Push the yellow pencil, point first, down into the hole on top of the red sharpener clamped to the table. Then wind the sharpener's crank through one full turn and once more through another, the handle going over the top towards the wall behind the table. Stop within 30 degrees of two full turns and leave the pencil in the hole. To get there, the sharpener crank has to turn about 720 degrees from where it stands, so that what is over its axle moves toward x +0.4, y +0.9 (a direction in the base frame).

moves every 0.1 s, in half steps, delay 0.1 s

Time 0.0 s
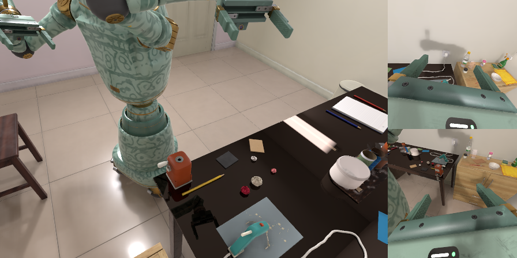C542 R372575418568539438445472421110e306608489 L532535356527523406404500473110e453528377

hold
L500508500502496504500
L499524498504492509500
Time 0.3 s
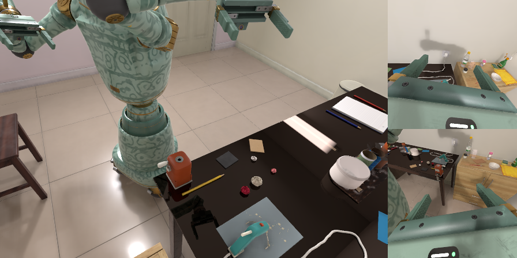C542 R372575418568539438445472421110e306608489 L532535356527523406404500472110e453528377

L497540497505488517500
R501498502 L496554495509482525460
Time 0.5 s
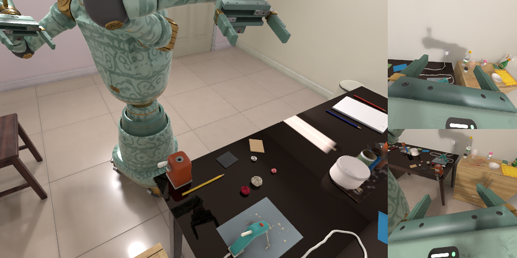C542 R372575418568539438445473421110e306609489 L532538356529526408405496469110e452531376

R501498502 L496564495510480528460
L494566496510480528460
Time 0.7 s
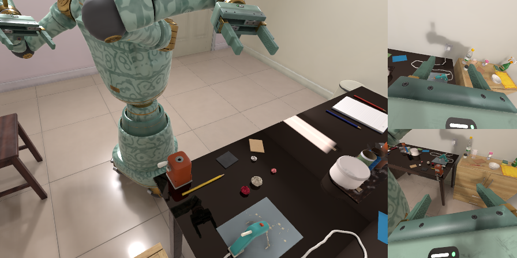C542 R372575418568539438445473421110e306608489 L532545355533532411408488462070e451537373

L494566496510478528460
L494566496512478527473
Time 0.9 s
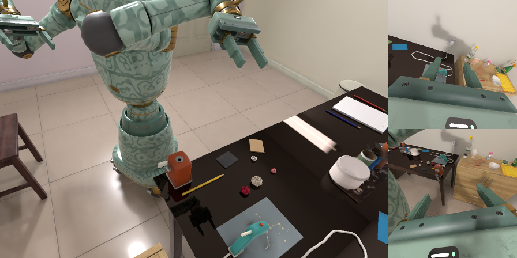C542 R372575418568539438445473421110e305608489 L531552355536539415413480454039e449545371

L492566497513480529500
L492566497511480530500
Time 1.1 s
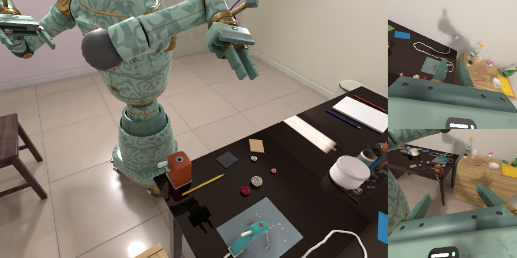C542 R372575418568539438444473421110e305608489 L530559354538547420420474446028e447553369

L492566497510478528500
L492566497512478527500
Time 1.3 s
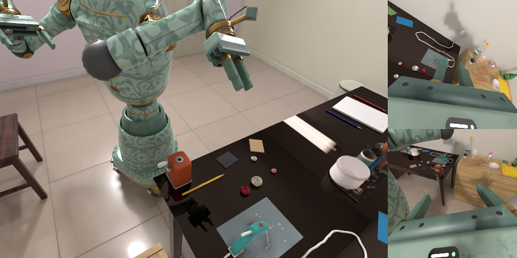C542 R372575418568539438445473421110e305608489 L529567354539554425427468439028e446559369

L492566497512480527500
L492564497510480528500
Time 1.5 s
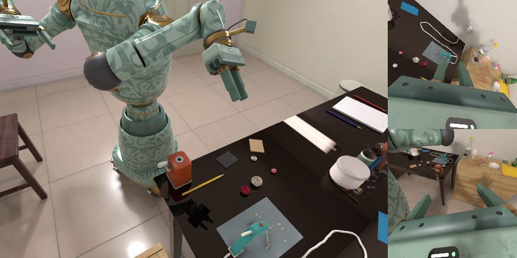C542 R372575418568539438444473421110e305608489 L528574353539561431436464432028e445566369

L490564498510478528500
L489566496511478530500
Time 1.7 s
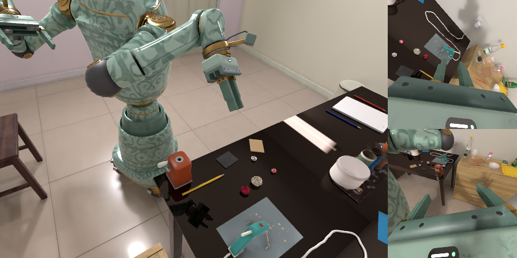C542 R372575418568539438445473421110e305608489 L528581353537568437446460426028e444572369

L489566496511480530500
L490564498510480528500
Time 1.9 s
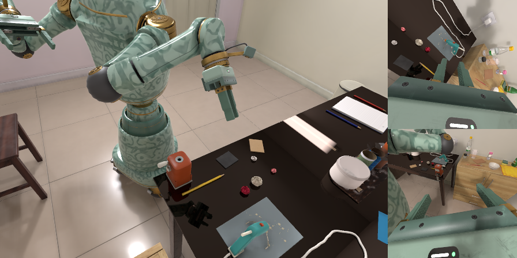C542 R372575418568539438444473421110e305608489 L526588352534575443457458420028e444576370

L488564499510480528500
L488564499510478528500
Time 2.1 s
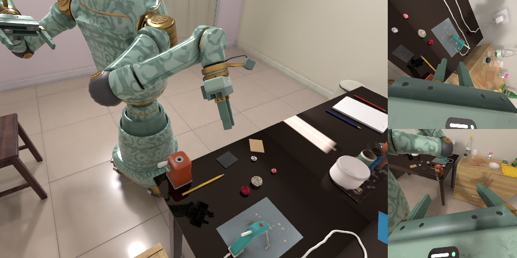C542 R372575418568539438445473421110e305608489 L525596352530580448468458415028e444580370

L488564497512478527500
L488562497512480527500
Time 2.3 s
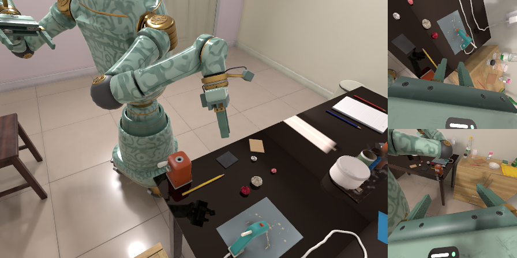C542 R372575418568539438444473421110e305608489 L524603352526585454479458411028e444583371

L488562497511480530500
L488562499511478530500
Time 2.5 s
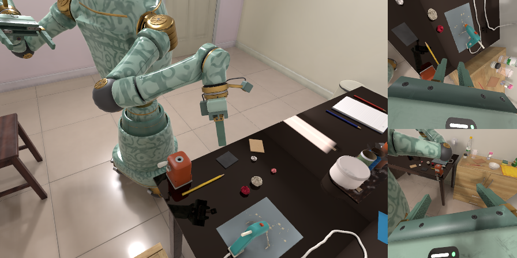C542 R372575418568539438444473421110e305608489 L522610351520589460490461408028e444586371

L488562497510478528500
L488562497510480528500
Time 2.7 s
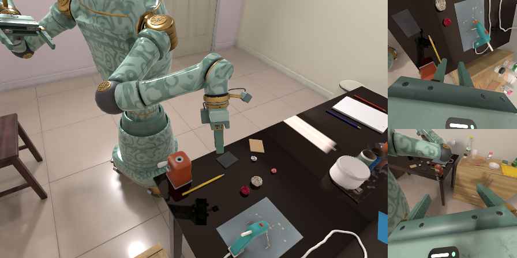C542 R372575418568539438445473421110e305608489 L521617351513593465502465407028e445588371

L488562499510480528500
L488562499510480528500
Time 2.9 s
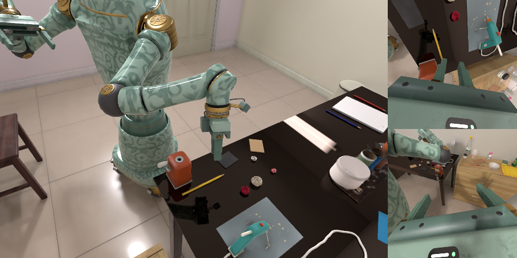C542 R372575418568539438444473421110e305608489 L520624351505595470513469406028e447590372

L488562497510478528500
L488560497510478528500
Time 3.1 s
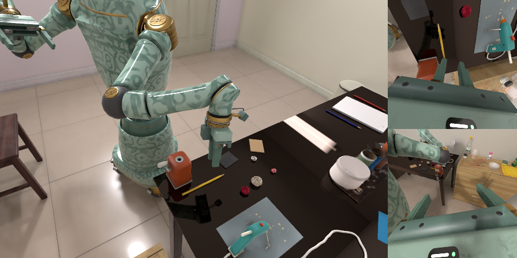C542 R372575418568539438445473421110e305608489 L518631350497596474524475406028e449592371

L488560497510480528500
L488560497510480528500
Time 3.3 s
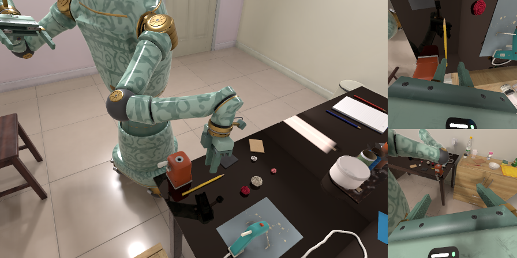C542 R372575418568539438445473421110e305608489 L517637350489597477534482408028e451594371

L488556497509480526500
L488548499508482523500
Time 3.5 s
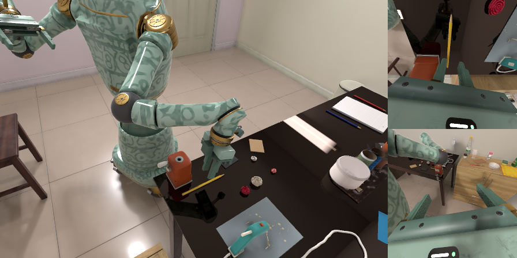C542 R372575418568539438445473421110e305608489 L515644350481596480542490410028e454596371

L491536500505486517500
L496524500505492511500
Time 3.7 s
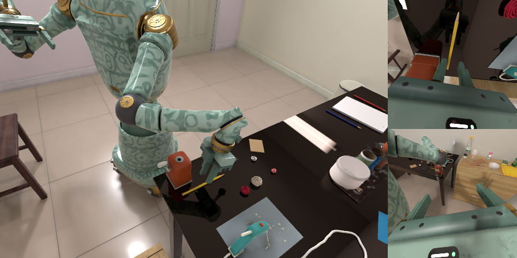C542 R372575418568539438445473421110e305608489 L514649349474595482548496413028e457598372

L498514501503496507500
hold
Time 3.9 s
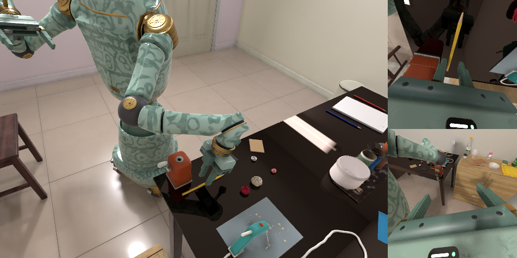C542 R372575418568539438445473421110e305608489 L514651349471594483551500414028e458599372

L500500500
hold
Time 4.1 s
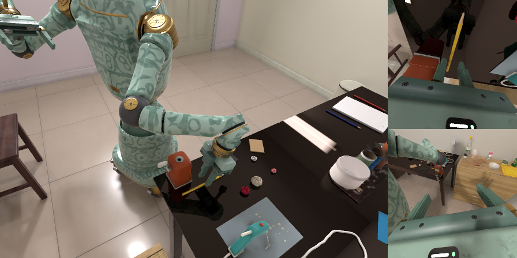C542 R372575418568539438445473421110e305608489 L514652349470594483551500414028e459599372

hold
L499502503
L499506503
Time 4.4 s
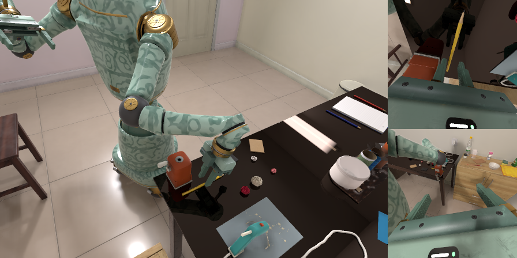C542 R372575418568539438445473421110e305608489 L514652349470594483551500414028e459599372

L497508503
L498510505500498500500
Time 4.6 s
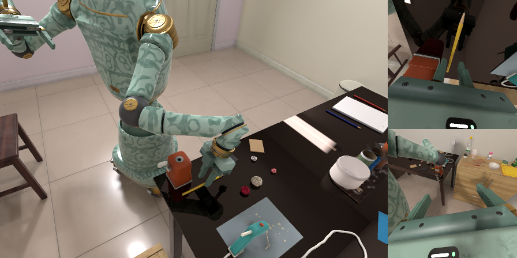C542 R372575418568539438445473421110e305608489 L513653349470594483551500414028e459600372

L498510505
L498510505
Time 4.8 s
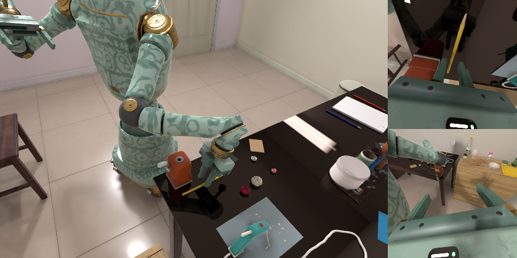C542 R372575418568539438445473421110e305608489 L513654350471594483552500414028e459601373

L499508503
L501508502
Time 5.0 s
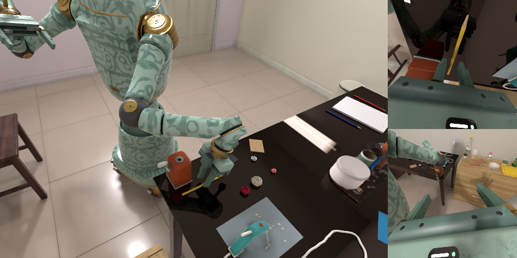C542 R372575418568539438445473421110e305608489 L513655350471594482552500414028e458602373

L501510502
L501510502
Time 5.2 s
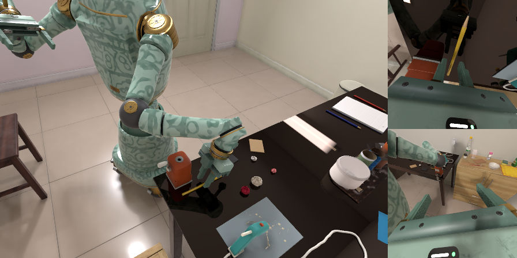C542 R372575418568539438445473421110e305608489 L513656350471594482552500414028e458603374

L500508500
L500508500
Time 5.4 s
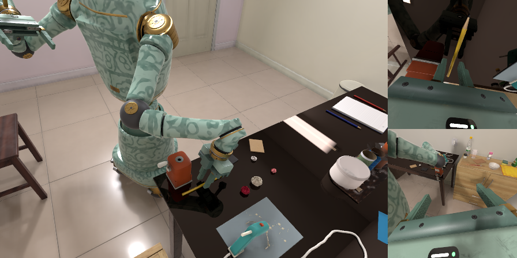C542 R372575418568539438445473421110e305608489 L513657351471594482552500414028e458604374

L500510500
L501510502
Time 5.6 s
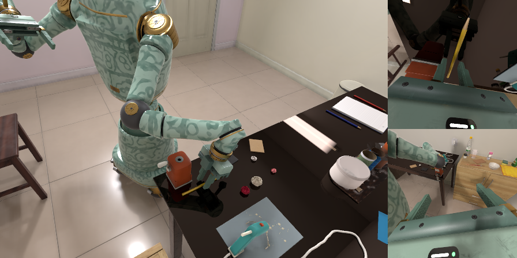C542 R372575418568539438445473421110e305608489 L513658350471594482552500414028e459605375

L501510502
L500510500
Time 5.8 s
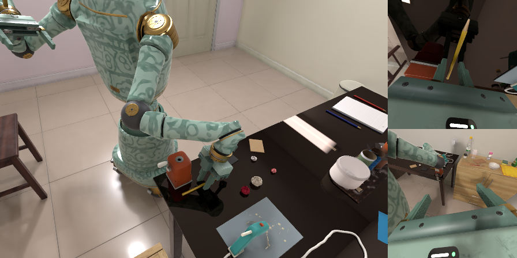C542 R372575418568539438445473421110e305608489 L513659351471594483552500414028e459606375

L500510500
L500500500
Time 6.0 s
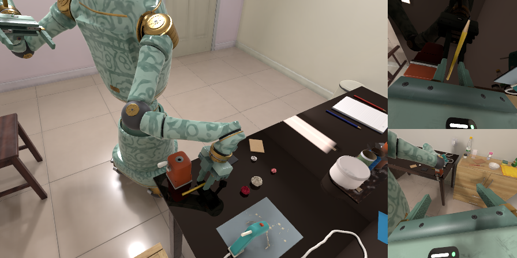C542 R372575418568539438445473421110e305608489 L513660351471594482552500414028e459606376

hold
hold
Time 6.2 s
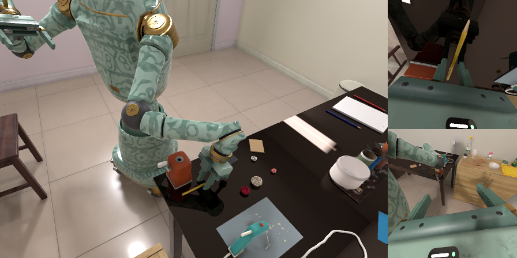C542 R372575418568539438444473421110e305609489 L513660351470594483552500414028e459606376

hold
hold
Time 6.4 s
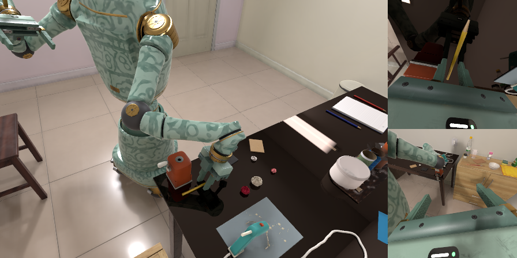C542 R372575418568539438445473421110e305608489 L513660351471594482552500414028e459606376

hold
L500500500500500500472
hold
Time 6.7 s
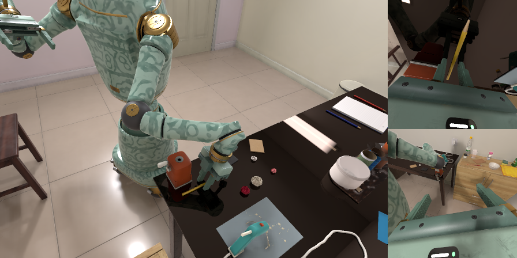C542 R372575418568539438445473421110e305608489 L513660351471594483552500414025e459606376

hold
hold
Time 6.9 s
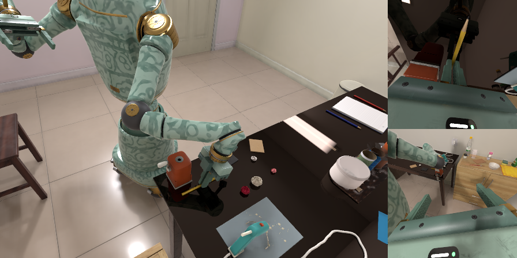C542 R372575418568539438445473421110e305608489 L513660351471594483552500414006e459606376

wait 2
L503476501496498502500
L503450503492496506500
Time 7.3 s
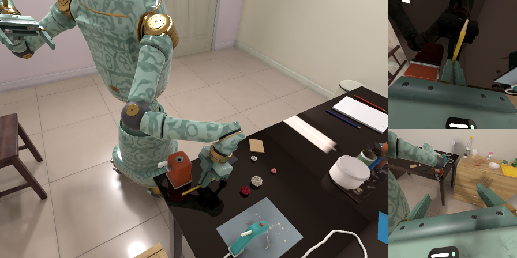C542 R372575418568539438445473421110e305608489 L513659351470594482552500414006e459606376

L502420505483494512500
L501402506479490516500e520378452
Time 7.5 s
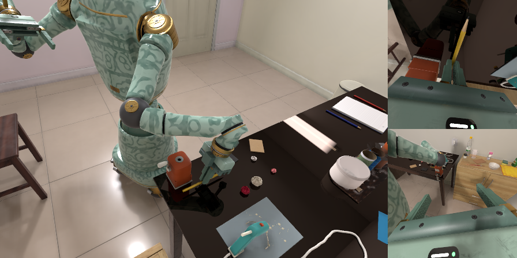C542 R372575418568539438445473421110e305608489 L513652351468592478553498415006e459601373

L496402506476488519500e529358457
L490410507472488521500
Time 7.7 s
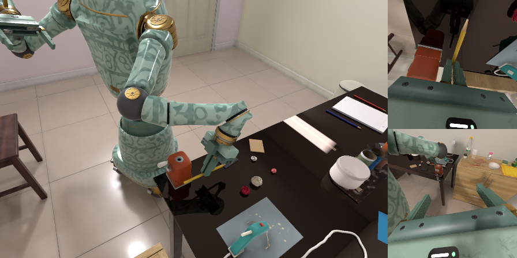C542 R372575418568539438445473421110e306608489 L513641351464588468557493418006e461589368

L485422506470486522500
L485430505472486521500
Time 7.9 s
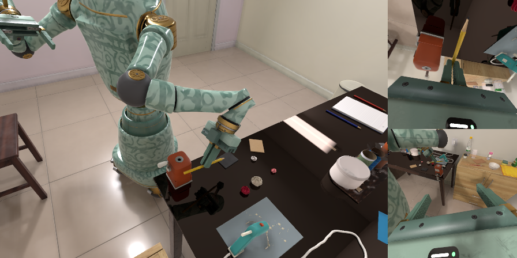C542 R372575418568539438445473421110e305609489 L512632352460581457562489422006e464575365

L484438503472488521500e544394505
L482444504472488521500e547398512
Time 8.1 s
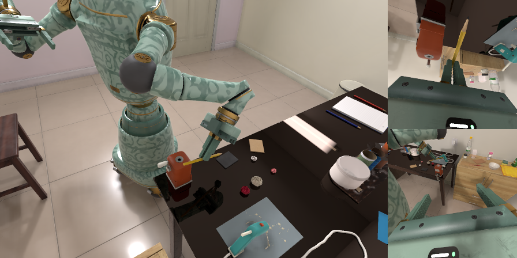C542 R372575418568539438445473421110e305609489 L510625352456573447567486427006e467564364

L480450504472486521500
L480454504472486521500
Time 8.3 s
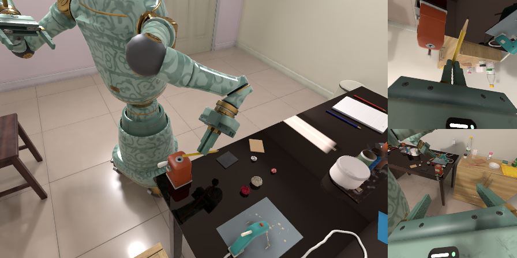C542 R372575418569539438445473421110e306608489 L508619352454563437571484432006e473553365

L482460504470486522500
L482462504470488522500
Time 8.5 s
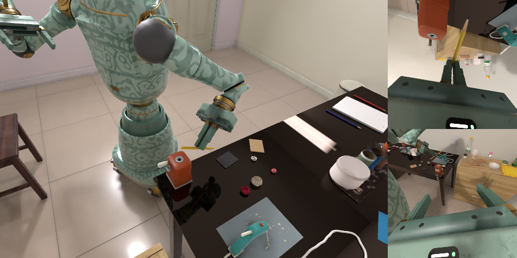C542 R372575418569539438445473421110e306608490 L506615353453552429576483438006e477546367

L480468504472488521500
L480472504471486519500e570460535
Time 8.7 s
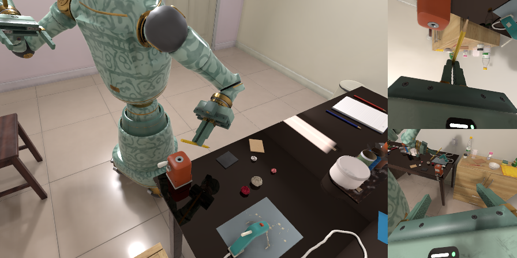C542 R372575418568539438445473421110e306608490 L504611353453540421581483443006e484540370

L480476504471486519500e585464544
L481480506472488521500
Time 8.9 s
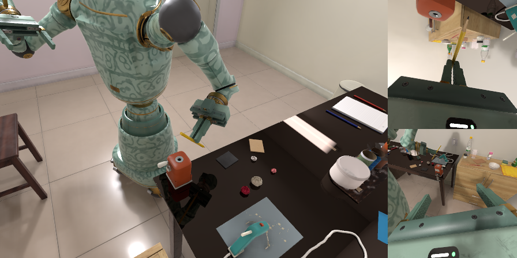C542 R372575418568539438445473421110e306608489 L502608353455528415585483450006e491535373

L481484506472488521500
L481488506472488521500
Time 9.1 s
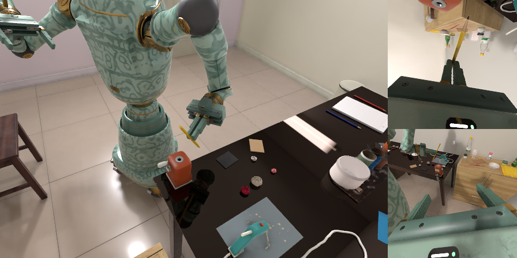C542 R372575418568539438445473421110e306608489 L500606354458515411588485456006e501533378

L481492506472486521500e585534539
L482496508471486519500e586552541
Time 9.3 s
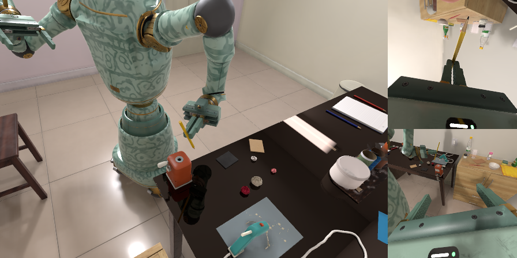C542 R372575418568539438445473421110e306608489 L498605355462502408592488462006e510534382

L484502507471486519500e580568539
L484506507471488519500e570580535
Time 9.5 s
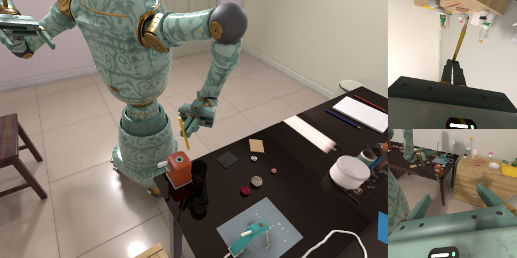C542 R372575418568539438445473421110e305608489 L496605355467489406594491468006e520539387

L488510507475490518500e555580531
L492512506479490516500e538576523
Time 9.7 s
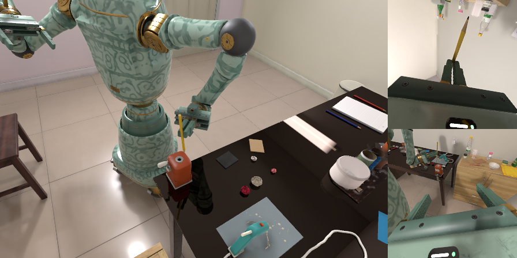C542 R372575418568539438445473421110e305609489 L494606356473477406596495473006e527548390

L493512505485492511500
L495510504490496507500
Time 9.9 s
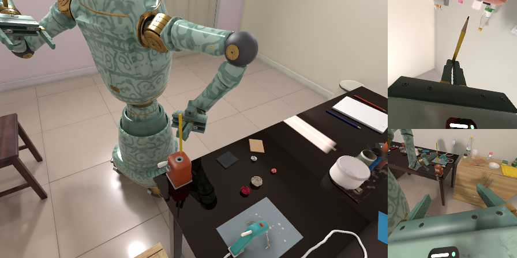C542 R372575418568539438445473421110e306608489 L493607357478469408597499477006e532557393

L499504503495498502500
L501502502
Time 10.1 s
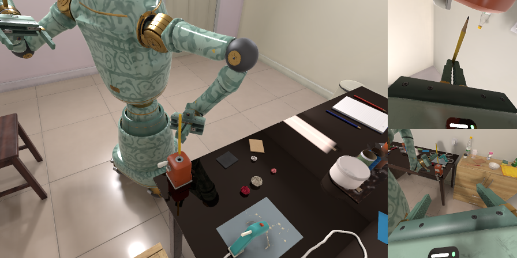C542 R372575418568539438445473421110e306608489 L493608357480466408598500478006e534562395

hold
hold
hold
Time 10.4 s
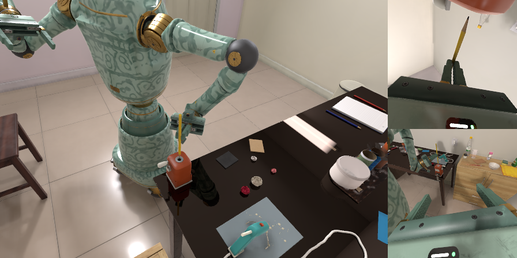C542 R372575418568539438445473421110e306608489 L493608357480466408598499479006e534563395

L501504502
L500508500501500502500
L500510500
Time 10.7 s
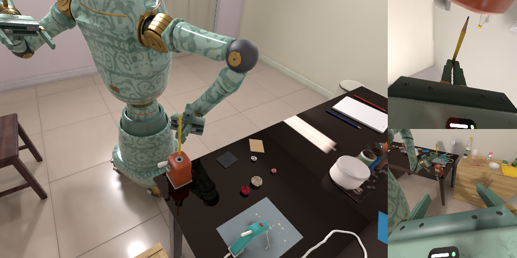C542 R372575418568539438445473421110e306608489 L493609357480466408598499479006e534563395

L500512500
L500512500
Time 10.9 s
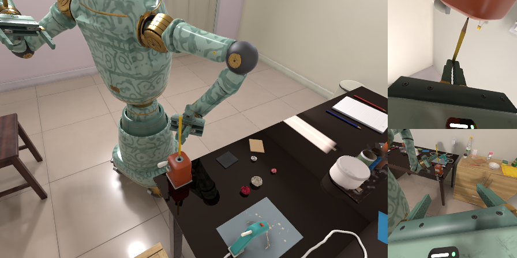C542 R372575418568539438445473421110e306608489 L493610357480466408598500479006e535564396

L500510500
L500510500
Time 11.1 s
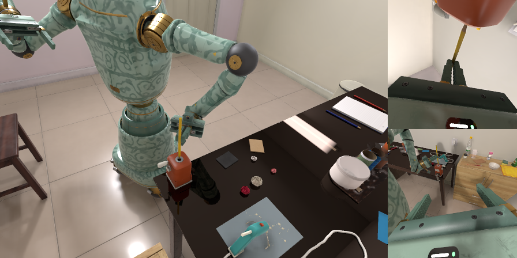C542 R372575418568539438445473421110e306608489 L493611357480466408598500479006e535566396

L501510502
L501510502
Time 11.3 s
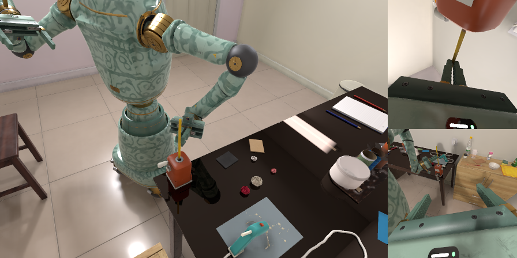C542 R372575418568539438445473421110e306608489 L493612357480466408598500479006e535567396

L500510500
L500514500
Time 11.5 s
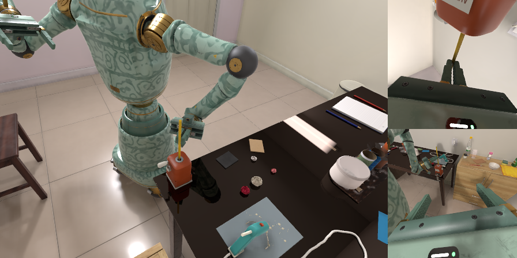C542 R372575418568539438445472421110e306608489 L493613357480465408598500479006e536568397

L500516500
L500516500
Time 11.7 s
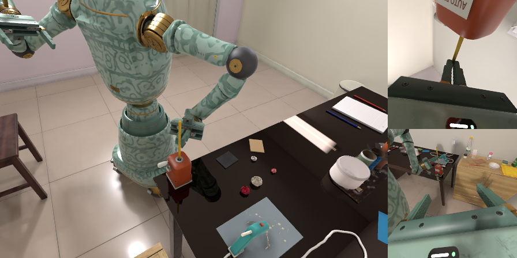C542 R372575418568539438445473421110e306608489 L493614357480465408598500479006e536569397

L500514500
L502514499
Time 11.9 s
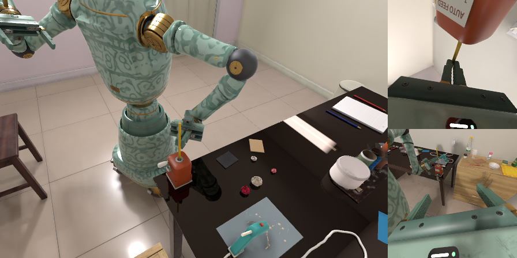C542 R372575418568539438445473421110e306608489 L493616357480465408598500479006e536571398

L503516501
L501516502
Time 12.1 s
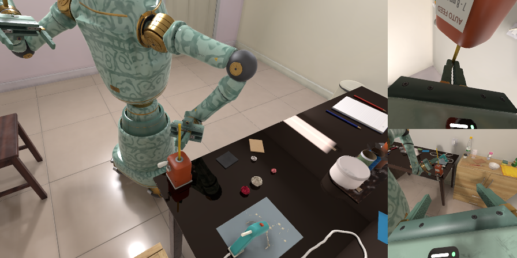C542 R372575418568539438444473421110e306608489 L493617357480465408598500479006e537572399

L500516500
L500514500
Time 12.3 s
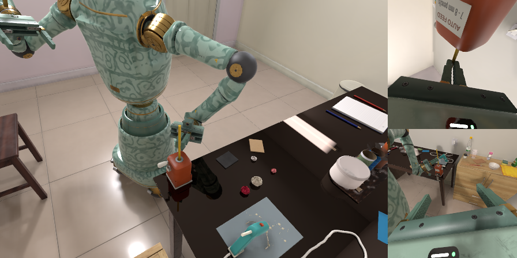C542 R372575418568539438444473421110e306608489 L493618357480465408598500479006e537574399

L500514500
L500516500
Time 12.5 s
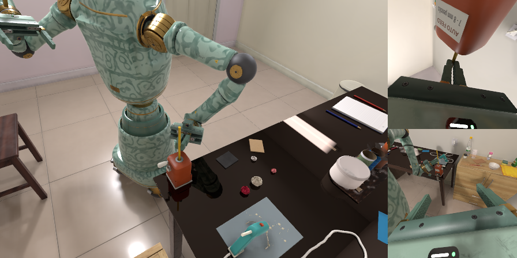C542 R372575418568539438445473421110e306608489 L493619357480465408598500479006e537575400

L500516500
L500514500
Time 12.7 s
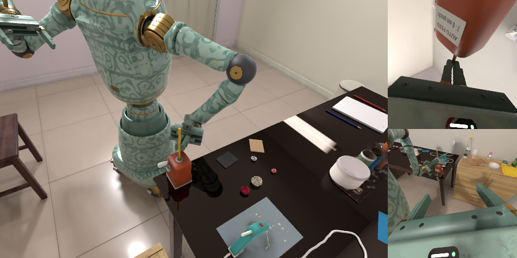C542 R372575418568539438445473421110e306608489 L493621357480465408598500479006e537576401

L502514499
L501516502
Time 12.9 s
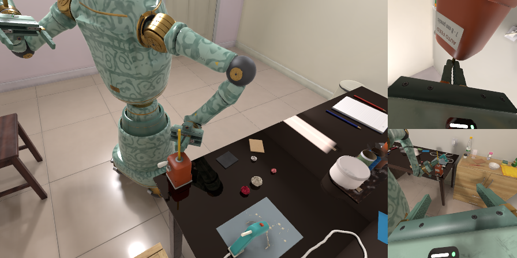C542 R372575418568539438445473421110e306608489 L493622357480465408598500479006e538577401

L500500500500500500500
L502500499504500500500
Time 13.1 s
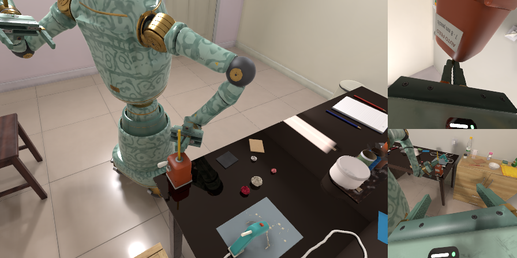C542 R372574418568538438445472422110e306608489 L493622357480464409598500479006e538578402

hold
L501500502
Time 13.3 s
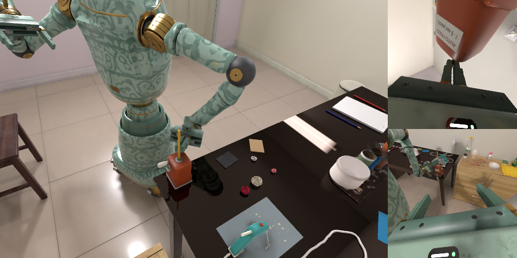C542 R372575418568539438444473421110e306608489 L493622356480465408598500479006e538577401

hold
hold
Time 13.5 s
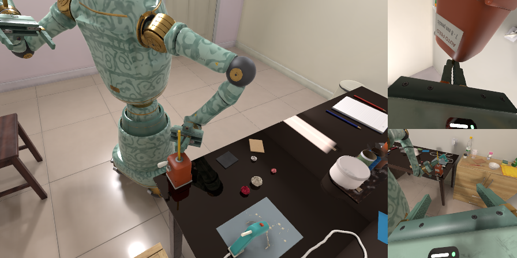C542 R372575418568539438445473421110e305608489 L493622356480465408598500479006e538578401

L501500502500500500534
hold
L501500502502500499500
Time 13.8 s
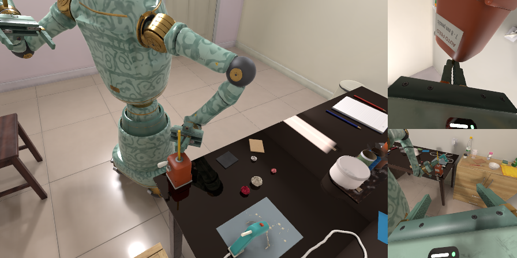C542 R372575418568539438445473421110e306608489 L493622357480465408598500479012e538578401

hold
L501500502
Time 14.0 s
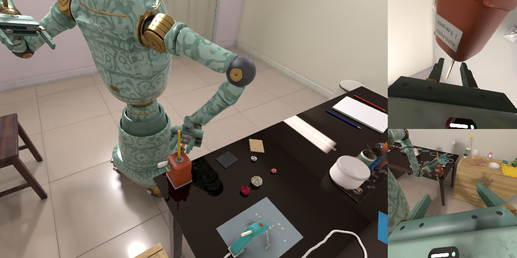C542 R372575418568539438445473421110e306608489 L493622357480466408598500479040e538577401

L501500508504504498500
L504500518511508495500
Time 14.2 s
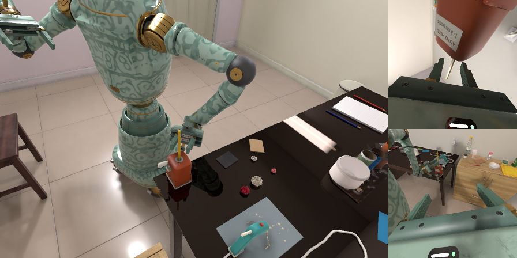C542 R372575418568539438445473421110e306608489 L493622357480466408598500479040e538577401

L506496524518514492500
L509490525523518488500
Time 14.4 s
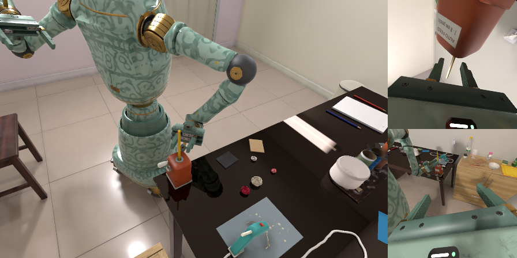C542 R372575418568539438445473421110e306608489 L493622359477470408597499476040e537574400

L509482520526520484500
L509474516526520484500
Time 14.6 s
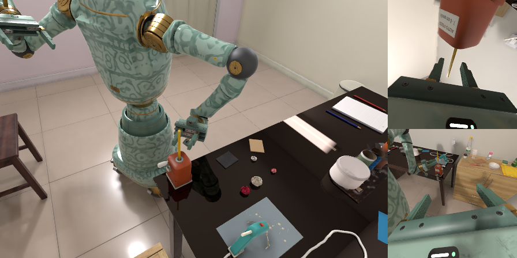C542 R372575418568539438445473421110e306608489 L494621361469479407595498469040e535567396

L510466509525520482500e436406447
L510462502524520481500e416410443
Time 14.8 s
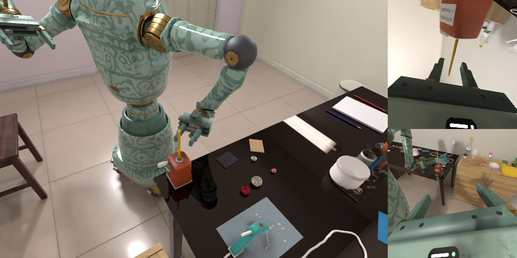C542 R372575418568539438444473421110e306608489 L495619363461491408592495462040e530557391

L508460499523518479500e409414451
L508458494523518477500e402424460
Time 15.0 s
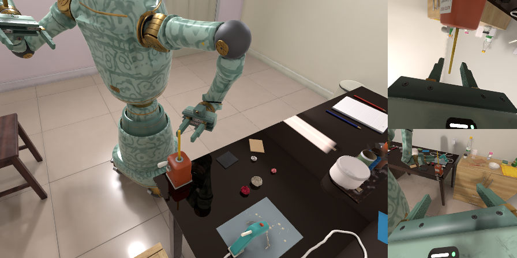C542 R372575418568539438444473421110e306608489 L496615363454503411588492454040e521546385

L509456492520518476500e392432462
L508456488519516474500
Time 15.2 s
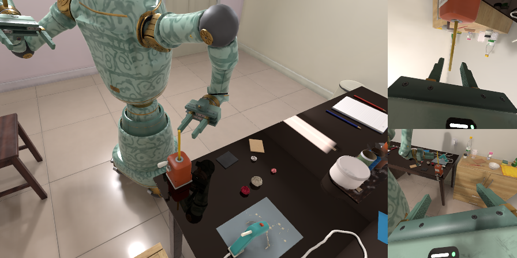C542 R372575418568539438444473421110e306608489 L497610363449515415584489447040e511538381

L507456486518514472500
L504458485518514472500e391466485
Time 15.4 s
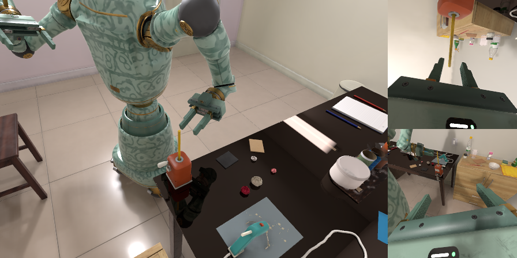C542 R372575418568539438444473421110e306608489 L498606362446526420580485441040e498532377

L504460483518512470500
L503462481517510469500
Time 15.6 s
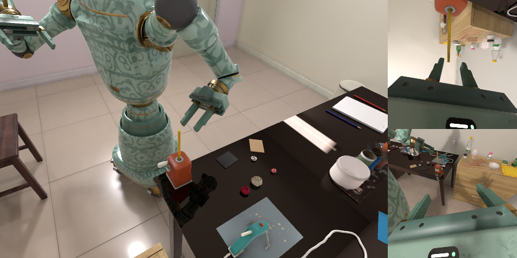C542 R372575418568539438444473421110e306608489 L499601360445538426574482436040e486528376

L499466478517508469500
L497470479517506469500
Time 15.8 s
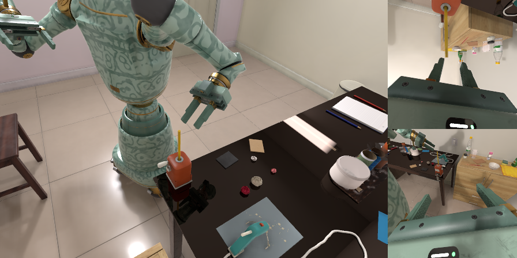C542 R372575418568539438444473421110e306608489 L499597358448549431569477432040e474528374

L496474480516506467500
L493478479516504467500
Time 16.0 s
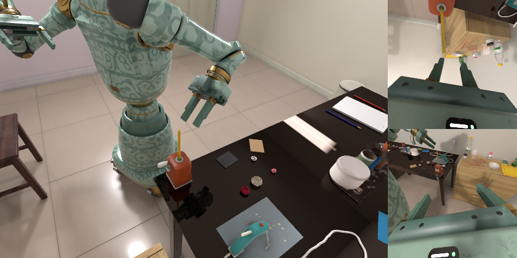C542 R372575418568539438444473421110e306608489 L499594356452560436565474428040e462530374

L490484478514502468500
L489490479513500466500
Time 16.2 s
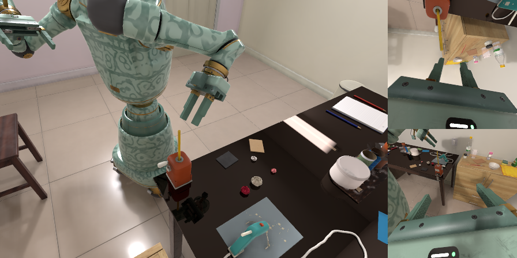C542 R372575418568539438444473421110e306608489 L498591353460569440560471425040e451535374

L488498481515498465500
L486504482516498467500
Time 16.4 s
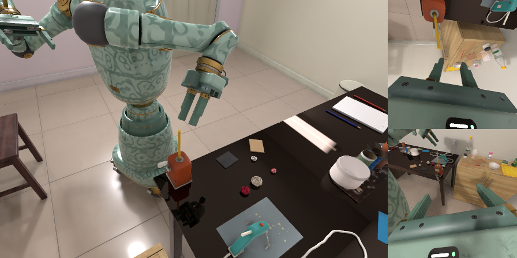C542 R372575418568539438444473421110e306608489 L496590351469577444556467424040e442543374

L481510482514496468500
L478518484513494466500
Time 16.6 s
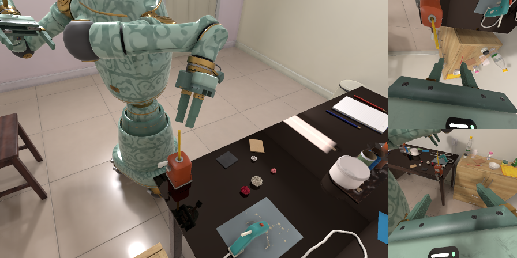C542 R372575418568539438444473421110e306608489 L495591349480584449552465422040e434553375

L475526487513492466500
L474534490514492468500
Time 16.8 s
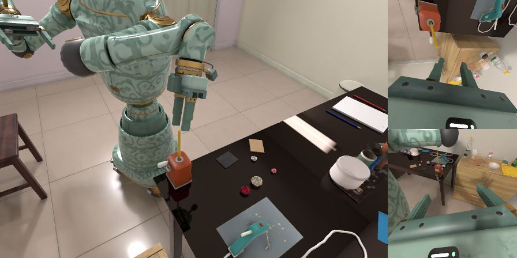C542 R372575418568539438445473421110e306608489 L492593347492588453549462421040e428565377

L473544492515490469500
L469552494515488469500
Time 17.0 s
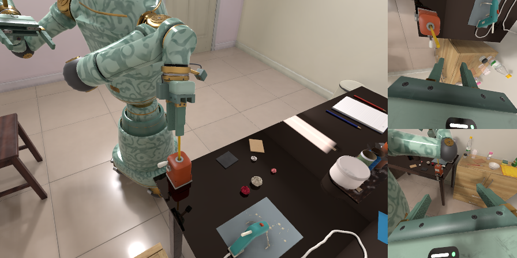C542 R372575418568539438444473421110e306608489 L489596346505591458546461421040e424579382

L466562497515486469500
L465572500517486469500
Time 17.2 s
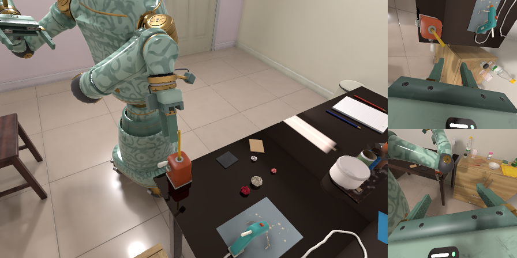C542 R372575418568539438445473421110e306608489 L486602345518592464545460420040e422594388

L469582505518484470500
L473590508517484473500
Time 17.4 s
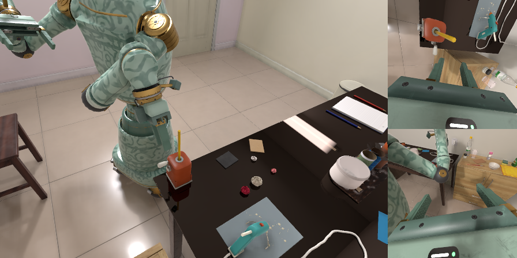C542 R372575418568539438445473421110e306608489 L482609345531591471545459420040e424608396

L485588511514484477500
L497580512513486479500
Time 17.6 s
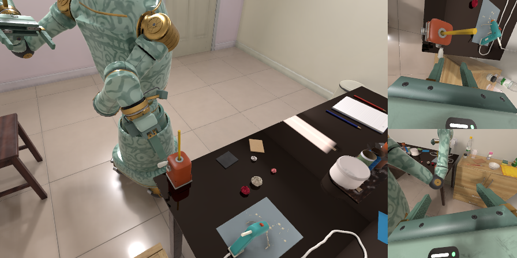C542 R372575418568539438445473421110e306608489 L479619346542588479545459421040e427619404

L507558510511488484500
L513538505507492490500
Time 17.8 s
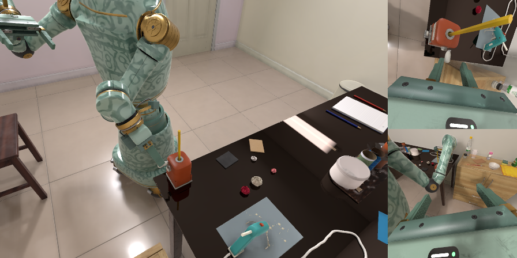C542 R372575418568539438445473421110e306608489 L478628348550585485546459421040e432626409

L511518504503496497500
hold
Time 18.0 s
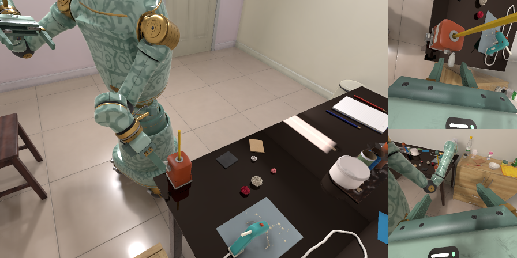C542 R372575418568539438445473421110e306608489 L479633348554583490547459422040e435629411

L501500502500500500500
hold
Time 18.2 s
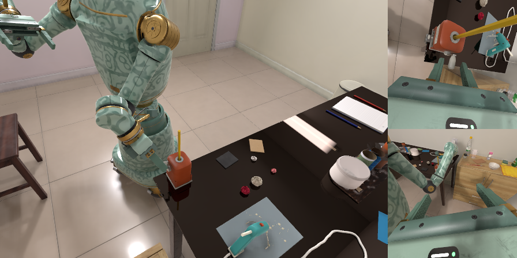C542 R372575418568539438445473421110e306608489 L480633348555583490547459422040e436629411

L502500499500500500488
L505506502
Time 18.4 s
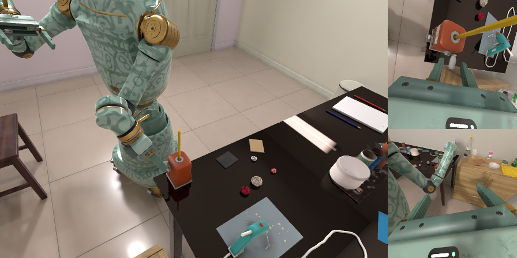C542 R372575418568539438445473421110e306608489 L480633348555583490547459422040e436629411

L510516507
L510516507
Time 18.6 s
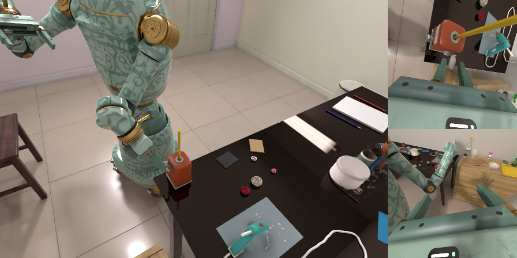C542 R372575418568539438445473421110e306608489 L480634349555583490547459422028e436629411

hold
hold
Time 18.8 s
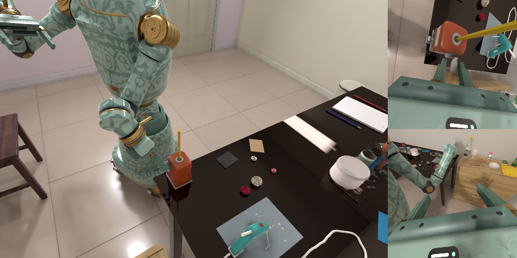C542 R372575418568539438445473421110e306608489 L481636349555583490547459422028e438631413

L500498500500500500486
hold
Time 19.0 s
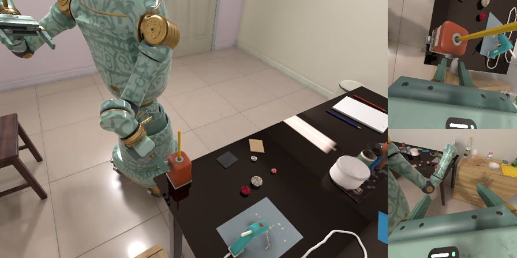C542 R372575418568539438445473421110e306608489 L481636349555583490547459422028e438631413

hold
hold
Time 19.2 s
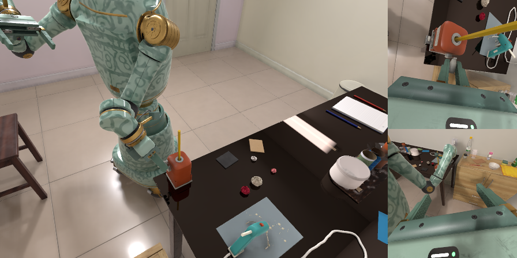C542 R372575418568539438445473421110e306608489 L481636349555583490547459422015e438631413

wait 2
L511502484
L520506471
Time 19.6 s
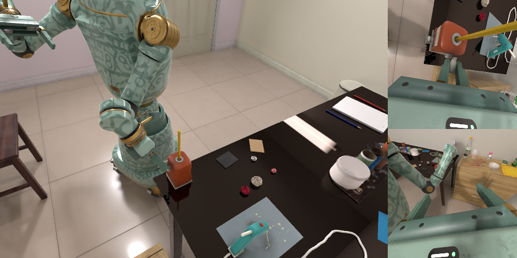C542 R372575418568539438445473421110e306608489 L481636349555583490547459422015e438631413

L524516465
L521528469
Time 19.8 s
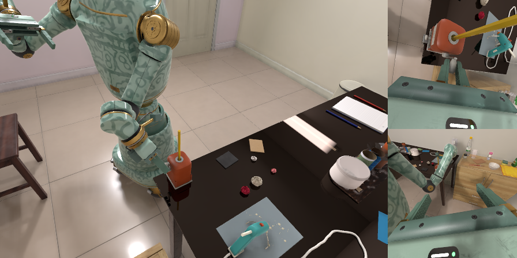C542 R372575418568539438444473422110e306608489 L483636347555583491548460422016e440631410

L516536478
L509542485e528516510
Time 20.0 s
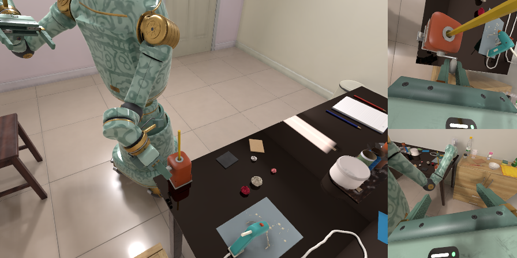C542 R372575418568539438444473421110e306608489 L485639343555583491548460422016e445632408

L503548497e520518520
L495550509
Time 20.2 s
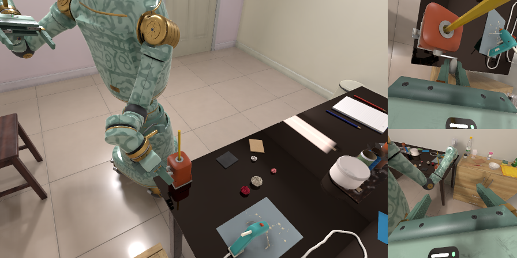C542 R372575418568539438445473421110e306608489 L486643341555583490547459422016e448633409

L486544523
L477534536
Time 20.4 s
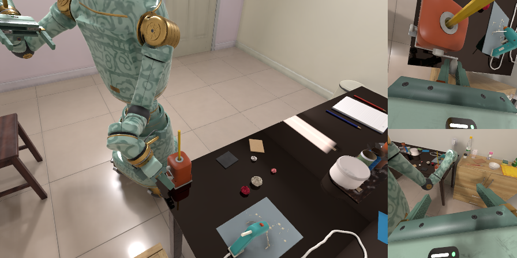C542 R372575417568539438445473421110e306608489 L487648341555583490547459422016e451635410

L474520544
R498498505 L472508545
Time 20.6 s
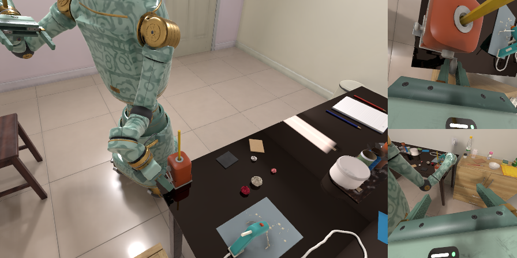C542 R372575417568539438445473421110e305608489 L485653343555583491548460422016e452637414

L475498542
L476490539
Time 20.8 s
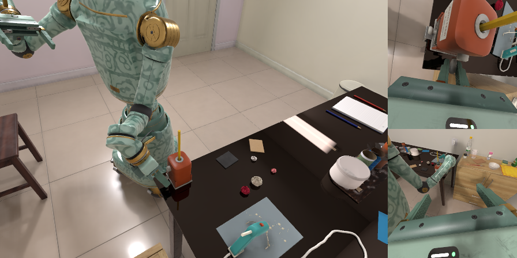C542 R372575418568539438444473421110e305608489 L482654348555583490547459422016e450639419

R501500502 L477478536e473498527
L479470533e471494519
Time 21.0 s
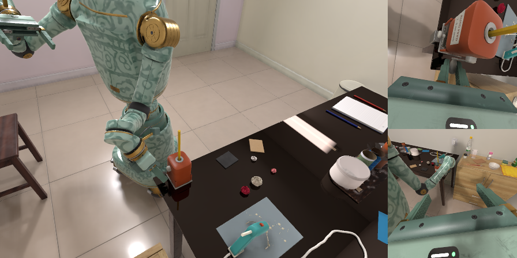C542 R372575418568539438445473421110e305608489 L480653352555583490547459422016e447639423

L485464526e471492508
L488460518e473490499
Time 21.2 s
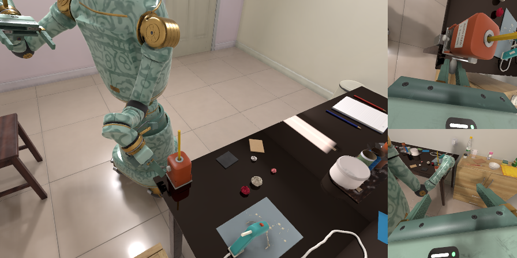C542 R372575418568539438445473421110e306608489 L478650355555583490547459422016e444638424

L494454511e471484489
L497450503
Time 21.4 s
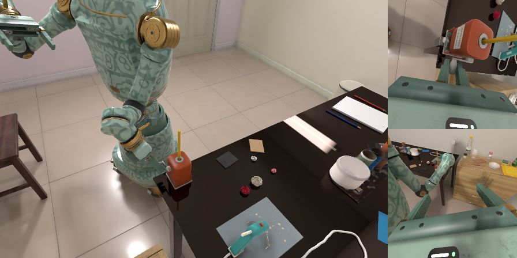C542 R372575417568539438445473421110e306609489 L478646356555583490547460422016e442637424

R498498505 L505454491
R499498503 L510458483
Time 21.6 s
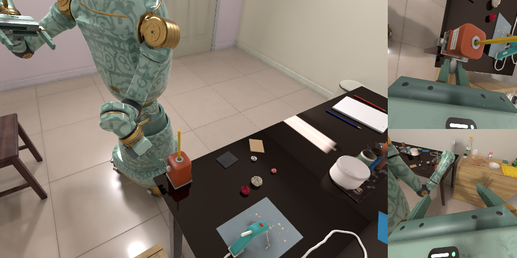C542 R372575418568539438445473421110e306608489 L478642356555583491548460422016e439635421

L516466471
L522478464
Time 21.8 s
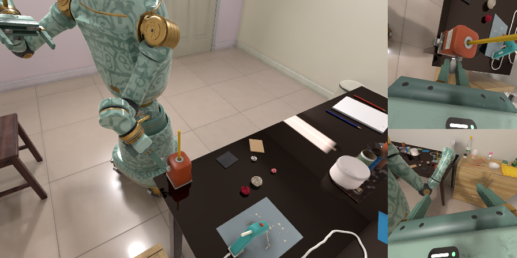C542 R372575418568539438444473421110e305608489 L479638354555583491548460422016e437633418

L524494459
R502500499 L525508458
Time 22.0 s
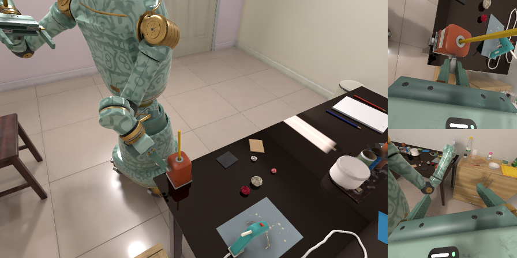C542 R372575418568539438444472422110e305608489 L481636351555583491548460422016e438631413

L523520464
L519528470e558518488
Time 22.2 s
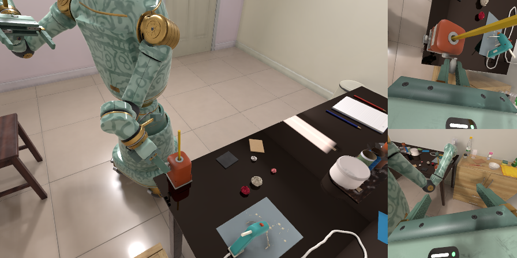C542 R372575418568539438445473421110e306608489 L483637346555583491548460422016e441631410

L514536477e563522499
L509542485
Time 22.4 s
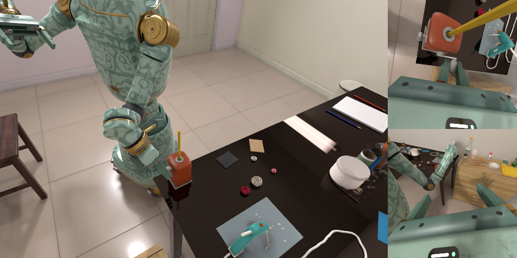C542 R372575418568539438444473421110e305608489 L485639343555583491548460422016e446633408

L501548497
L493550510
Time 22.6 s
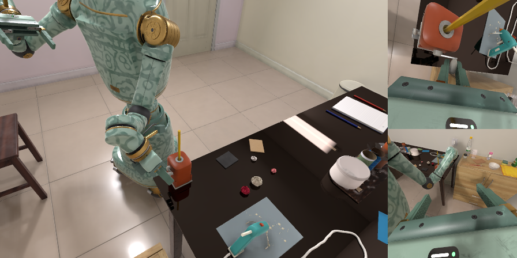C542 R372575418568539438445473421110e306608489 L487643341555583490548459422016e452634408

L484546524
R498498505 L477534536
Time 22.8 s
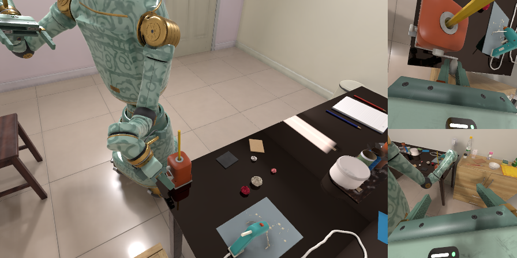C542 R372575417568539438445473421110e306608489 L487648341555583490548459422015e457637410

L473518542
R498498505 L472506545
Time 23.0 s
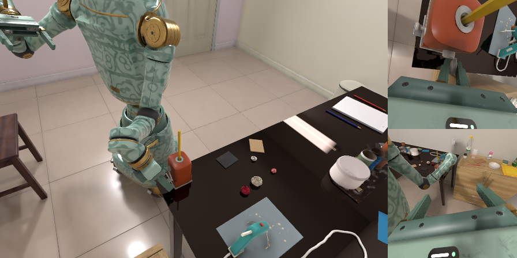C542 R372575417568539438445473421110e306608489 L485653344555583491548460422016e458639414

L473496542
L476490539
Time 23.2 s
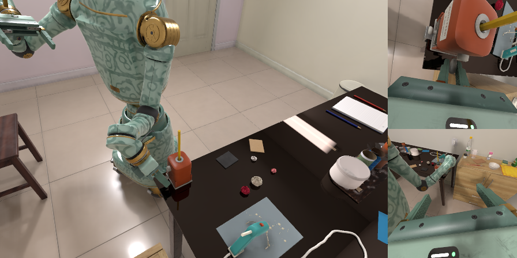C542 R372575418568539438445473421110e305608490 L482654348555583490547459422016e456640419

L478480536
L481472530
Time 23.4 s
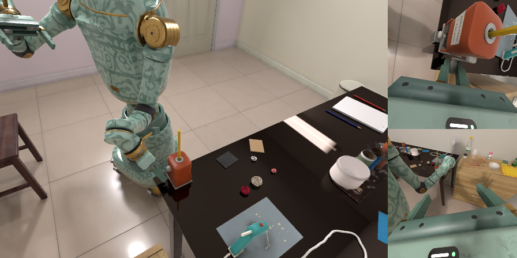C542 R372575418568539438445473421110e306608489 L480653352555583490547459422016e453640422

L484464524
L488460518
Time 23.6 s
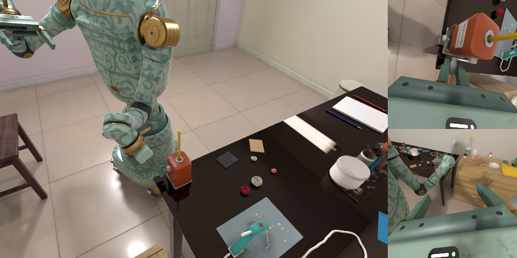C542 R372575418568539438445473421110e306608489 L478650355555583490547459422016e448639424

L492456512
L496450506
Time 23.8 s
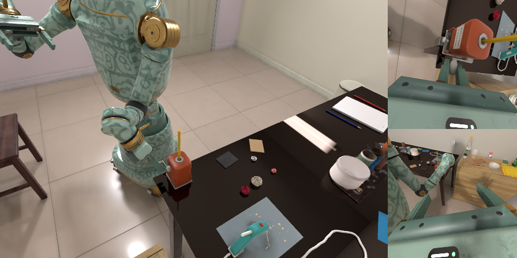C542 R372575417568539438445473421110e306608489 L478646356555583490548460422016e444637423

L504450494
R500498504 L508458483
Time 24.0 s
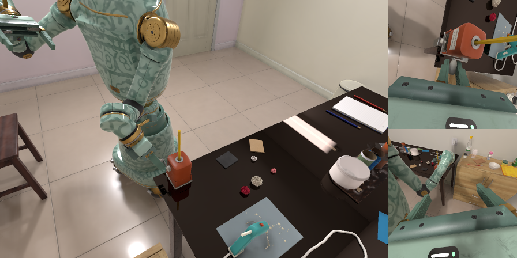C542 R372575417568539438445473421110e306608489 L478642355555583491548460422016e440635421

L513470475
L517480469
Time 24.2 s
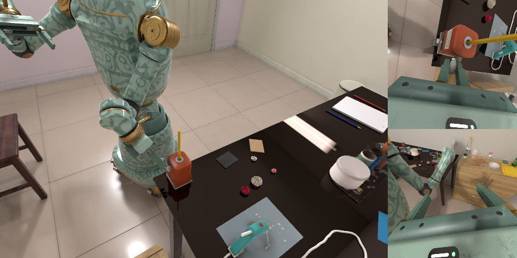C542 R372575418568539438444473421110e305608489 L479638354555583491548460422016e438633418

R500500500 L514492477
L506498489
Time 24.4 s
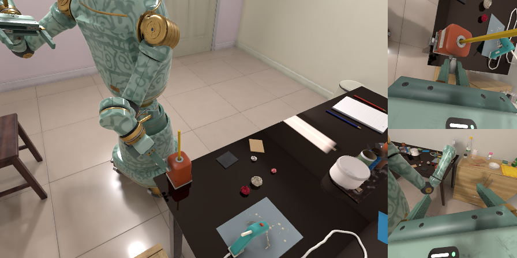C542 R372574418568539438444472422110e305608489 L481636351555583491548460422016e439632414

hold
hold
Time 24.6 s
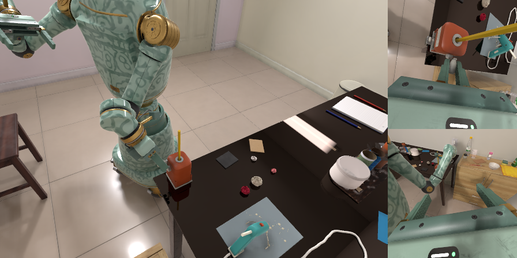C542 R372575418568539438445473421110e305608489 L482636350555583491548460422015e439632413

L500500500500500500500
hold
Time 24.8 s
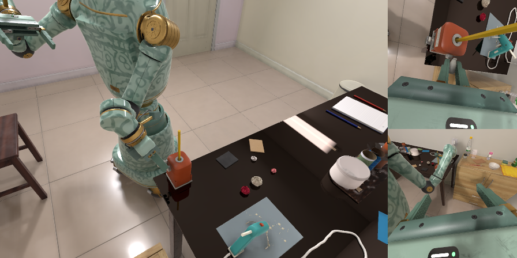C542 R372575418568539438445473421110e305608489 L482636350555583491548460422015e439632413

R500500500
hold
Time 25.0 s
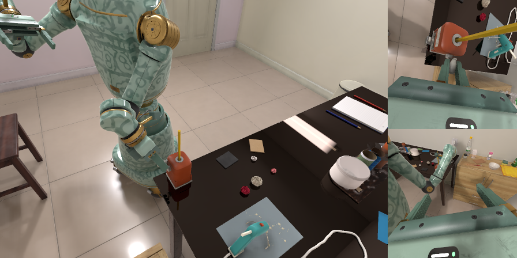C542 R372575418568539438445473421110e306608489 L482636350555583491548460422015e439632413

L500500500500500500535
hold
hold
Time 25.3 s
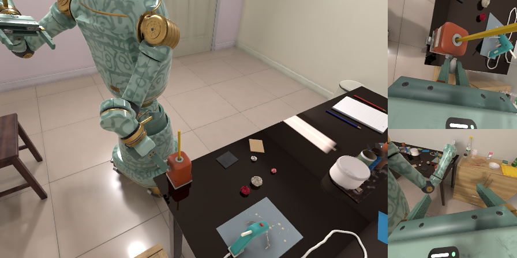C542 R372575418568539438445473421110e306608489 L482636350555583491548460422021e439632413

hold
L498492501
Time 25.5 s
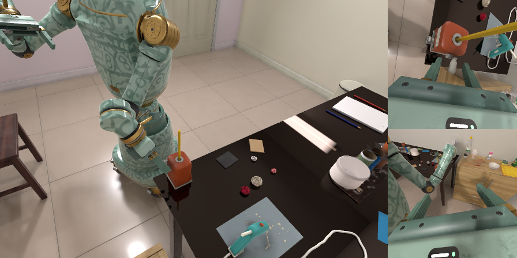C542 R372575418568539438444473421110e306608489 L481636350555583491548460422050e439632413

L487478501
L475462502
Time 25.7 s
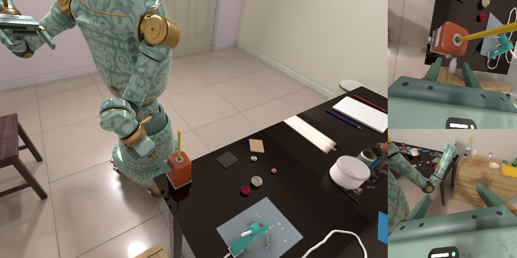C542 R372575418568539438445473421110e305608489 L481636350555583491548460422050e439631412

L464446507
L462440508
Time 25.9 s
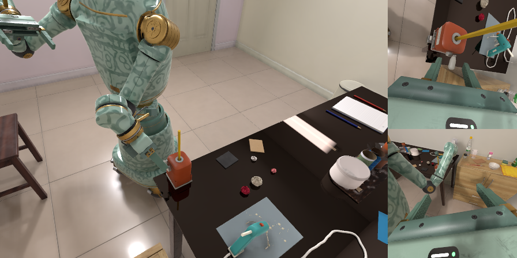C542 R372575418568539438445473421110e306608489 L479632350555583491548460422050e435629412

L470452507
L482470504
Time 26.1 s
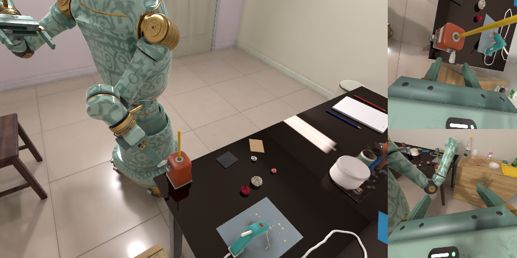C542 R372575418568539438445473421110e306608489 L474625351555583491547460422050e428624411

hold
L498496501
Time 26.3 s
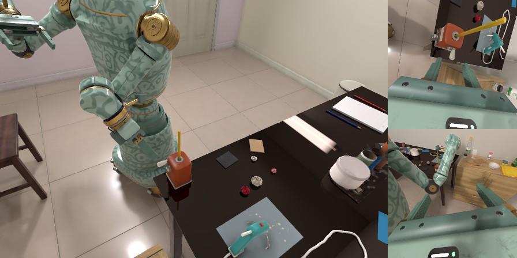C542 R372575418568539438445473421110e306608489 L472622351555583491547460422050e425621410

hold
hold
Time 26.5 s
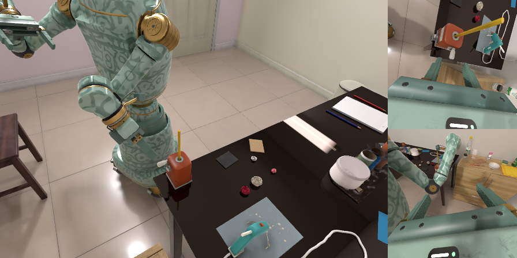C542 R372575418568539438445473421110e306608489 L472622351555583491547460422050e425620410

hold
hold
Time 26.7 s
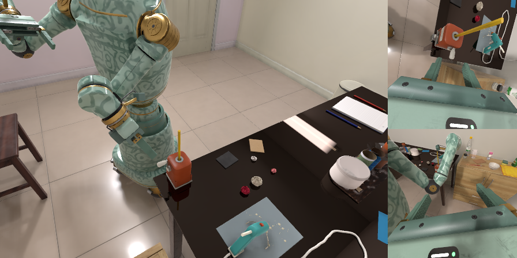C542 R372575418568539438445473421110e306608489 L472621351555583491547460422050e425620410

hold
hold
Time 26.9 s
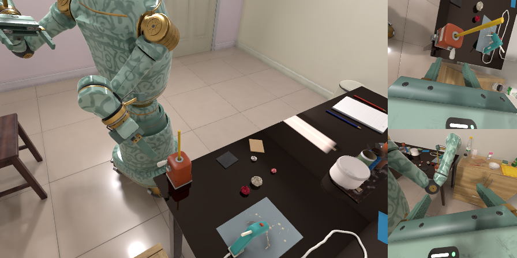C542 R372575418568539438445473421110e306608489 L472622351555583491547460422050e425620410

hold
hold
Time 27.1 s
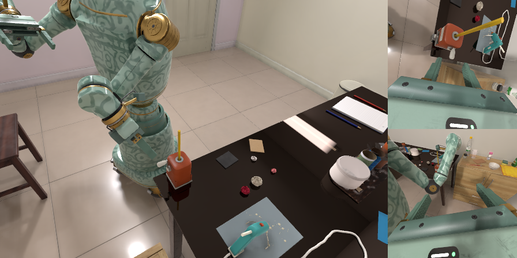C542 R372575418568539438445473421110e306608489 L472622351555583491547460422050e425620410

done
